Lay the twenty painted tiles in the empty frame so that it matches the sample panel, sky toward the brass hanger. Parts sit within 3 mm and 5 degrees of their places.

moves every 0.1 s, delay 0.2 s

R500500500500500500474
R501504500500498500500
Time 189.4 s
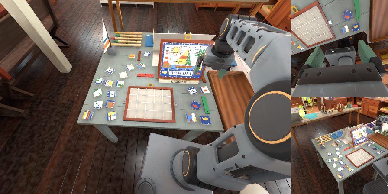C558 R572599346500600500598500478094e553534265

R503512501500494500500
R506525501500487500500
R509540502500480500500
R511550503501475500500
R512556503501472500500
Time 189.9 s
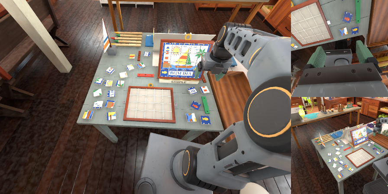C558 R574607347500600500600500492080e553534267

R513558502500471500500
R513558502500471499500
R513558503500471499500
R513558502500471500500
R513556502500471500500
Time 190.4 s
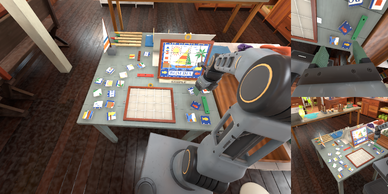C558 R580638348500600500590500544068e558538280

R512552502501473500500
R509541502501479500500
R506527502501486499500
R503514501500493499500
R501505500500497500500
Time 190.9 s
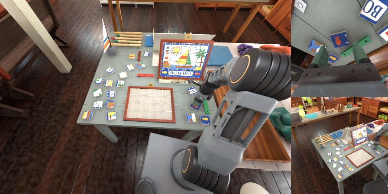C558 R586665349499600500560500580068e567548298

hold
hold
R500502499
R501512497500501500500
R503522495
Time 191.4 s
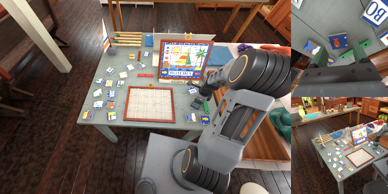C558 R587667349500600500556500583068e568550301

R502521496500501500500
R501515498500501500493
R500510500
R500508500
hold
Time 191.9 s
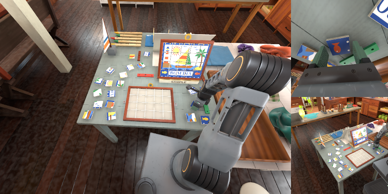C558 R588676347500600500557500582068e571554305

R500501500
R500500500500500500488
hold
hold
hold
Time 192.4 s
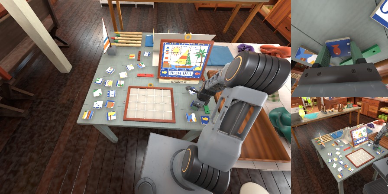C558 R588678347500600500557500582055e571555306

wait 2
R500491500
R499482500
R496482499500505500500
R492487497500511500500
R486489495500521500500
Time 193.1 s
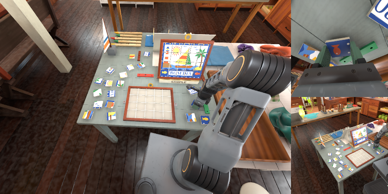C558 R587673347500600500558500581055e570553304

R480489492500531500500
R475489490500537500500
R473490490500539500500
R472492490500540501500
R473493490500541501500
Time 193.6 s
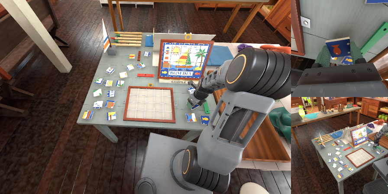C558 R577667343501600500591499542055e564547298

R473494490500541501500
R473496489500541500500
R473498489500541500500
R472499490500541501500
R472501490500541501500
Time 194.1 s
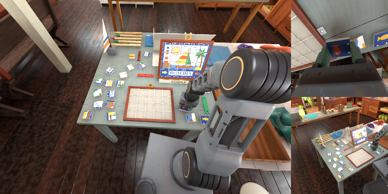C558 R562664338501600500594499466055e556543292

R473503490500541501500
R473504490500541501500
R473505489500541500500
R474506490500539500500
R477508491500535501500
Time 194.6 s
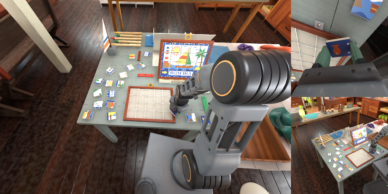C558 R547665332500600500544500410055e550541290

R484509494500526501500
R490508496500516500500
R495505498500508500500
hold
hold
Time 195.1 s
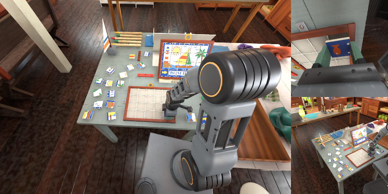C558 R538669328501600500496500400055e544542292

hold
R501504501500499500500
R502509501
R502511501
R501510501
R500508500
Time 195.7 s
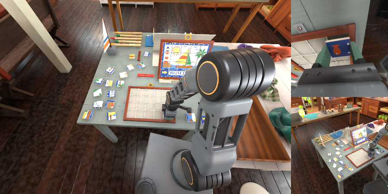C558 R538671328500600500496500400055e544544294

R500506500500500500510
R500503500500500500508
hold
hold
hold
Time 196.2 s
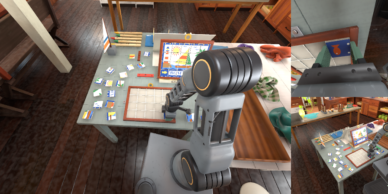C558 R538675328500600500496500400055e543546298

hold
hold
hold
R500492500
R501484500500500500505
R507483499
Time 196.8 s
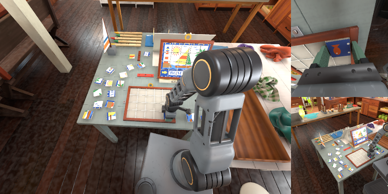C558 R538675328500600500496500400063e543546298

R515485498500499500500
R527488498500498500500
R539490497500497500500
R547494496500496500500
R550498495500496500500
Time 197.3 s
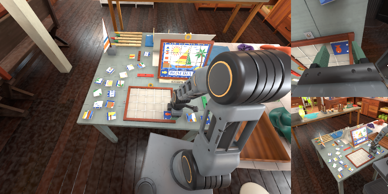C558 R547667328500600500498500400063e548541290

R548503496500497499500
R544507497500497499500
R532510497
R520512498500498499500
R510508500
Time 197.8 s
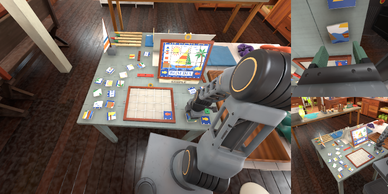C558 R572668326499600500504500400068e560541289

R503503500
hold
hold
R500509500499501500500
R500517500499502500493
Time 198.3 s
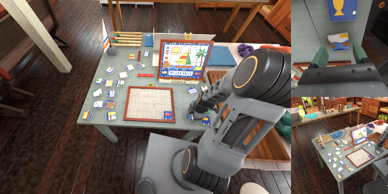C558 R576670326500600500506500400068e563543292

R500517501
R500513501
R500507500
hold
hold
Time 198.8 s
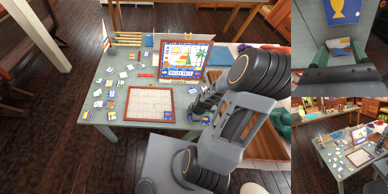C558 R575677326500600499504499400068e565547298

hold
hold
R500500500500500500488
hold
hold
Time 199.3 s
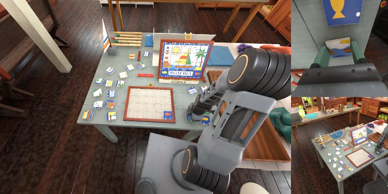C558 R575678326500600500504500400057e566548298

hold
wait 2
R500490500
R498480500
R492479501500497500500
R484484504500491500500
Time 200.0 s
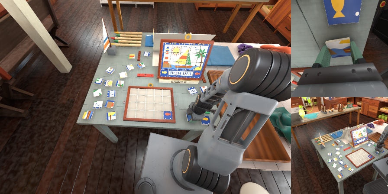C558 R575675326500600500504500400055e565547297

R469486508500483501500
R455487511500477501500
R447489513500472500500
R443490515500470500500
R441492515500469501500
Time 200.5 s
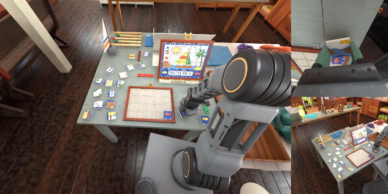C558 R560666330500600500532500405055e556541290

R440495515500469501500
R441499515500469501500
R441501515500468501500
R441503515500468501500
R441506514500469501500
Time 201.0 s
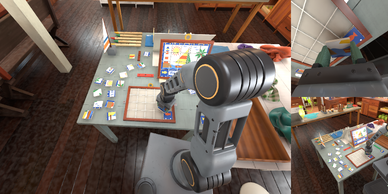C558 R528663337501600500579499439055e542542291

R444509514500471501500
R450510513500474501500
R463512509500481501500
R477512506500488500500
R489508503500494500500
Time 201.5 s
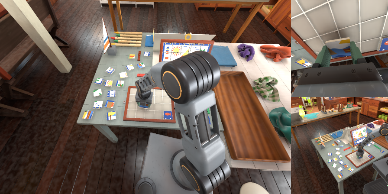C558 R499667344500600500599500488055e527550298

R497503501
hold
hold
R501505501
R502510501
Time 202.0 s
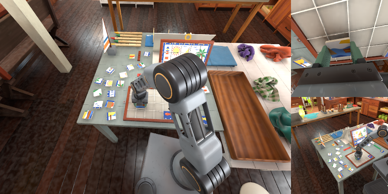C558 R495670345500600500600500496055e522554300

R501512501501500501500
R500512500501500501510
R501508499500500500508
R500502500
hold
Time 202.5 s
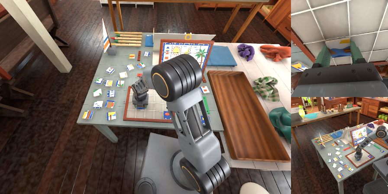C558 R495676345500600500600500496055e521556303

hold
hold
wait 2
R500492500
R500484501500499500505
R495481502
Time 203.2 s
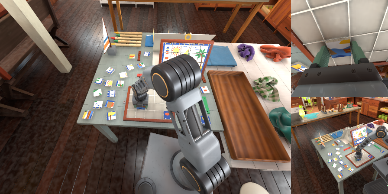C558 R495676345500600500600500496063e521557303

R487483506500499500500
R474484511500498500500
R464486516500497500500
R457489519500496500500
R454492521500496500500
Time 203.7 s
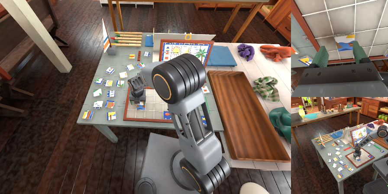C558 R489667348500600500600500498068e521554300

R453495521500496500500
R453498521500496500500
R453502521500496501500
R453505521500496501500
R455508520500496500500
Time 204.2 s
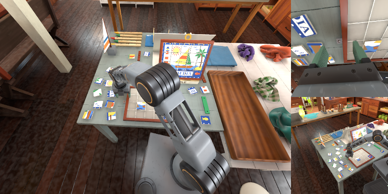C558 R464663359501600500600499505068e509566305

R460511519501497500500
R471514514501498501500
R483514508
R492509504500499501500
hold
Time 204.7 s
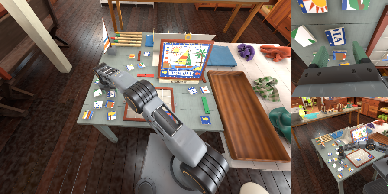C558 R442668369501600500599499512068e498592310

hold
hold
R502509502500501500500
R504518504500502500493
R504519503
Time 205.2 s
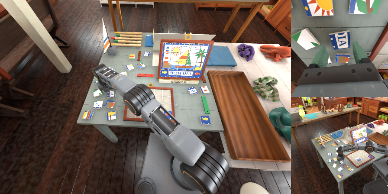C558 R440670370500600500599500512068e497597311

R502513501
R500507500
hold
hold
R500499500500500500488
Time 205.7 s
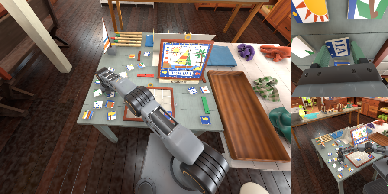C558 R441678371500600500599500511061e497602312

hold
hold
hold
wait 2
R501489500
R502479499500499500500
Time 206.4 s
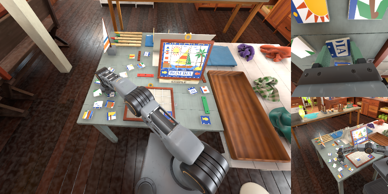C558 R441678371500600500599500511055e497602312

R507478497501497500500
R514484493500493500500
R526487487500487500500
R537488481500482500500
R546489476500478499500
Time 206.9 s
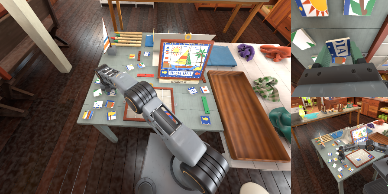C558 R444670369500600500599500516055e499591311

R551491474499475499500
R552492473499474499500
R552494473500475499500
R552497473500475499500
R553499473499474499500
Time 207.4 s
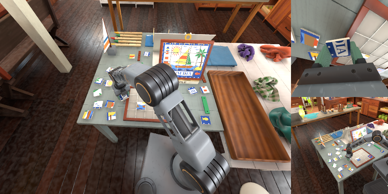C558 R468664357499600500584500555055e512564304

R553501473499474499500
R552503473500475499500
R552505474500475499500
R552507474500475499500
R549508475499476500500
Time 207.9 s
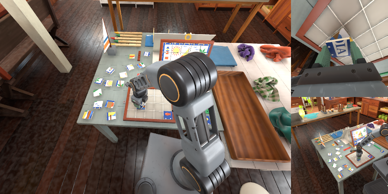C558 R497664343500600501549500587055e526549296

R544510477499478500500
R533511484500483499500
R521511490500489499500
R510507495
hold
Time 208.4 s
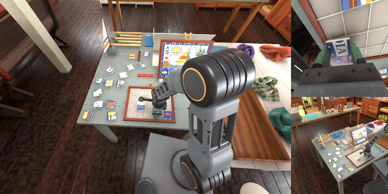C558 R521668330499600500509500600055e536544292

R501500500
hold
R500501500
R499505500500499500500
R500509501
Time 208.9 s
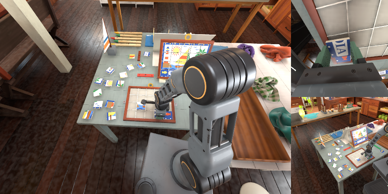C558 R524670329500600500505500600055e537544293

R500511501
R500511500500500500510
R500508500500500500508
hold
hold
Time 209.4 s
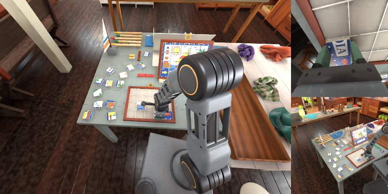C558 R524675329500600500504500600055e535547297

hold
hold
hold
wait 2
R500492500
R501484501501500500505
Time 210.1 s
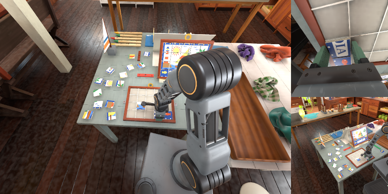C558 R524676329500600500504500600063e535547298

R506482504501503500500
R513485509500507500500
R525487519499513500500
R536488527500519500500
R544489533500523500500
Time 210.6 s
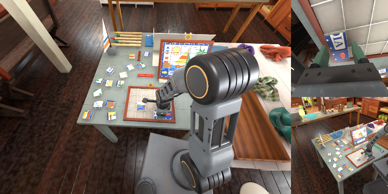C558 R527669331500600500509500600063e539544293

R547491535500525500500
R548494536500526500500
R548496536500526499500
R548499536500525499500
R548501536500525500500
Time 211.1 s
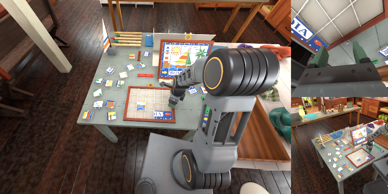C558 R549663349499600500549500587068e550545298

R548504536500525500500
R547507535500525499500
R544510533500524499500
R540511530501522499500
R530513523501516500500
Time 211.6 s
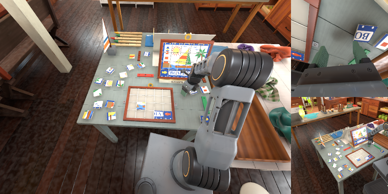C558 R575664368499600500584501555068e562555309

R518513514500510500500
R508508507
hold
hold
hold
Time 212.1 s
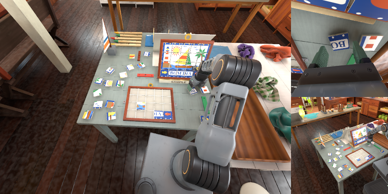C558 R589670379499600500595501531068e569566317

R500510499
R500519499500498500493
R500519499
R500513500
R500507500
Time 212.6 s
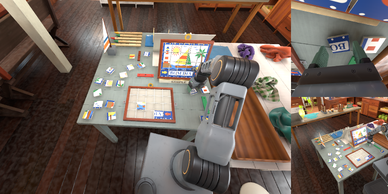C558 R589674379500600500595500533068e570568318

hold
hold
R500500500500500500488
R500500500
hold
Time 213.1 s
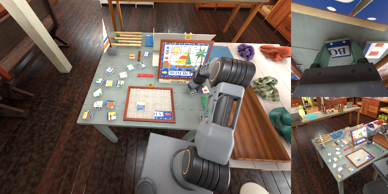C558 R589678379500600500594500533061e570570319

hold
R500500500500500500494
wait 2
R500489500
R499479499
R494479497501495500500
R487486493500489500500
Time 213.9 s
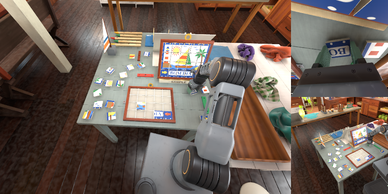C558 R589677378500600500594500533055e570569319

R475490488500480500500
R464490483500471500500
R458490479500465499500
R455491477500462499500
R454492477499461500500
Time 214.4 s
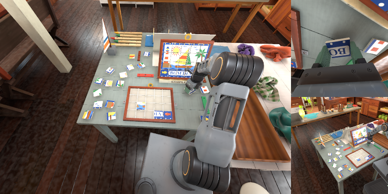C558 R578668373500600501581500559055e564560313

R454493477499461500500
R453495477500461501500
R453496477500461501500
R454498477499462500500
R454499477499462500500
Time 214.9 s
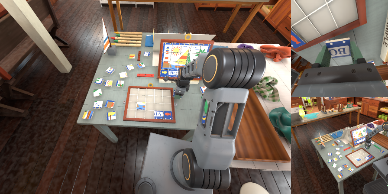C558 R553664361500600501520499598055e552550304

R453500477500461500500
R453501477500461500500
R453503477500461501500
R453505477500461501500
R454506477500462500500
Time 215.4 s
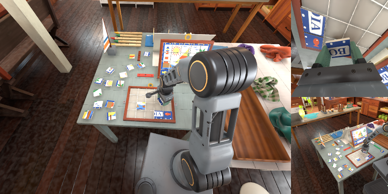C558 R528664347501600500449500586055e540546297

R454507478500462500500
R456508479499464500500
R460508480499467500500
R470509486500476501500
R482509492500485501500
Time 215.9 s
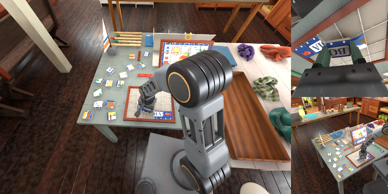C558 R503667335501600500405501530055e528547294

R492506497
hold
R500500500500500500500
hold
hold
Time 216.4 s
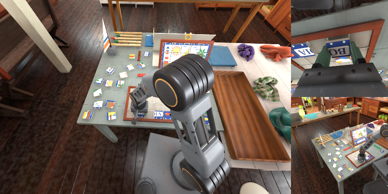C558 R494671330500600500400500505055e522549293

R500504501
R500509501500499500500
R500512501
R500512501500500500510
R500507500500500500508
hold
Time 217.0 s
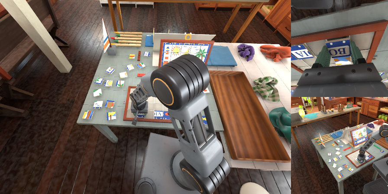C558 R494674331500600500400500504055e521551295

hold
hold
hold
R500492500
R499484500500500500505
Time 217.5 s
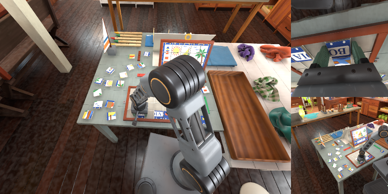C558 R494676331500600500400500504063e520552297

R494482499500499500500
R486484499500498500500
R473486499500496500500
R462487499500494500500
R455491498500493500500
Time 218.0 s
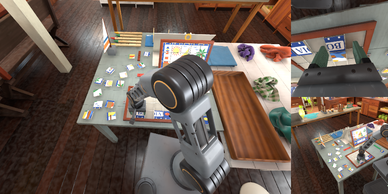C558 R490668330500600500400500501068e521549292

R451494497500493500500
R450498497499492500500
R451502498499492501500
R453506498500493501500
R458509498500494500500
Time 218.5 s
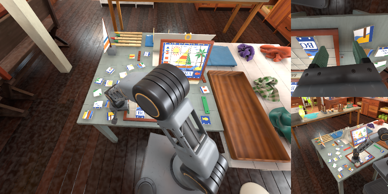C558 R464665329501600500401501487068e511553290

R469512498500495500500
R481513499500497501500
R492508500
hold
hold
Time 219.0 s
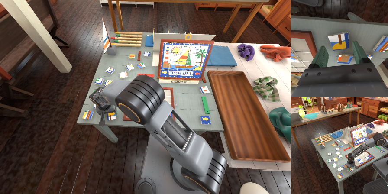C558 R447670328500600500402500479068e500564291

hold
R501509500500499500500
R502517500500499500493
R501518500
R501513500
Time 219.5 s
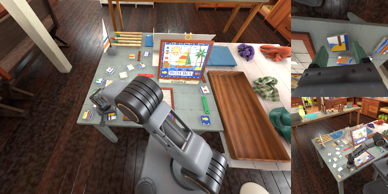C558 R447673328500600500402500478068e499565292

R500507500
hold
hold
R501500500500500500488
hold
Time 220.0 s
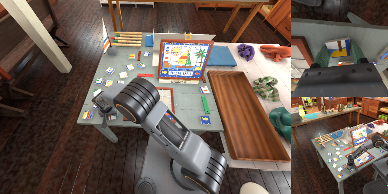C558 R447678328500600500402500478061e497568293

hold
hold
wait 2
R500489500
R501479500
R505480501500505500500
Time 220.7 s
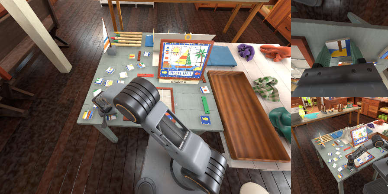C558 R448678328500600500402500478055e497568293

R511487502500512500500
R522490504500523500500
R531490505500533500500
R537491505500539500500
R540492506500542500500
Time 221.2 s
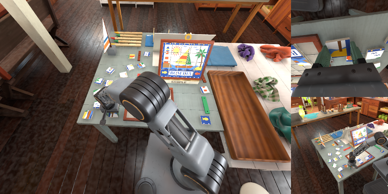C558 R455669329500600500400500504055e503561292

R541492507500543500500
R541493507500543500500
R541494506499543499500
R541495506499544499500
R541496507500544500500
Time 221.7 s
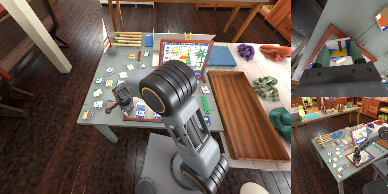C558 R476665333499600500433499574055e515552292

R540498507500543500500
R540499506500543500500
R540500507500543499500
R541501507500543499500
R541502507500543500500
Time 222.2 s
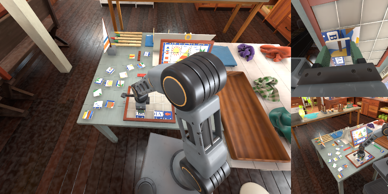C558 R499663337499600500510500599055e526547292

R541504506500543500500
R541505506500543500500
R540505507500543500500
R540506507500543500500
R538507506500541500500
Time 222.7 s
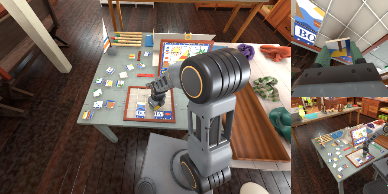C558 R521665340499600500580500560055e536545295

R534508505500537499500
R525508504500527499500
R516508503500516500500
R507505502500507500500
hold
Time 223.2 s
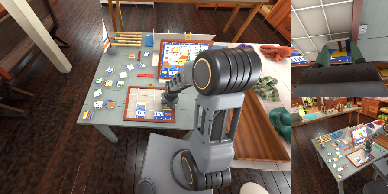C558 R538670343500600500600500500055e544547299

R500500500500500500500
hold
R500500499
R499504498
R499509498
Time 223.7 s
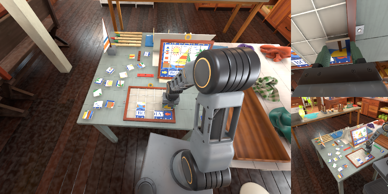C558 R539671344500600500600500496055e545547300

R500511499
R500510500500500500510
R500506500500500500508
hold
R500500500
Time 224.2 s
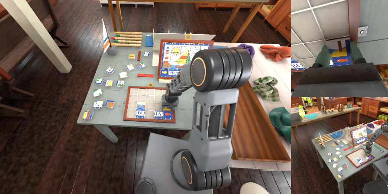C558 R539675343500600500600500496055e544550303

hold
hold
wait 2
R500492500
R501484499500499500505
R507482497500495500500
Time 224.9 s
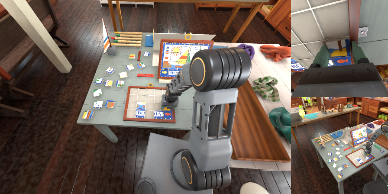C558 R539675343500600500600500496063e544550304

R514484495500489500500
R527485490500480500500
R538486485500471500500
R546489483500465499500
R549492482500462499500
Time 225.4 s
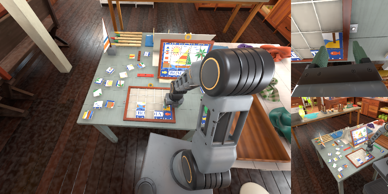C558 R546667340500600500599500513068e549544296

R550496481500461499500
R551499480500461499500
R551503481500461499500
R551506481500461499500
R548509482499463499500
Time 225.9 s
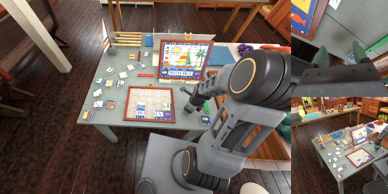C558 R572663331499600500567500574068e560541288

R543511484499467499500
R532514488500476499500
R520515493500485499500
R509509497500492499500
R503503499
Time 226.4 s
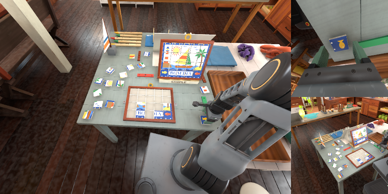C558 R595668322499600500511500599068e572544288

hold
hold
R500509501500502500500
R500517501500503500493
R500517501
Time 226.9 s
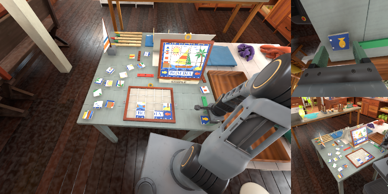C558 R598670321500600500504500600068e574545289

R500513500
R500507500
hold
hold
R500500500500500500488
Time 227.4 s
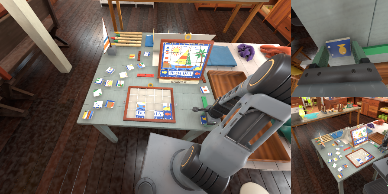C558 R597678321500600500507500600061e578549294

R500500500
hold
hold
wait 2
R500490500
R499480500
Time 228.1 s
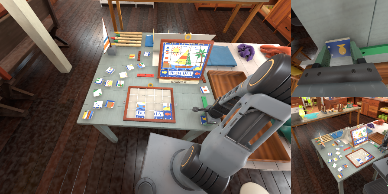C558 R597678321500600500507500600055e578549295

R491480500
R481486502
R466489504
R451489505
R441490505
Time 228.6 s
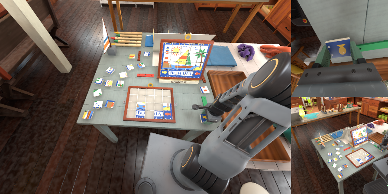C558 R593670322500600500506500600055e572544289

R436491505
R434492506500499501500
R434493506
R434495506
R434497506
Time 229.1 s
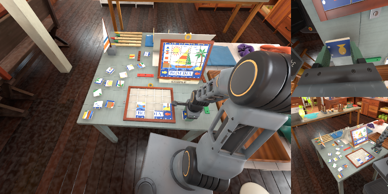C558 R562665325501600500506500600055e555540286

R434499506
R434500506
R434502506
R434504506
R434505506500499501500
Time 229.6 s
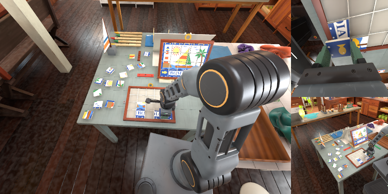C558 R527663327501600500506500600055e540540286

R435507506
R438508505
R444509505
R459510504
R475510503
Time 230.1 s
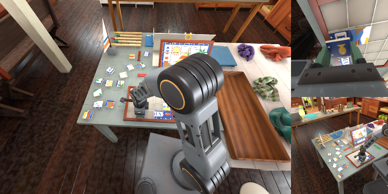C558 R492667330501600500505500600055e523548291

R488507502500500501500
hold
hold
hold
hold
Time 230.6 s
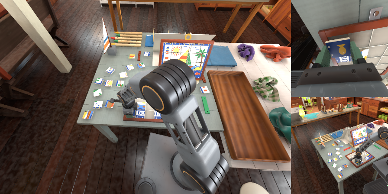C558 R479671331500600500505500600055e515553293

R501505500
R501510500500499500500
R500512500
R500510500500500500510
R500506500500500500508
hold
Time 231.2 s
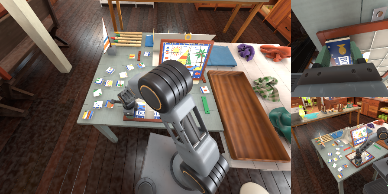C558 R480674331500600500504500600055e514555295

hold
hold
hold
hold
hold
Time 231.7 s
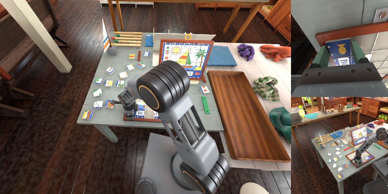C558 R480676331500600500504500600063e513556296

R500492500
R499484501500500500505
R494481503500501500500
R486483507
R472486514500502500500
R460489520500503500500
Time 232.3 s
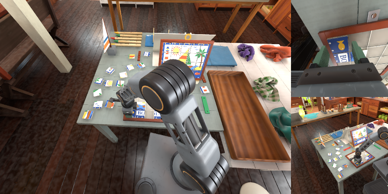C558 R478669332500600500505500600065e514553294

R452494524500504500500
R449498525500504500500
R451503524500503501500
R456507522500503501500
R468512516
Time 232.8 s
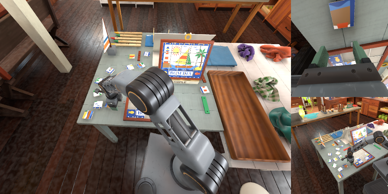C558 R454665344501600500511500599068e506563297

R480514510500502500500
R491509505
hold
R500500500
hold
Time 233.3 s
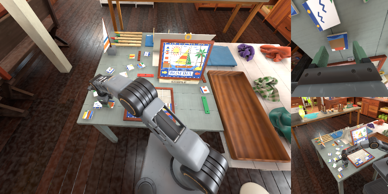C558 R441671350501600500514500599068e497578302

R500501500
R500509499
R500517498500500501493
R500517498
R500513499
R500507500
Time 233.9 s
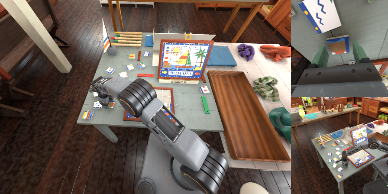C558 R441675349500600500514500599068e496580302

hold
hold
R501500500500500500488
hold
R500500500
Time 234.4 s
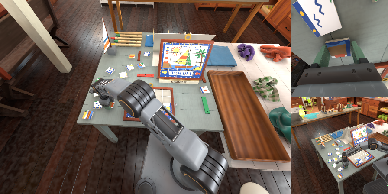C558 R441678349500600500514500599057e496582303

hold
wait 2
R500489500
R501479500500499500500
R505479499500495500500
R510485499500489500500
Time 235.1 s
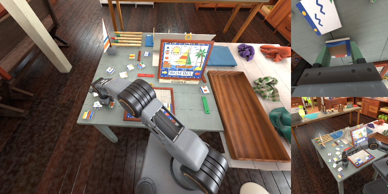C558 R441675349499600500514500599055e496581303

R518488499501478500500
R525490498501469500500
R530492497500463499500
R533493497500460499500
R534495497500459500500
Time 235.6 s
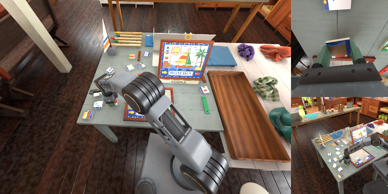C558 R450668349499600500476499597055e501571301

R533498496500459500500
R533501497500459499500
R533502497500459499500
R532504497500461500500
R528507497500465500500
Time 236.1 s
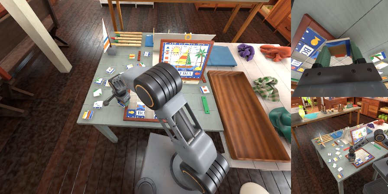C558 R469666347500600500415500552055e510561300

R520509498500474499500
R512509499501483499500
R506505500500492500500
hold
R500500500
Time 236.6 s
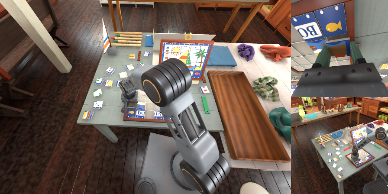C558 R480671346500600500400500505055e515558300

hold
hold
R500504500
R500509500
R500510501501499500500
R500508500501499500510
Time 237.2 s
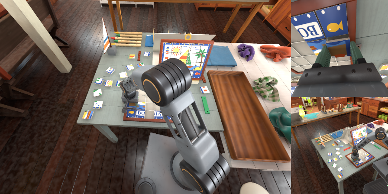C558 R480671346500600500400500505055e515558301

R500504500500500500508
R500501500
hold
hold
hold
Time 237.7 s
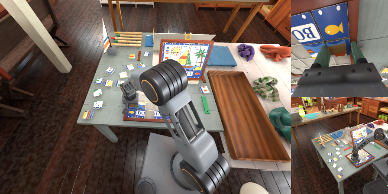C558 R480675346500600500400500504063e514560302

R500492500
R499484500500500500505
R494481500
R487484500
R473485501500499500500
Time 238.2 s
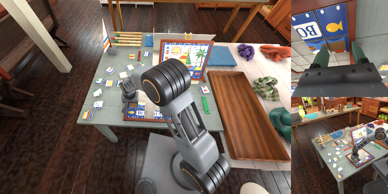C558 R480670346500600500400500504063e515558301

R461487501
R454490501500499500500
R451493501500498500500
R449496501
R449499501500499501500
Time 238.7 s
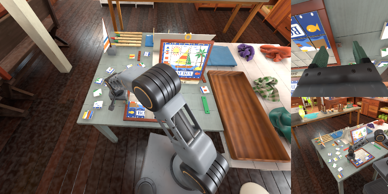C558 R461663346500600500400500502068e509560299

R449503501500499501500
R450506501500498500500
R453509501500498500500
R457512501
R469514501500499501500
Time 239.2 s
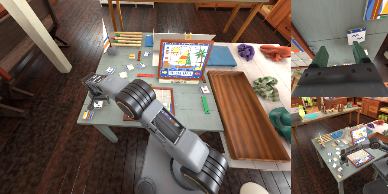C558 R433665347501600500400501499068e495577299

R481515501
R492509501
hold
hold
hold
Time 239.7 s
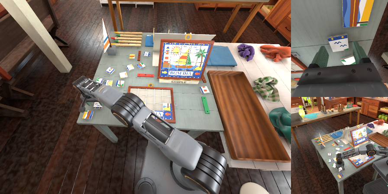C558 R421671347500600500400500498068e488596300

hold
hold
R501509503500499500500
R501517505500499500493
R501518503
R501513501
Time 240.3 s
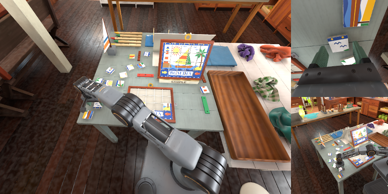C558 R421673348500600500400500497068e487597301

R501508500
hold
hold
R500499500500500500488
hold
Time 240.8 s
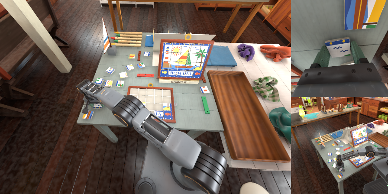C558 R422678348500600500400500497061e487602301

hold
hold
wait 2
R500489499
R501479500
R506479501500505500500
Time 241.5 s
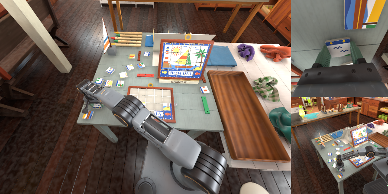C558 R422678348500600500400500497055e487602301

R513486503500511500500
R525490506500521500500
R535490508500531500500
R542490510500537500500
R545491510499540500500
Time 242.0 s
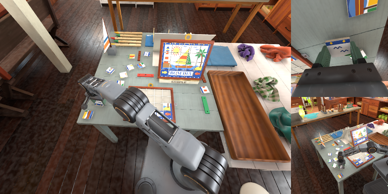C558 R429669350500600500402500521055e491589301

R547492511499541500500
R547493511500541499500
R546494511500541499500
R546495511500540500500
R547497511500540500500
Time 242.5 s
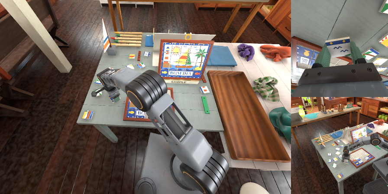C558 R454665356500600500444500583055e503571304

R547498510499541500500
R546499511499541500500
R546500511500541499500
R546501511500541499500
R546502511500541500500
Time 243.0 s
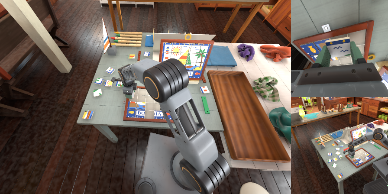C558 R480664362499600500519500598055e516562306

R546504511500541500500
R546504510500541500500
R546505511500540500500
R546506511500540500500
R543508510500538500500
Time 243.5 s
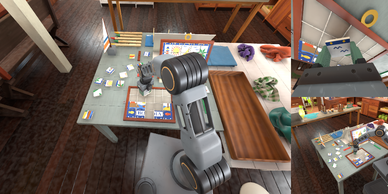C558 R505665368500600500583500556055e528559309

R539508508500534500500
R529508506500525499500
R517508505500516499500
R507505503500508500500
hold
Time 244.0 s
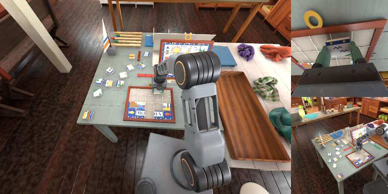C558 R525670373500600500600500500055e537560313

hold
hold
R500504499500499500500
R500509498
R500512499500499500500
R500511500500499500510
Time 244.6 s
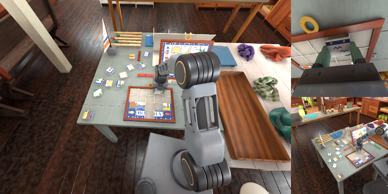C558 R526671373500600500600500495055e538561314

R500507500500500500508
hold
hold
hold
hold
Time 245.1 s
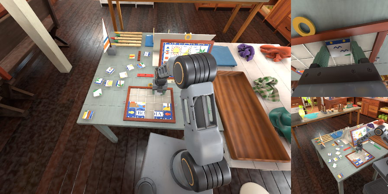C558 R526676373500600500600500496065e538563316

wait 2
R500492500
R502484500500500500505
R508482500500499500500
R517485501
R533487503500498500500
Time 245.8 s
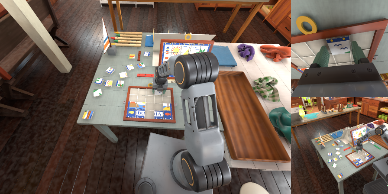C558 R526672373500600500600500496063e538561315

R548488504500497500500
R557489505500497500500
R561491505500497500500
R562494505500497499500
R562496506500497499500
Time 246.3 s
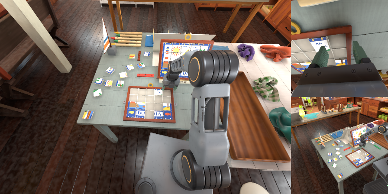C558 R546665375499600500600501500068e548557312

R562499506500497499500
R562502506500497499500
R562505505500496500500
R561506505500496500500
R558508505500497499500
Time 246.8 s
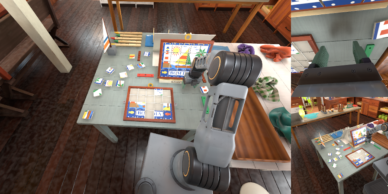C558 R580664378500600500600500506068e564560314

R552511505500498499500
R538513504500498499500
R523513502
R510508501
hold
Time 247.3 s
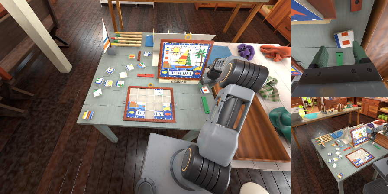C558 R609669381500600500599500512068e579571317

hold
hold
hold
R500508500500499500500
R501517499500498500493
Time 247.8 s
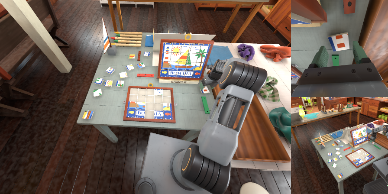C558 R611671381500600500599500512068e580573317

R501518499
R500513500
R500507500
hold
R500500500
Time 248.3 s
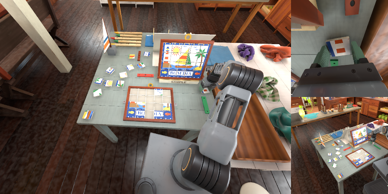C558 R611677381500600500599500514061e581577319

R500499500500500500488
hold
hold
hold
hold
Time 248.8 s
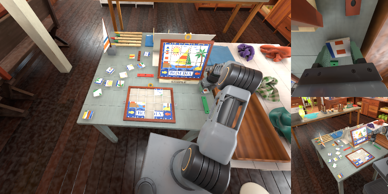C558 R612678381500600500599500514055e581577319

hold
R500489500
R498480500
R491480498
R482486497500501500500
R466489496500502500500
R452490493500502501500
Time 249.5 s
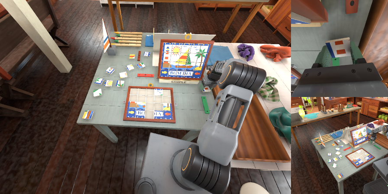C558 R610672381500600500599500514055e580573318

R441490491500502501500
R437491491500503500500
R436492491499503500500
R436493491499502501500
R436495490500502501500
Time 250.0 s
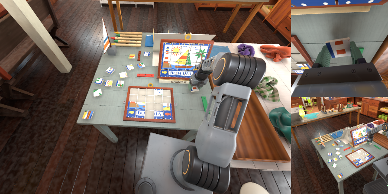C558 R584666377500600501600499510055e566561314

R436496490500503501500
R435497491
R435499491500502500500
R436501491500503500500
R436501491500503501500
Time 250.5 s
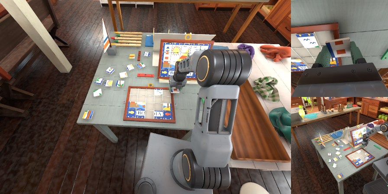C558 R549663371500600500600500505055e550555310

R435503491500503501500
R435504491500503501500
R435505492
R436507491499502500500
R439508492500503500500
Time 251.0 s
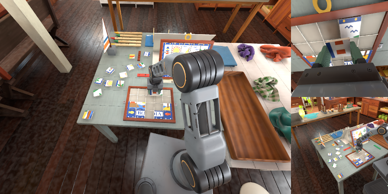C558 R514665366500600501600500500055e533555307

R445509493500502501500
R460509495500501501500
R475509497500501501500
R489506499
R497502500
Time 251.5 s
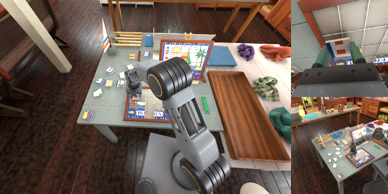C558 R484669361500600500600500496055e518562307

hold
hold
R500505501
R501509501
R501512501
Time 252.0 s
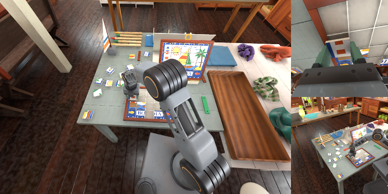C558 R481671361500600500600500496055e516564308

R500511501500500500510
R500507500500500500508
hold
hold
hold
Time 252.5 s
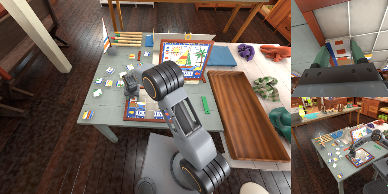C558 R481676361500600500600500496065e515567310

hold
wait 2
R500492500
R499484500500500500505
R494482497
R486485493
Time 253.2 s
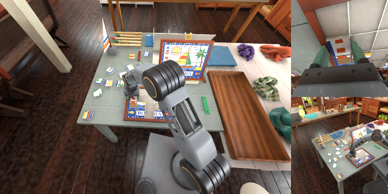C558 R481673361500600500600500496063e515566309

R472487488
R461487483500501500500
R453489479
R450491478
R449494478500501500500
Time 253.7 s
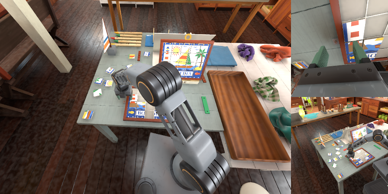C558 R467665355500600500600500495068e512563304

R449496478
R448499478
R448501477
R449504477499501500500
R450507478
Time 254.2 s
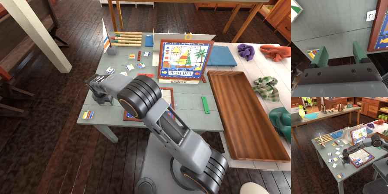C558 R439663342500600500600500494068e499570297

R452509479500501501500
R457511481
R469512486
R481513492
R491508497
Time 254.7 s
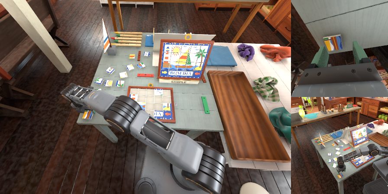C558 R413668331500600500600500492068e485589293

hold
hold
hold
hold
R499509501500501500500
R499517501500502500493
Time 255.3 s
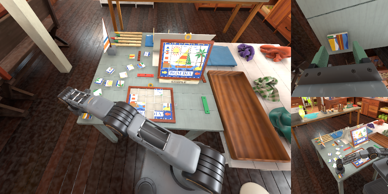C558 R410671329500600500600500492068e482597291

R499519501
R500513500
R500507500
hold
hold
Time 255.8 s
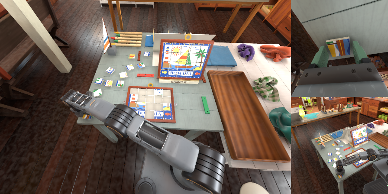C558 R409677330500600500600500491068e481603292

hold
R500499500500500500488
hold
hold
hold
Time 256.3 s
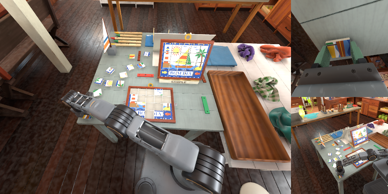C558 R409678330500600500600500491056e481603292

hold
R501489500
R502478500
R508478501500503500500
R517484503500508500500
R533487505500515500500
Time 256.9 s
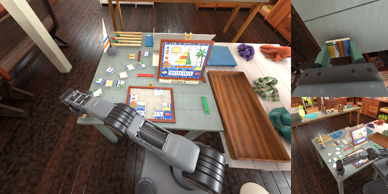C558 R410673330500600500600500491055e482599292

R549487507500521500500
R558488508499524500500
R562491508499526499500
R564493509500527499500
R564494509500528499500
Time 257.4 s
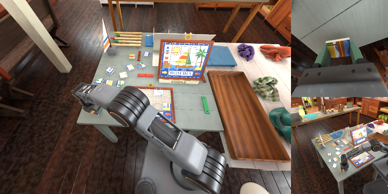C558 R429666333499600500592501461055e492574293

R564496509500528499500
R564499509500528499500
R564501509499527499500
R563503510499527500500
R563505510500528500500
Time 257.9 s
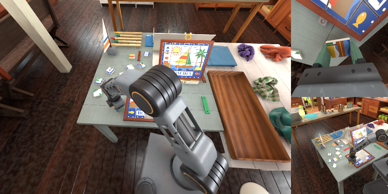C558 R464663338500600500560501420055e510556294

R563507509500527499500
R560509509500526499500
R554510508500523499500
R540511506500517499500
R524511504500511499500
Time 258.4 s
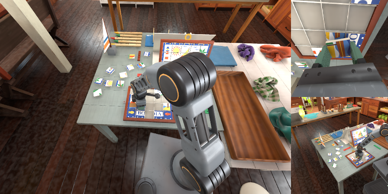C558 R498666343499600500514500401055e526550297

R511508503
R503503501500501500500
R500500500
hold
R500501500
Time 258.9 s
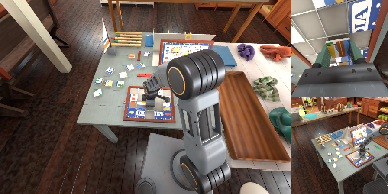C558 R510670345500600500495500400055e530551300

R500505500
R500509501
R500512501
R500512500500499500510
R500507500500500500508
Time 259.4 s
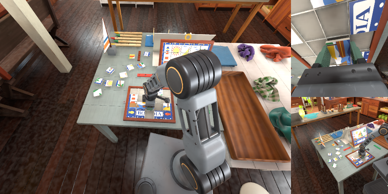C558 R510673345500600500495500400055e530552302

R500502500500500500500
hold
hold
hold
hold
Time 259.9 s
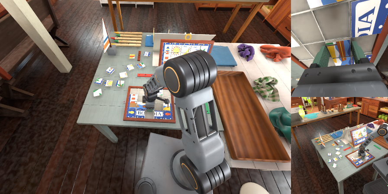C558 R510676345500600500496500400063e529554304

hold
R500491500
R500484500500500500505
R500486499
R500492500
hold
R500499500
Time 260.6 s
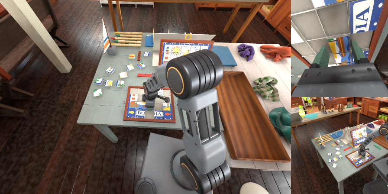C558 R510671345500600500496500400063e530551301

hold
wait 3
R500498500
R500491500e500491500
R500483500e500482500
R500478500e500478500
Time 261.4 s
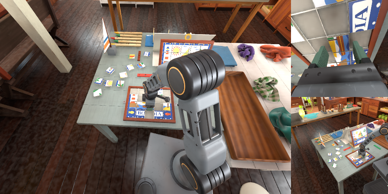C558 R510670345500600500496500400068e530550300

R500477500e500478499
R500480500e500479500
R500487500e499485502
hold
hold
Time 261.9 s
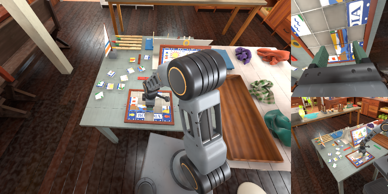C558 R510669345500600500496500400068e530550300

hold
hold
hold
R500492500
R500485500
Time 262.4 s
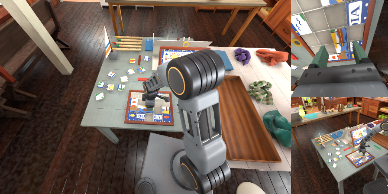C558 R510670345500600500496500400068e530551300

R501489499
hold
hold
hold
hold
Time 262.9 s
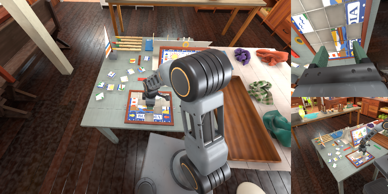C558 R510666345500600500496500400068e531548298

B500500505
B500500515
B500500527
R499499500 B500500538
B500500547
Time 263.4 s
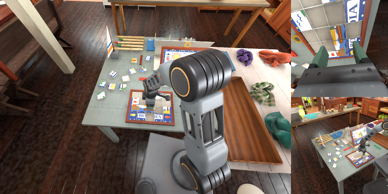C558 R510666345500600500496500400068e532549298

R499500500 B500500555
B500500562
B500500568
B500500573
B500500577
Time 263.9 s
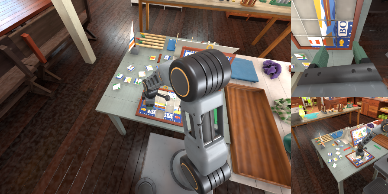C558 R510666345500600500496500400068e533549298

B500500579
B500500579
B500500578
B500500576
B500500572
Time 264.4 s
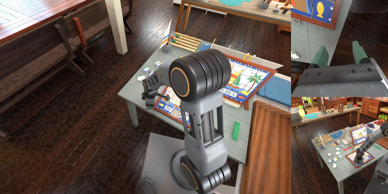C558 R510666345500600500496500400068e533549298

B500500567
B500500560
B500500551
B500500542
B500500532
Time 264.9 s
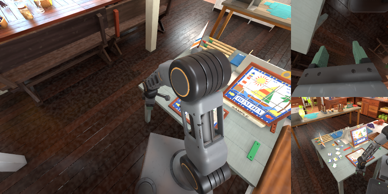C558 R510666345500600500496500400068e532549298

B500500523
R501500500 B500500512
B504500499
B515500482
B530499465
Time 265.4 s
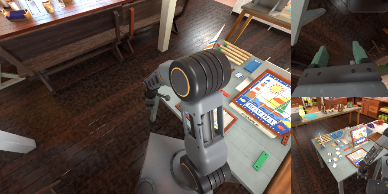C558 R510666345500600500496500400068e531549298

R502501503 B544498450
B552497441
B555497440
B552497445
B543498455
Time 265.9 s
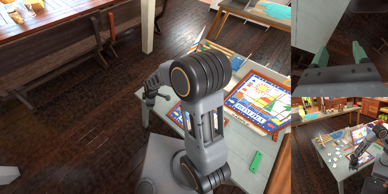C558 R510666345500600500496500400068e529548294

B530499469
B514499486
R499499498501500500500
hold
hold
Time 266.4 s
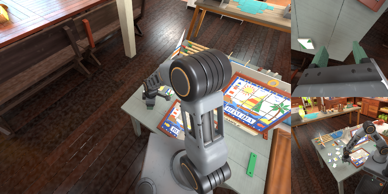C558 R510666344500600500496500400068e531549297

R500500501
hold
hold
hold
R502501504500495500500 B500500500
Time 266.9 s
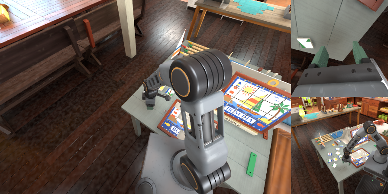C558 R510666345500600500496500400068e531548298

R504503508500488500500
R507505515500478500500
R509507522500469500500
R511508526500464500500
R513509528500461500500
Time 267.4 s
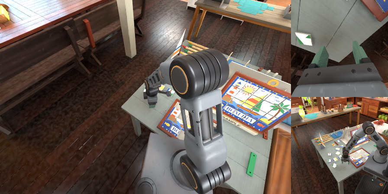C558 R512668350500600500521500402068e532550300

R513509528500459500500
R512509528501458499500
R512509528501459499500
R512509528500459500500
R513509529500459500500
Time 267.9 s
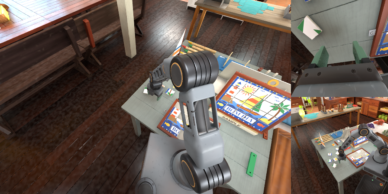C558 R518673365500600500582500443068e534558310

R513509529501459500500
R512509528501459500500
R512509528500459500500
R512509528500459499500
R513509528501459499500
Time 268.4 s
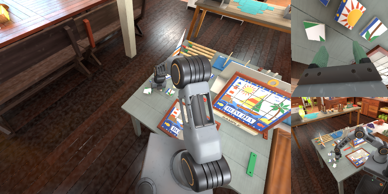C558 R525678381500600500599500517068e537568320

R512508526501461500500
R511508524500465500500
R507506517500474500500
R504503510500484500500
R502501505501493500500
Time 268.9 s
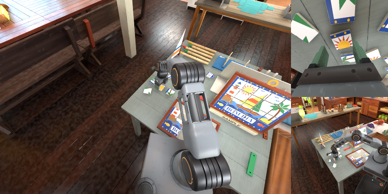C558 R531683395500600500564500577068e540580327

hold
hold
hold
R500508498500501500500
R501517497500502500493
R501518498
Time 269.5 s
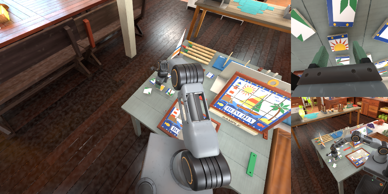C558 R532683397500600500556500583068e541583328

R500513500
R500507500
hold
hold
R500499500500500500488
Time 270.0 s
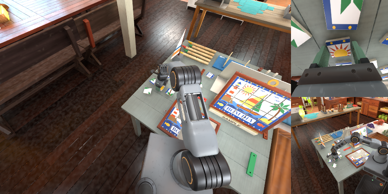C558 R532690396500600500557500582061e541587330

hold
hold
R500500500
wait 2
R500489500
R501479499500501500500
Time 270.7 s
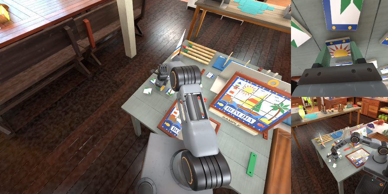C558 R532690396500600500557500582055e541587330

R505477494500505500500
R510482487499511500500
R520484476499521500500
R528486466500530500500
R534488459500535500500
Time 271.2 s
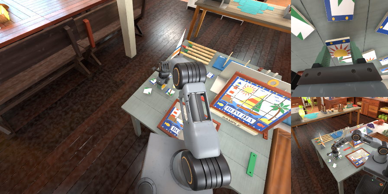C558 R534682393500600500564500577055e542579327

R536491455499538500500
R537495454499539500500
R537498454500539500500
R537501455500539500500
R537505455499539500500
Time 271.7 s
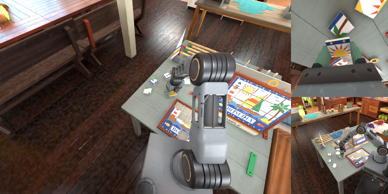C558 R552676371500600500598500521055e551561316

R535508457499537500500
R532511462500533500500
R523513472500524500500
R514514483499515500500
R506509492499507499500
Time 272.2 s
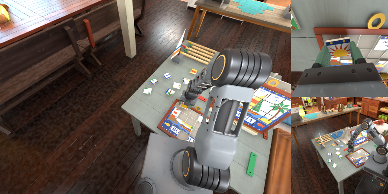C558 R571679348500600501588501453055e562555308

hold
hold
hold
hold
hold
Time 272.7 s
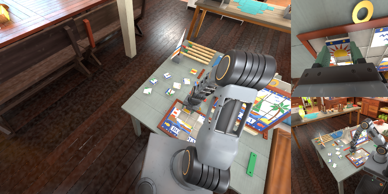C558 R575683343500600500581500441055e565556309

R500504500
R501509501
R501511501
R500511500500500501510
R500507499500500500508
R500503500
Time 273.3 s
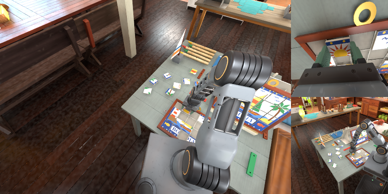C558 R575686343500600500581500441055e566558311

hold
hold
hold
hold
hold
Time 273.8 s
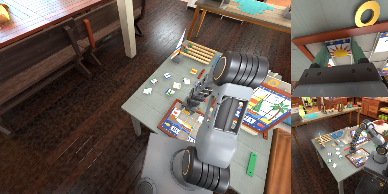C558 R575688343500600500581500441063e566560312

R500491500
R500483501500499500505
R499482505
R498484513500498501500
R496485526500495501500
R494486537500493500500
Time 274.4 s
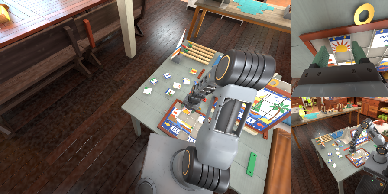C558 R575682345500600500581500442068e565556309

R493489544500492500500
R493492547500491500500
R493496548500491500500
R493499548500491500500
R493502548501491500500
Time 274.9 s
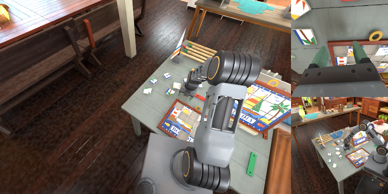C558 R572676367500600500589500454068e562559313

R493505547501492500500
R493508545501492500500
R494511541500492500500
R495514530500495500500
R497514518501497500500
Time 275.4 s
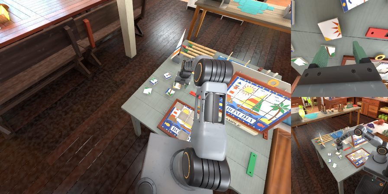C558 R568678393500600500595500469068e559575324

R499509509
hold
hold
hold
R500509499
R499517500500501500493
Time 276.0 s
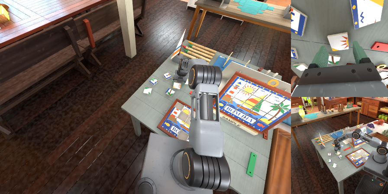C558 R566683400500600500596500473068e559586330

R499518500
R500513500
R500507500
hold
hold
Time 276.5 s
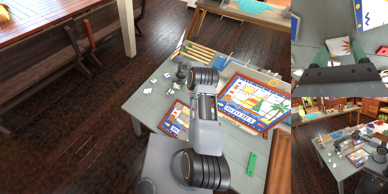C558 R566690400500600500596500473062e559590331

R500500500500500500488
hold
hold
hold
hold
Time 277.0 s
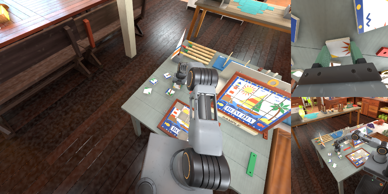C558 R566690400500600500596500473055e559591331

hold
R500489499
R500479498500499500500
R500476493500496500500
R500481484500492500500
R501484469500484500500
R501486455500477500500
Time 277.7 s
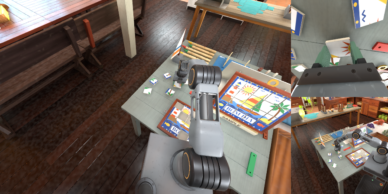C558 R566684398500600500597500475055e558585329

R501488447500473500500
R500491443499471500500
R500495441499470499500
R500498441499470499500
R501502441499470500500
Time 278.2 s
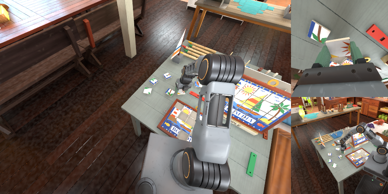C558 R566677374500600501598500517055e559564317

R501505442499470500500
R500508445500472500500
R500511451500475500500
R501513464499481500500
R501513478499488500500
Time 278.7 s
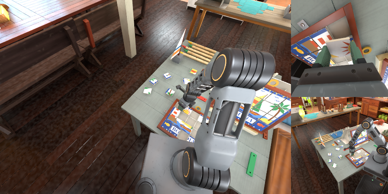C558 R567678343500600501574500567055e560552305

R500509490500494500500
hold
hold
hold
hold
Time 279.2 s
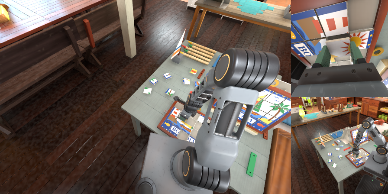C558 R567683331500600500559500581055e561552306

R500504500
R500508500
R500510501
R500508500500500500510
R500505500500500500508
hold
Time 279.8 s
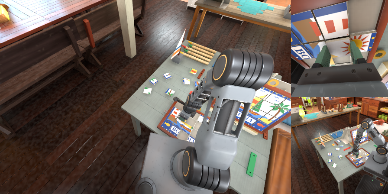C558 R567686332500600500559500581055e562554308

hold
hold
hold
hold
hold
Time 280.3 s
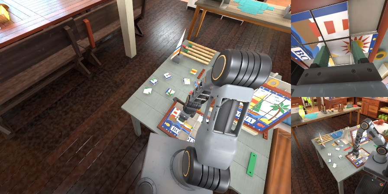C558 R567687332500600500559500581063e562555309

hold
R500492500
R499484501500501500505
R496483505500504500500
R492486513500509500500
R484488527500517500500
R477489538500524500500
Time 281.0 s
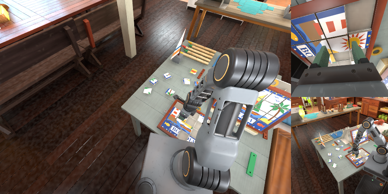C558 R566681333500600500562500578063e561552305

R473490545500528500500
R471492548500531500500
R470494549500532501500
R470495549500532501500
R470497549500532500500
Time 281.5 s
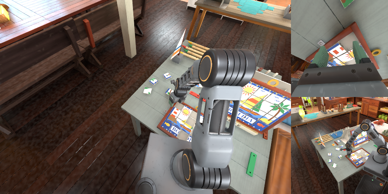C558 R552676356501600500592500539068e552554309

R470500549500531500500
R471502549501531501500
R471504549501532501500
R471506550500532500500
R471508549500532500500
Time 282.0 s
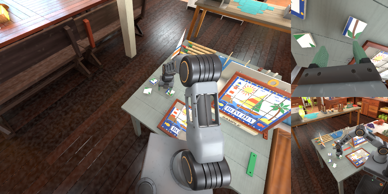C558 R536676382500600500598500481068e544566319

R473510546501530500500
R476511541501526501500
R482512531501519501500
R489512520501513500500
R496508509
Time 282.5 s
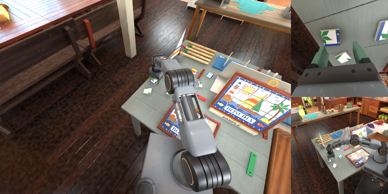C558 R521680407500600499574499433068e536592331

R499503503
hold
hold
R501509501
R501518503500499500493
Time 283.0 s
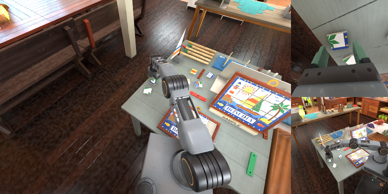C558 R519683410500600500569500427068e535604332

R501519502
R501514501
R500507500
hold
R500500500
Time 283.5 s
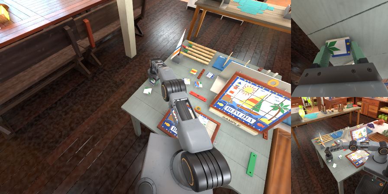C558 R519691411500600500569500428061e535611333

R501500500500500500488
hold
R500500500
hold
hold
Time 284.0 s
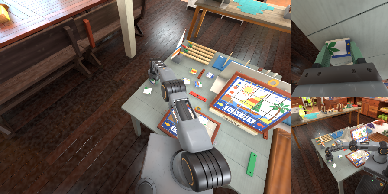C558 R519691411500600500569500428055e535612333

hold
R500488500
R501478499
R506478494500497500500
R513486487500493500500
R523489477500488500500
R532490467500482500500
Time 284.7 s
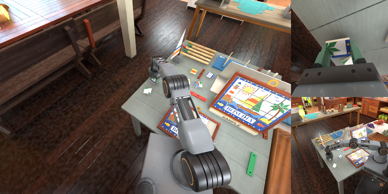C558 R521684409500600500572500430055e535603332

R540490459500478500500
R544492454499477500500
R545493453499476500500
R545494453499475499500
R546495453499475499500
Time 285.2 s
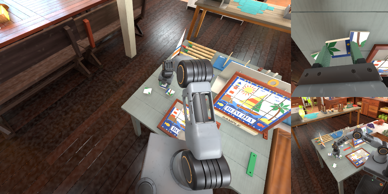C558 R541678389500600501592501461055e544576325

R546496453499476500500
R546498453499476500500
R546500453499475499500
R545501453499475499500
R545502453499475499500
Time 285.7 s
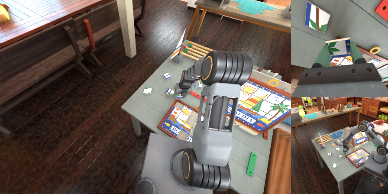C558 R565676364499600501600501507055e557559314

R546504453499475499500
R546505453499475500500
R546506453499476500500
R546507454500476499500
R544508456500477499500
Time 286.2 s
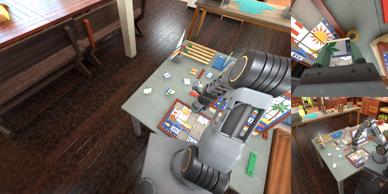C558 R590677339499600500586500551055e571553303

R540509460499478499500
R530510470499484500500
R519510481499490500500
R510507491499495500500
hold
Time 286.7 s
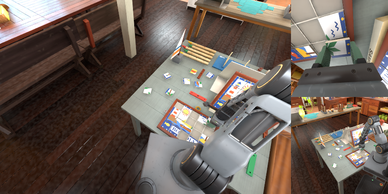C558 R610682319499600500562500579055e586553294

hold
hold
R499506500
R499511500
R499512501500499499500
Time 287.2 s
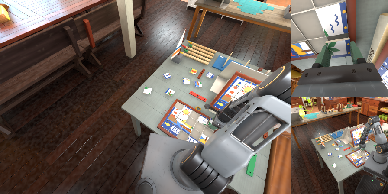C558 R611683317500600500559500581055e588555294

R500510501501499499510
R500506500501500500508
hold
hold
hold
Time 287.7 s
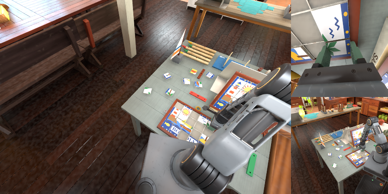C558 R611688317500600500559500581055e591558297

hold
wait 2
R500492500
R499484501500500500505
R494482506
R488485513
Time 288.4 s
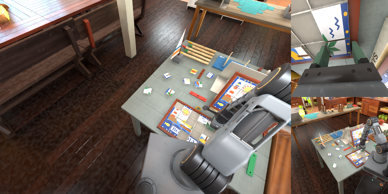C558 R611687317500600500559500581063e590557296

R477487526
R466488537500501500500
R459489544
R457491547
R456494548500501501500
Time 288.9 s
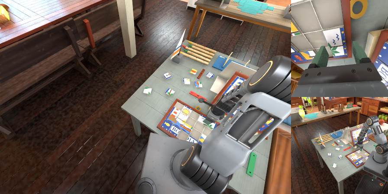C558 R601679328500600500559499581068e580552298

R455497549
R455499549
R456502549
R456504549500501500500
R456507548
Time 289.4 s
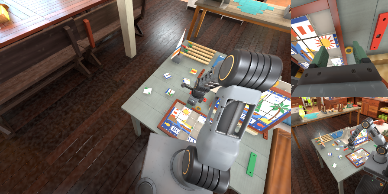C558 R577676354500600500560500580068e565555308

R458510546501501501500
R462511541
R472512530
R483513519
R493509509
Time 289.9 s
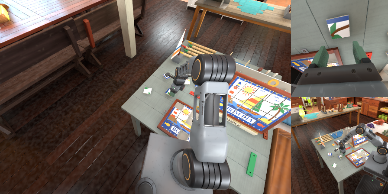C558 R555680378500600500561500579068e552567320

R498503503
hold
hold
R502509500500501500500
R502517500500501500493
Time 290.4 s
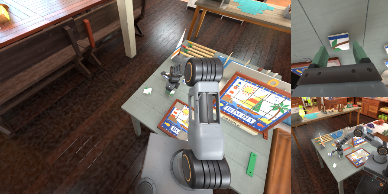C558 R550683383500600500561500579068e550572324

R501518500
R500513500
R500506500
R500502500
hold
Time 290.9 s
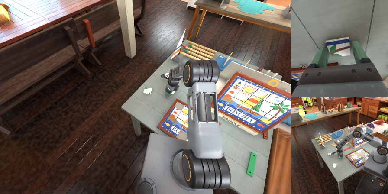C558 R550690383500600500562500578065e550577326

R500500499500500500488
hold
hold
hold
hold
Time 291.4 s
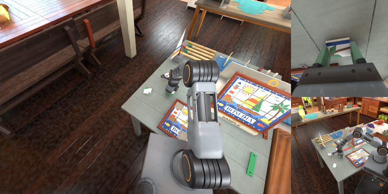C558 R550690383500600500562500578055e550577326

hold
R500489500
R501480500500501500500
R503480496500505500500
R507487490500511500500
R512490482500520500500
R517490474500529500500
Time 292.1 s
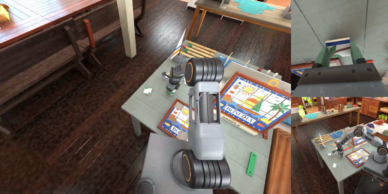C558 R551684382500600500566500575055e551573324

R521491468500536500500
R523492466499539500500
R523492466499539500500
R523493466500539500500
R523495465500540500500
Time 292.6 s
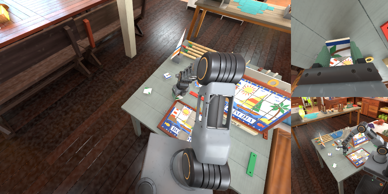C558 R562679366500600500597500523055e556562316

R523496465500540500500
R523496466500539500500
R523497466500539500500
R523499465499539501500
R523501465499539501500
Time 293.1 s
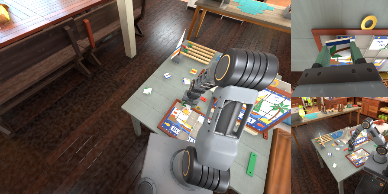C558 R574676348500600501587500450055e563553307

R523502466500539500500
R523502466500539499500
R523503465499540500500
R523505465500540500500
R523506466500539500500
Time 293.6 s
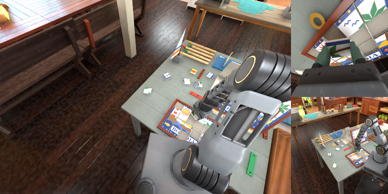C558 R587677329500600500529500404055e571549299

R522506466499538500500
R521507467499537500500
R520508471500533499500
R514509479500524500500
R509508487500515500500
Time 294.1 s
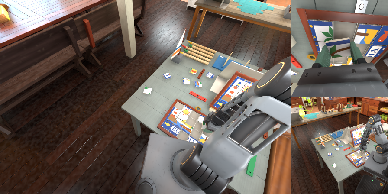C558 R599680310500600500458500409055e581549292

R504505494499507500500
hold
hold
hold
hold
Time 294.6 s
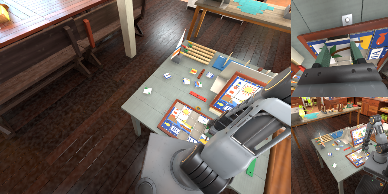C558 R602683305500600500441500419055e586551290

R500504501
R500509501
R500510501500499499500
R500507500501499499510
R500504500501500500508
hold
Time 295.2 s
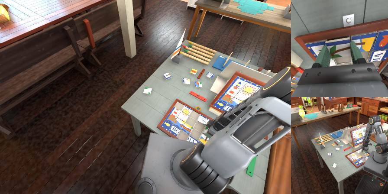C558 R602686306500600500441500419055e588553292

hold
hold
hold
hold
hold
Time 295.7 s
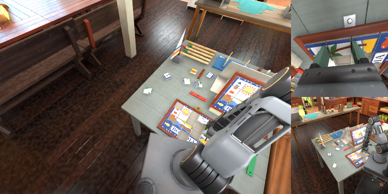C558 R603687306500600501441501419063e589554293

R500492499
R499484500500500500505
R494484505500499500500
R487488512
R475491522500497500500
R464491530500495500500
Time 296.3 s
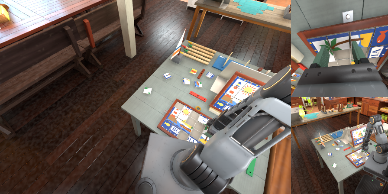C558 R601681307500600500442501418063e585550290

R457491536500495500500
R454492540500495500500
R452494540500495501500
R452495541500494501500
R452496541500494501500
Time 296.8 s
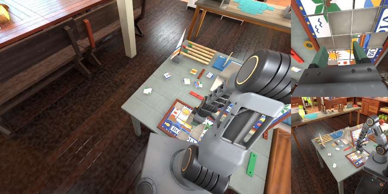C558 R580677325501600500449500414068e569547296

R452497540501495501500
R452498540501495501500
R452500541500494501500
R453501541500494500500
R453503541501495500500
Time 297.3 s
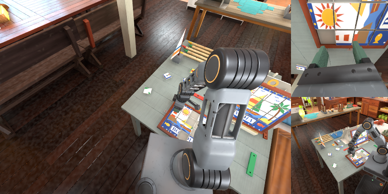C558 R554675346501600500459500409068e554550304

R452504541501495501500
R452506541500494501500
R453507541500494501500
R453508540500495501500
R456509538501495500500
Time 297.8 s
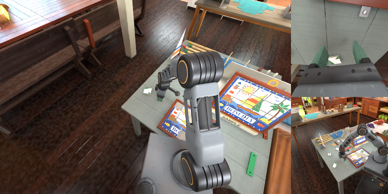C558 R528677368501600500468500405068e540560314

R460510534501495500500
R471510525
R482510516500498501500
R492506508
hold
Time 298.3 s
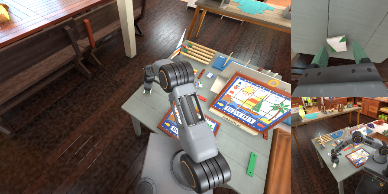C558 R508682385501600500476500403068e529577322

hold
hold
R500509502
R500517503500501500493
R500517503
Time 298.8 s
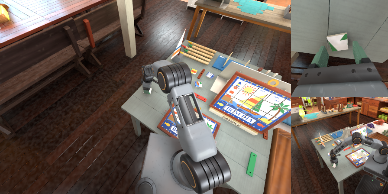C558 R506684386500600500476500403068e527579324

R501513501
R501507500
hold
hold
R500500500501500500488
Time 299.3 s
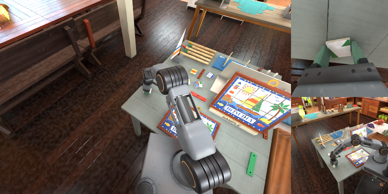C558 R507691387500600500475500403061e527585326

hold
R500500500500500500500
hold
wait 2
R500489500
R501479499
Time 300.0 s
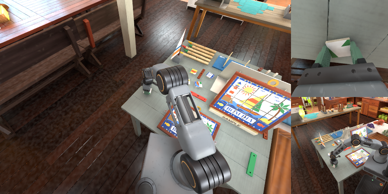C558 R507691387500600500475500403055e527585326

R506479494500498500500
R513486488500494500500
R524489479500490500500
R535489470500486500500
R542489464500483500500
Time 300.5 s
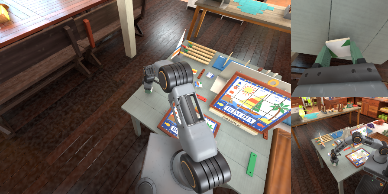C558 R509683384500600501480501402055e529577323

R545491461499482499500
R546493460499482499500
R547494459499481500500
R547495459499481500500
R546497460500481499500
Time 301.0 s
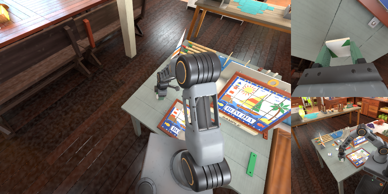C558 R532678365500600501510501401055e540560314

R546499460500481499500
R547500460499481499500
R547502460499481499500
R547504460500481499500
R547506460500482500500
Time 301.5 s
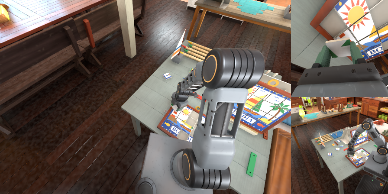C558 R557676343500600500545501411055e554550305

R547507460499482500500
R544509462499482499500
R540510466500484499500
R530510475500488499500
R519510485499493499500
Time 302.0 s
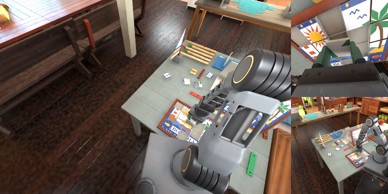C558 R582679322499600500573501431055e570549298

R509507494
R503503498500499500500
R500500500
hold
hold
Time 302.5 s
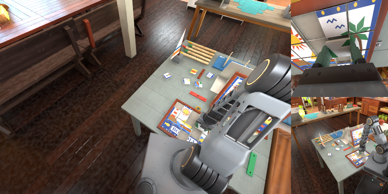C558 R591683314500600500581500441055e579551296

R500504500
R499508500
R499509500
R500507500500500500510
R500504500500500500508
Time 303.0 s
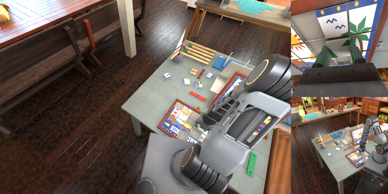C558 R590685314500600500581500441055e579552298

hold
hold
hold
hold
hold
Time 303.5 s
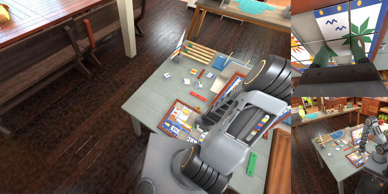C558 R590687314500600500581500441065e580554299

hold
R500491500
R500484501500499500505
R500487506500498500500
R501492515500497500500
R503492529500494500500
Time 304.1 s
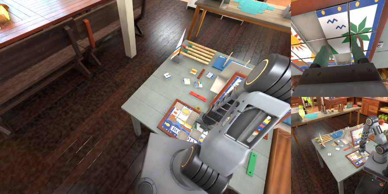C558 R590683315500600500581500441063e578551297

R503491541500491500500
R504491549500489500500
R507492552500489500500
R509494553500489500500
R511496553500488500500
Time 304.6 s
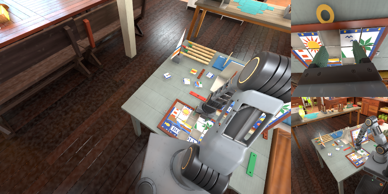C558 R592679332500600500588500453068e575552300

R513497554500488500500
R514499554501488500500
R516501554501489500500
R516502553500490500500
R516505553500492500500
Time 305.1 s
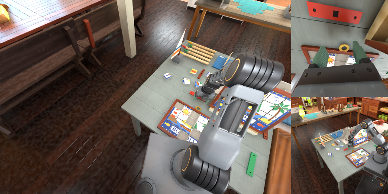C558 R598677361500600500596500473068e575562311

R516507553501493500500
R516510549501494500500
R515511543501495499500
R511509531501496499500
R506506519501497500500
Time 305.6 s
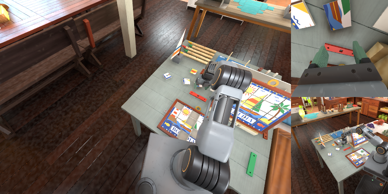C558 R606680390499600499599500489068e579585324

R503503509
hold
hold
hold
B503500500
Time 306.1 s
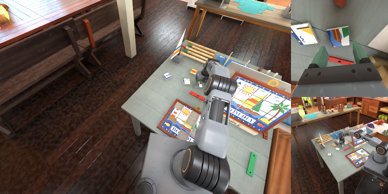C558 R609683399500600500600500493068e580599328

B508500500
B512500500
B509500500
hold
R500499499
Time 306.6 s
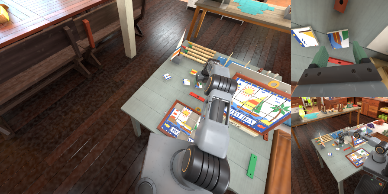C558 R609683399500600500600500493068e580599327

hold
hold
R500510501500501500500
R500518501500502500493
R499519501
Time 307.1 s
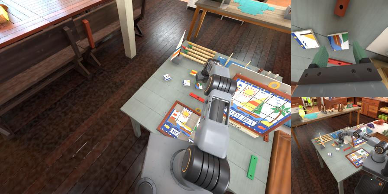C558 R609683399500600500600500493068e580599327

R500513500
R500507500
hold
hold
R500500499500500500488
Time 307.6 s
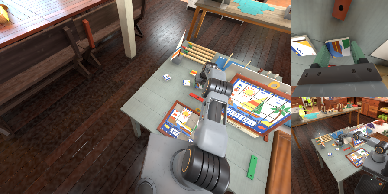C558 R609691400500600500600500491061e580605328

hold
R500500500
hold
hold
hold
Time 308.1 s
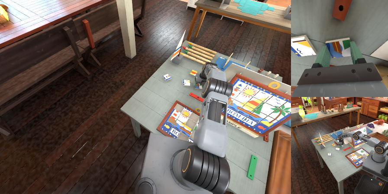C558 R609691400500600500600500491055e580605328

R500489500
R500478499
R498476493500497500500
R495483484500494500500
R491486470500489500500
R487486456499484500500
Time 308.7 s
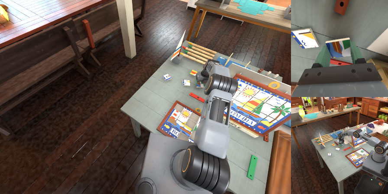C558 R609683398500600500600500495055e580598327

R485487447499481500500
R483491444499479500500
R483494443499479500500
R483495442499479500500
R483498442500478500500
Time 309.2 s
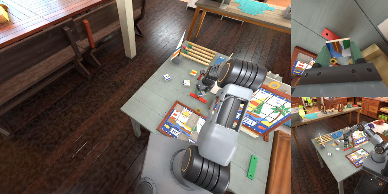C558 R601677372500600500596500527055e577570317

R483501442500478500500
R483504442499479500500
R483507443499479500500
R483509446499480500500
R485510452499482500500
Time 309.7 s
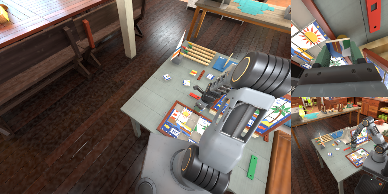C558 R592677340500600501578499563055e573554303

R490512465499487500500
R494512478499492501500
R497508490
R499502498500499500500
R500500500
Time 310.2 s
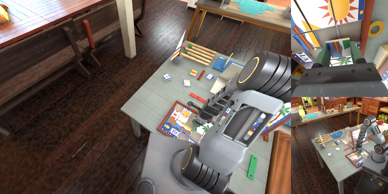C558 R586683321500600500559500581055e574551299

hold
B499500500
B490500500
B476500500
B462500500
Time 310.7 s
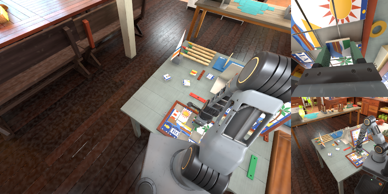C558 R586683320500600500559500581055e575551300

B455500500
B458500500
B469500500
B486500500
hold
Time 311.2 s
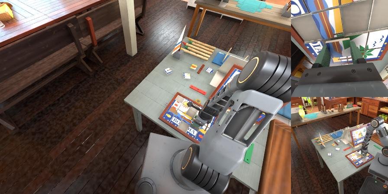C558 R586683321500600500559500581055e575551302

hold
R500504502 B499500500
R499507502
R499507502
R500505502
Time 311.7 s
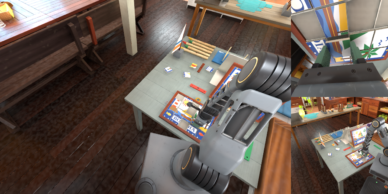C558 R586684321500600500559500581055e575552301

R500505500
R500505499500499500510
R500503500500499500508
hold
hold
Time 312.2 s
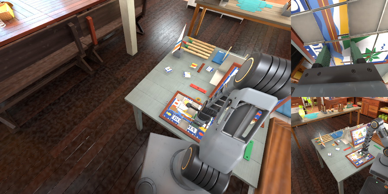C558 R586687321500600500558500581055e576555303

R500501500
hold
hold
hold
R500492500
R500484500500500500505
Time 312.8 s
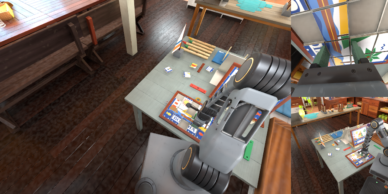C558 R586687321500600500558500581063e576555303

R500481499
R500481500
R500473501
R500465500
R500469499
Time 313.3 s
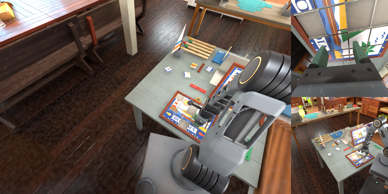C558 R586678321500600500558500581068e573549297

R500479500
R500490501
hold
hold
hold
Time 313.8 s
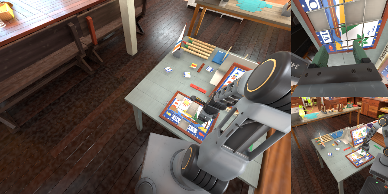C558 R586666321500600500558500581068e567541286

B503500504
B512500517
B524501535
B534502551
B541502561
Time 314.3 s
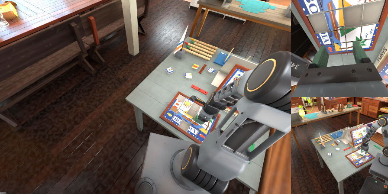C558 R586666322500600500558500581068e567541285

B545503564
B545503563
B540502556
B531501543
B520501529
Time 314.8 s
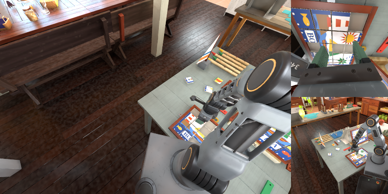C558 R586666321500600500558500581068e567541283

B509500511
B502500492
B501500473
R501500499 B503500456
R502500500500501500500 B504500443
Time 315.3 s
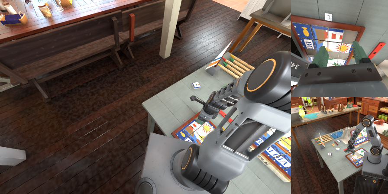C558 R586666322500600500558500581068e566541287

R501500500 B505500436
B505500436
B504500441
B504500451
B503500466
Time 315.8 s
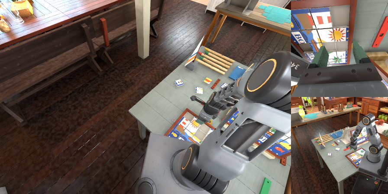C558 R586666321500600500559500581068e566541286

B501500485
R499500500
hold
hold
hold
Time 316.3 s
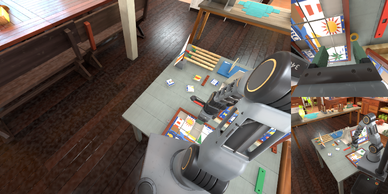C558 R586666321500600500559500581068e567541286

hold
R501502508500503500500
R502504518500508500500
R503508534500514500500
R503511547500520500500
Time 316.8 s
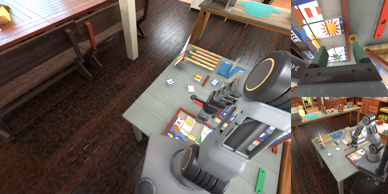C558 R586667324500600500562500579068e567542287

R504513556500524500500
R505513560500525500500
R506514562501526500500
R506514563501526500500
R505514563501526500500
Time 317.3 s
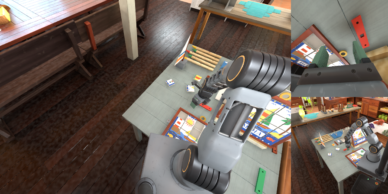C558 R588673352500600499588500548068e570553304

R505514562501526500500
R505513558500525500500
R505512552500523500500
R504509538501517500500
R503505524501510500500
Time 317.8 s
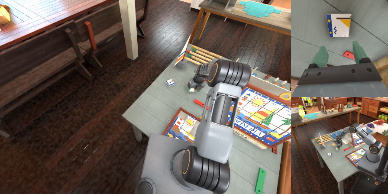C558 R591681384500600499600500501068e571574321

R501502511501504500500
R500501504501501500500
hold
hold
R501508497500501500500
R501516496500501500493
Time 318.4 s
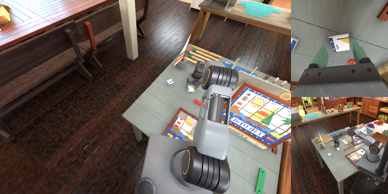C558 R592683394500600500599500488068e572585327

R501517497
R500513499
R500507500
hold
hold
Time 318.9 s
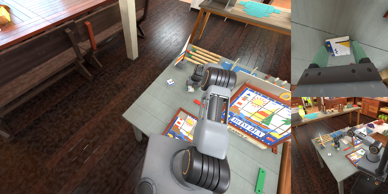C558 R592690392500600500599500487063e572589328

R500500500500500500488
R500500500
hold
hold
hold
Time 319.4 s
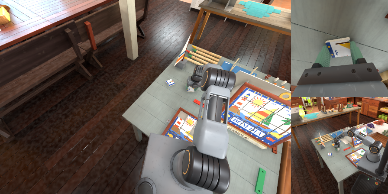C558 R592690393500600500599500487055e572589328

hold
R500489500
R500479499500501500500
R500478493500506500500
R500483484500512500500
R500486471500523500500
R499487458500533500500
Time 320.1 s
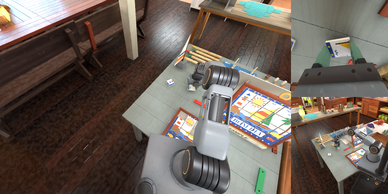C558 R592684391500600500599500483055e572583326

R499489450500539500500
R499490446500542501500
R499493445499543501500
R499496444499543500500
R499499444499543500500
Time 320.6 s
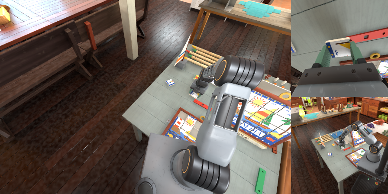C558 R592677369500600501570501429055e572564314

R498501445500544500500
R499503445500544501500
R499506446500543501500
R499509448499540500500
R499510454499536500500
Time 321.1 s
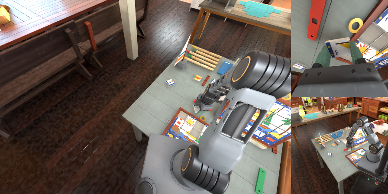C558 R591677338500600501495501400055e573552301

R499511466499527500500
R500512479500517500500
R500508491500508500500
hold
R500500500
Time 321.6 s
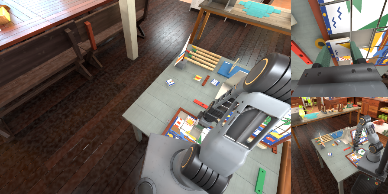C558 R591682317500600500441500419055e578551297

hold
hold
R500504500500499500500
R500508500
R500511501
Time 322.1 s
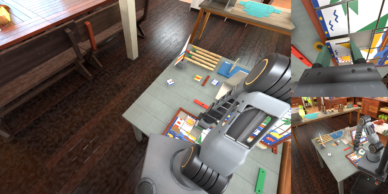C558 R591683316500600500440500420055e578551297

R500511500500500500510
R500507500500500500508
R500502500
hold
hold
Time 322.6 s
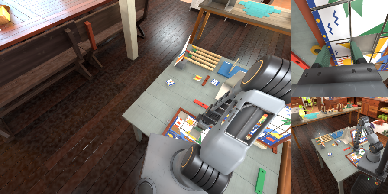C558 R591688316500600500440500420061e580555301

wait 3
R500492500
R500484501500499500505
R497484506500494500500
R494487513500488500500
R490489526500478500500
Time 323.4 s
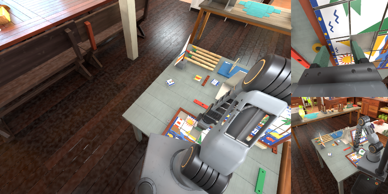C558 R591685316500600500440500420063e579552298

R485489537500468500500
R482490544500461500500
R481492548500458500500
R481493549500458500500
R480494548500458500500
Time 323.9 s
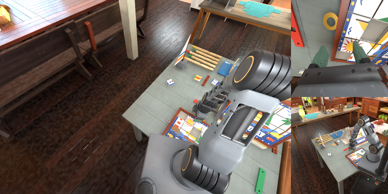C558 R584678332500600500485500401068e570550300

R480496548500457500500
R481497548500457500500
R481499548500457500500
R480501548501457501500
R480503548501458501500
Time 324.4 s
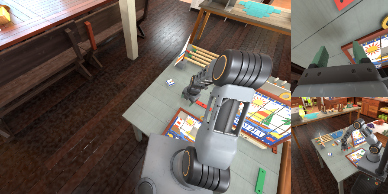C558 R573676358501600499561499421068e562557310

R481504549500458500500
R481505549500457500500
R481507548501457500500
R482508545501460500500
R484509540500464500500
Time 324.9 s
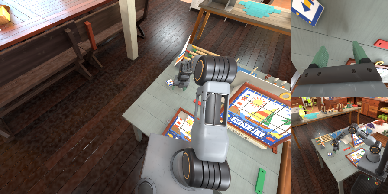C558 R562677385500600499600500490068e557571322

R488511530501474500500
R493511518501484500500
R497506508501492500500
R500502503
hold
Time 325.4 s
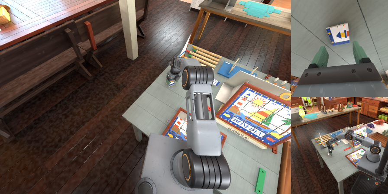C558 R555683403500600500589500546068e552589331

hold
hold
hold
R500508502500501500500
R500517504500502500493
R500518503
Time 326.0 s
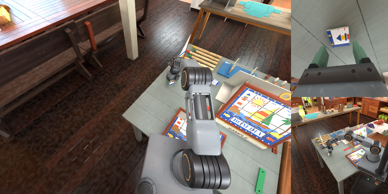C558 R554683404500600500588500548068e552590331

R500513501
R500507500
hold
hold
R500499500500500500488
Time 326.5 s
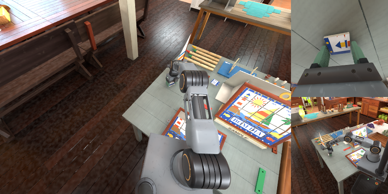C558 R554691405500600500589500546061e552596333

hold
hold
hold
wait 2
R501489500
R501479499500501500500
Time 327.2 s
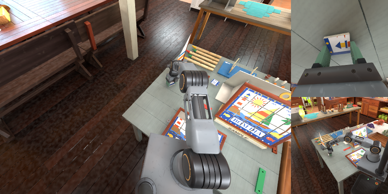C558 R554691405500600500589500546055e552596333

R501479495500506500500
R501486489500512500500
R503488480500522501500
R504488471500532501500
R505489465499538500500
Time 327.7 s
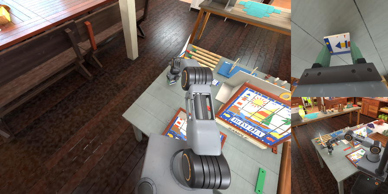C558 R555683403500600500592500538055e553588331

R505491462499541500500
R505493462500543500500
R505494462500543500500
R505495462499543500500
R506496462499543501500
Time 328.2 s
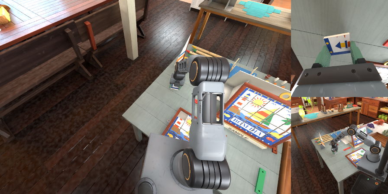C558 R557677385500600501595500468055e554570322

R506498462500542501500
R505501462500542500500
R505503462499543500500
R505504462499543500500
R505505462500543500500
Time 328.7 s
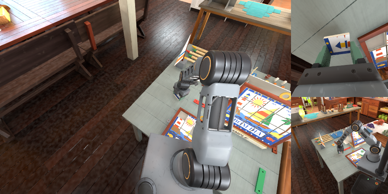C558 R561676364500600501542501409055e556558313

R505506462500542500500
R505508464500540500500
R505509468499536500500
R504509477499526500500
R502509485500516500500
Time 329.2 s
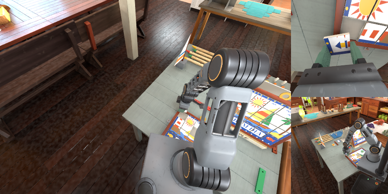C558 R563679343500600500465500406055e558552307

R501507493500508500500
hold
hold
hold
R500504500
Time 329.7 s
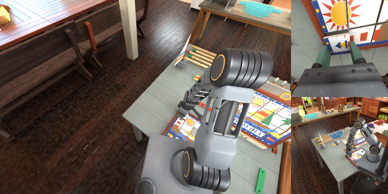C558 R565683336500600500440500420055e560553307

R500508500500499500500
R500509500
R500508501500499500510
R500505500500500500508
hold
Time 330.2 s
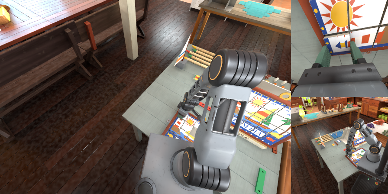C558 R565686336500600500441500420055e560555309

hold
hold
hold
hold
hold
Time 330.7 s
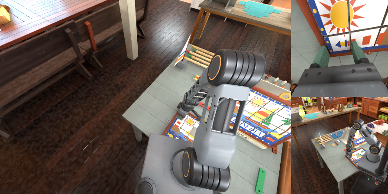C558 R565687336500600500440500420063e560556310

R500492500
R501484501500500500505
R504482505
R509485513
R517487525
R524488534500499500500
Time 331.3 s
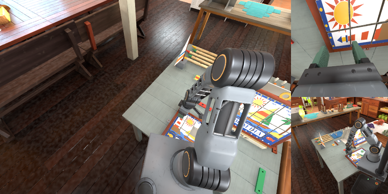C558 R566681337500600500440500420068e560552306

R528490541
R530492545
R531495545
R532497545500499500500
R531499545
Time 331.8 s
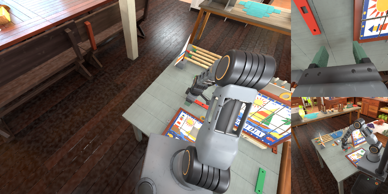C558 R580675358500600500441500419068e565556309

R531502545
R531505546
R531508545501499499500
R529510543
R526511539
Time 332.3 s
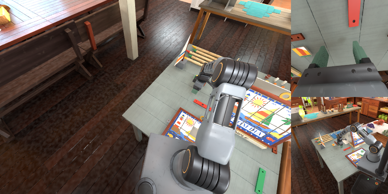C558 R597676383500600499442499419068e573572319

R519513528
R512513517
R505508508
hold
hold
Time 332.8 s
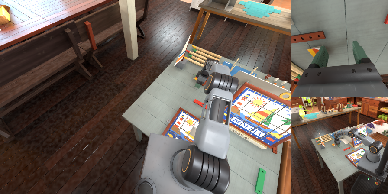C558 R607683398500600500442500418068e579595327

hold
B501500500
B510500500
B525500500
B538500500
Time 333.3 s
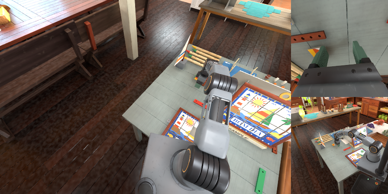C558 R607683399500600500442500418068e579596328

B544500500
B541500500
B529500500
B513500500
hold
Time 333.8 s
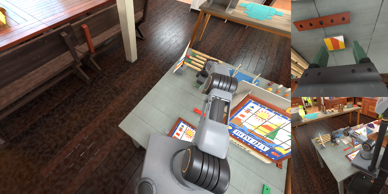C558 R607683398500600500442500418068e578596325

hold
hold
hold
hold
R501509501500499500500
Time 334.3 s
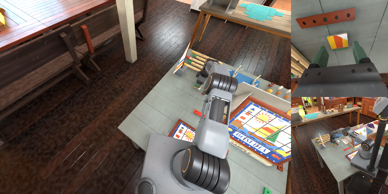C558 R607683399500600500442500418068e579596327

R501518502500499500493
R501519501
R500513500
R500507500
hold
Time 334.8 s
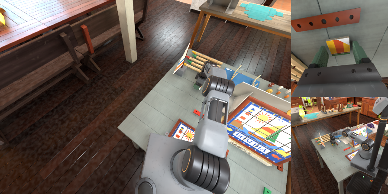C558 R608689399500600500443500418067e579601328

hold
R500500500500500500488
R500500500
hold
hold
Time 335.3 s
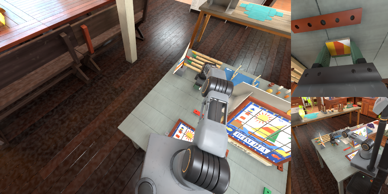C558 R608691399500600500443500418055e579603329

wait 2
R500489500
R500479499500499500500
R499479495500495500500
R497486490500489500500
R495490482500479500500
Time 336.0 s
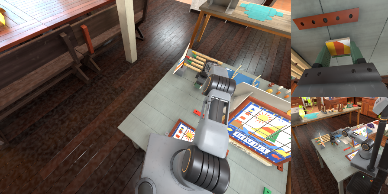C558 R607685399500600500445500417055e579599328

R492490473500470500500
R490490467499465500500
R490491465499462500500
R490493465499461500500
R490494465499461500500
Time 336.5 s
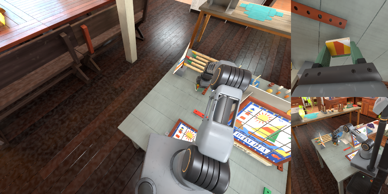C558 R604679386500600500492500400055e578581323

R490494465499460500500
R490495464500460500500
R490497464500461500500
R490498465499461500500
R490499465499460500500
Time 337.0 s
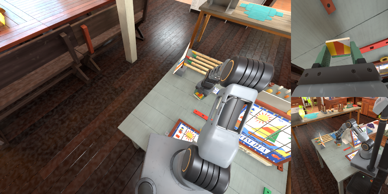C558 R598676366500600501562500422055e575565314

R490500465499460500500
R490501465500461500500
R490503465500461500500
R490504465499461500500
R490505465499460500500
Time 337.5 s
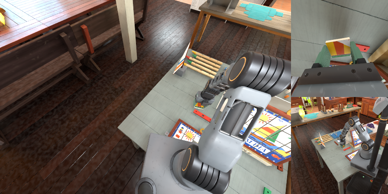C558 R593676347500600501599500485055e573556305

R490506465500460500500
R490506465500461500500
R491507467500463499500
R492508471500466499500
R494508478499475500500
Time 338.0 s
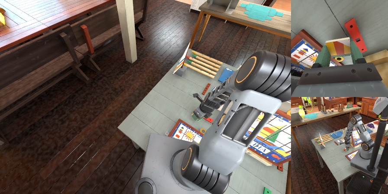C558 R587679327500600500583500556055e573551300

R496508486499485500500
R498505494500493500500
hold
R500500500
hold
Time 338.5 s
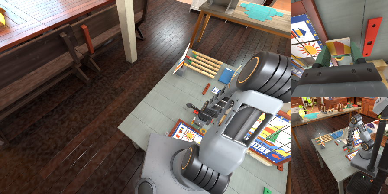C558 R585683319500600500560500580055e574551299

B499500500
B491500500
B477500500
B463500501
B452500501
B446500501
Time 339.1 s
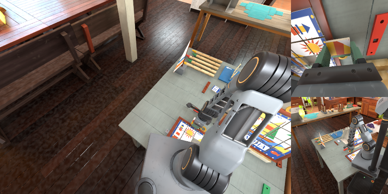C558 R585683319500600500560500580055e575551301

B447500501
B453500501
B463500501
B478500500
hold
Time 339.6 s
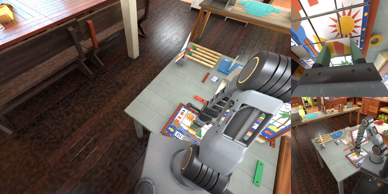C558 R585683319500600501560499580055e575551302

hold
hold
hold
hold
hold
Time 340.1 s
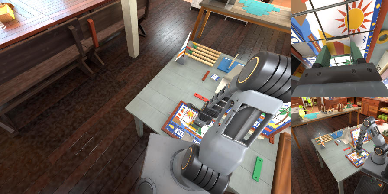C558 R585683319500600500560500580055e574551299

R501504499
R501508499
R501510500
R500508500500500500510
R500504500500500500508
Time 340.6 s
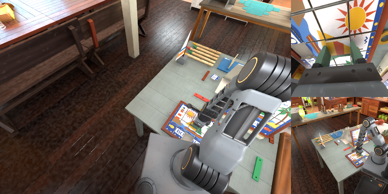C558 R585685319500600500560500580055e575552301

hold
R500500500
hold
hold
hold
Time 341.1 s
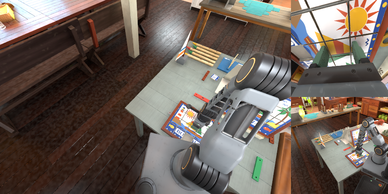C558 R585687319500600500560500580063e576554302

hold
R500492500
R500485500500500500505
R500489499
R500496500
hold
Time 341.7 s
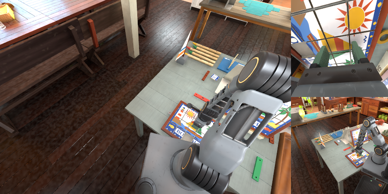C558 R585683319500600500560499580063e575552300

R500500500
hold
hold
B504500500
B514500500
B529500500
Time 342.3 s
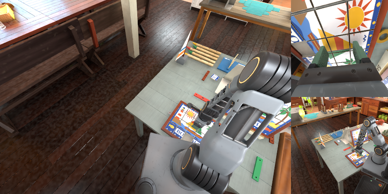C558 R585683319500600500560500580068e574551299

B542500500
B552500500
B557500499
B557500499
B552500499
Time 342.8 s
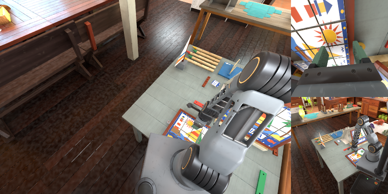C558 R585683319500600500560500580068e574551296

B544500500
B531500500
B516500500
hold
hold
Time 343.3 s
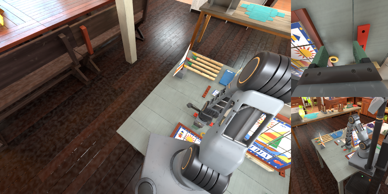C558 R585683318500600500560500580068e574551297

hold
hold
R503496503500505500500
R507492508500512500500
R513491515500522500500
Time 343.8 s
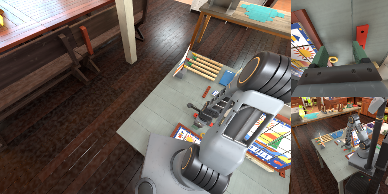C558 R585683319500600500561500579068e574551299

R518491521500531500500
R522492525500538500500
R523492527500541501500
R524493528500541501500
R524494528500541500500
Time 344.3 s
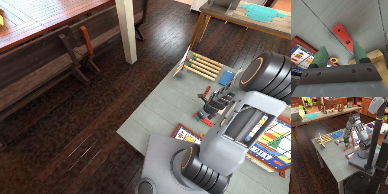C558 R594678329500600500593500536068e575551298

R524496528500542499500
R524496528500542500500
R524497528500542500500
R524498528501542500500
R523500528501541500500
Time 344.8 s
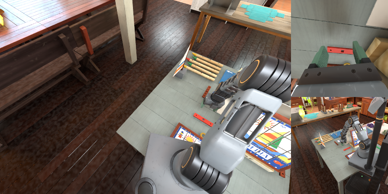C558 R607675345500600500591500459068e580556302

R523501527500541500500
R524503527500542500500
R524504528500542500500
R524504528500542500500
R524505528501542499500
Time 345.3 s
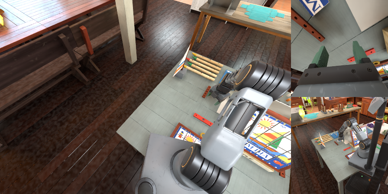C558 R620676360500600500535500406068e586566309

R523507527501542499500
R523507527500541500500
R522508526500539500500
R520509524501535500500
R515509518501526499500
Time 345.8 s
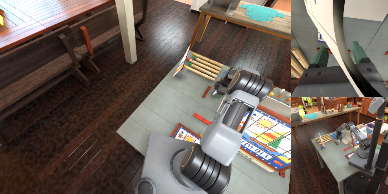C558 R633679375500600499458499409068e592582316

R509508511501516499500
R504505505500507500500
R501501502500502500500
hold
R500500500
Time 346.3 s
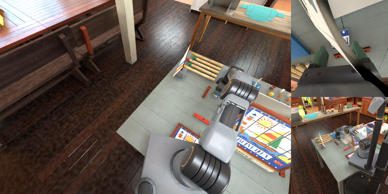C558 R639683382500600499430499429068e595597319

R500502500
R499509499
R498516499500501500493
R498517499
R499513500
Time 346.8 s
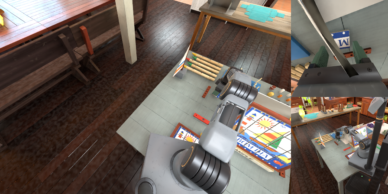C558 R638686382500600500430500429068e595598319

R499508500
hold
hold
R500499500500500500488
hold
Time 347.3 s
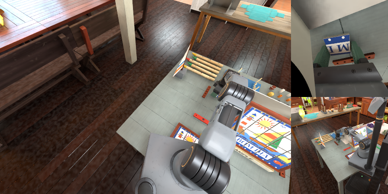C558 R638691382500600500429500429061e595602320

hold
hold
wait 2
R500489500
R500479500500499500500
R498480498500495500500
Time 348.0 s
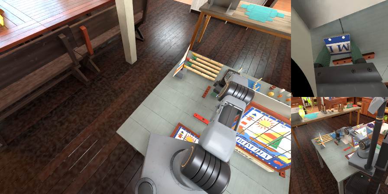C558 R638690382500600500429500429055e595602320

R495489495500489500500
R490493491500478500500
R485493487500468500500
R483493484500463500500
R482493483500460500500
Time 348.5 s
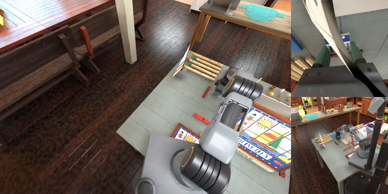C558 R635683379500600500449500414055e593592318

R481494483499459500500
R481494483499458500500
R481494483500458500500
R481494482500459500500
R481495482499459500500
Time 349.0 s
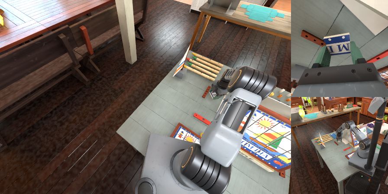C558 R625679370500600500523500403055e589577315

R481496483499458500500
R481497483500458500500
R482497483500458500500
R482497483500458500500
R481498483499459500500
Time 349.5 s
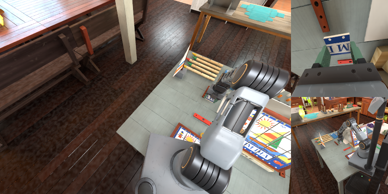C558 R614677360500600501586500448055e584566310

R481499483499459500500
R481499483500458500500
R482500483500458500500
R482500483500459500500
R481501483500459500500
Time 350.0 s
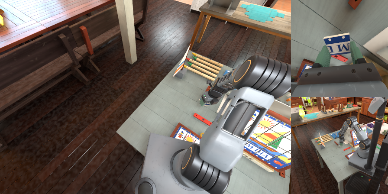C558 R604676350500600500597500525055e579559306

R481502483500458500500
R481502483499458500500
R481503483499459500500
R481503483500459500500
R481504483500458500500
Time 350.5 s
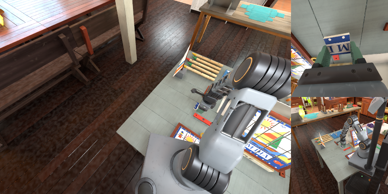C558 R594677341500600500551500586055e575554303

R482504483500458500500
R481505483500458500500
R481505483500459500500
R482505483500459500500
R483505484500461500500
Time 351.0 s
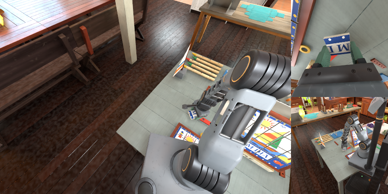C558 R584679331500600500474500597055e571551301

R484506485500465500500
R488506489500474500500
R493506494500484500500
R497504497499492500500
hold
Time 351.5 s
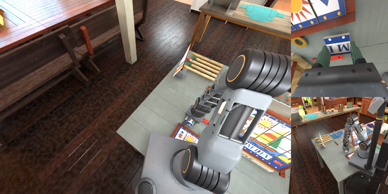C558 R576682324500600500423500564055e568550302

hold
hold
B497500500
B489500500
B477500500
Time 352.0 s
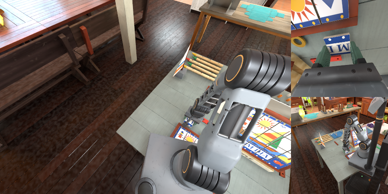C558 R575683323500600500420500560055e567551303

R499499499501500500500 B465500500
B455500500
B447500500
B441500501
B438500501
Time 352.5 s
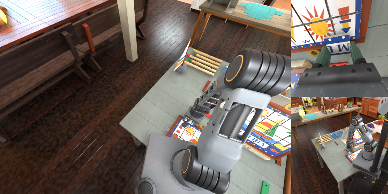C558 R575683323500600500420500560055e568551305

B436500501
B437500500
B441500500
B447500500
B455500500
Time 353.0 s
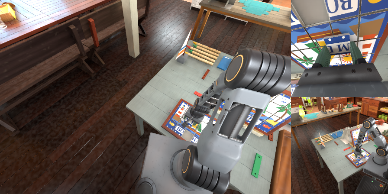C558 R575683324500600500420500560055e568551306

B464500500
B475500500
B487500500
hold
hold
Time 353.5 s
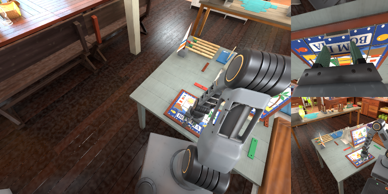C558 R575683324500600501420500560055e568551304

hold
hold
R501503501
R501506502
R501506501
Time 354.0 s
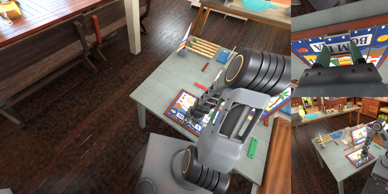C558 R575683324500600500420500560055e567551303

R500504500
R500504500
R500505500500499500510
R500504500500499500508
hold
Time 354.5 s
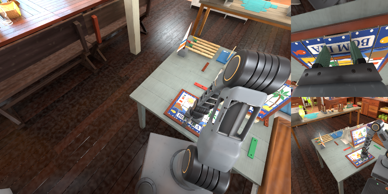C558 R575686324500600500420500560055e568553305

hold
hold
hold
R500492500
R500483500500500500531
R500479500
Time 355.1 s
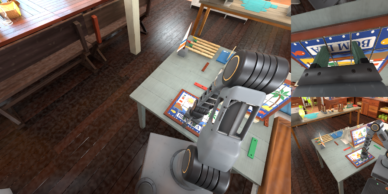C558 R575687324500600500420500560063e569554306

R500476500
R500460500
R500444499
R499437499
R499439500
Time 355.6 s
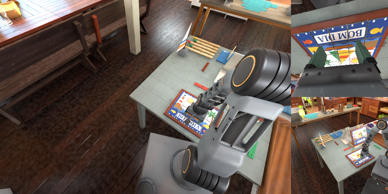C558 R575670324500600500420500560085e564544293

R500454500
R500471500
R501486501
R500496500
hold
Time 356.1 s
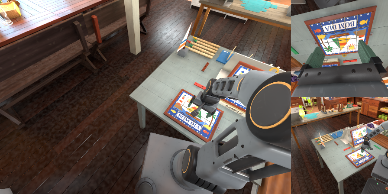C558 R575645324500600501420500560094e555535268

hold
hold
hold
hold
hold
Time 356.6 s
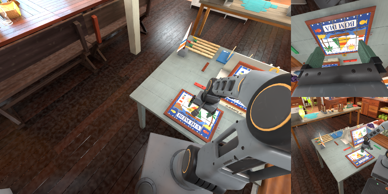C558 R575645324500600500420500560094e555534268

hold
hold
hold
hold
hold
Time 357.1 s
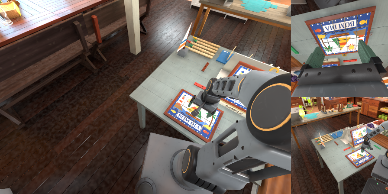C558 R575645324500600500420500560094e555534268

done
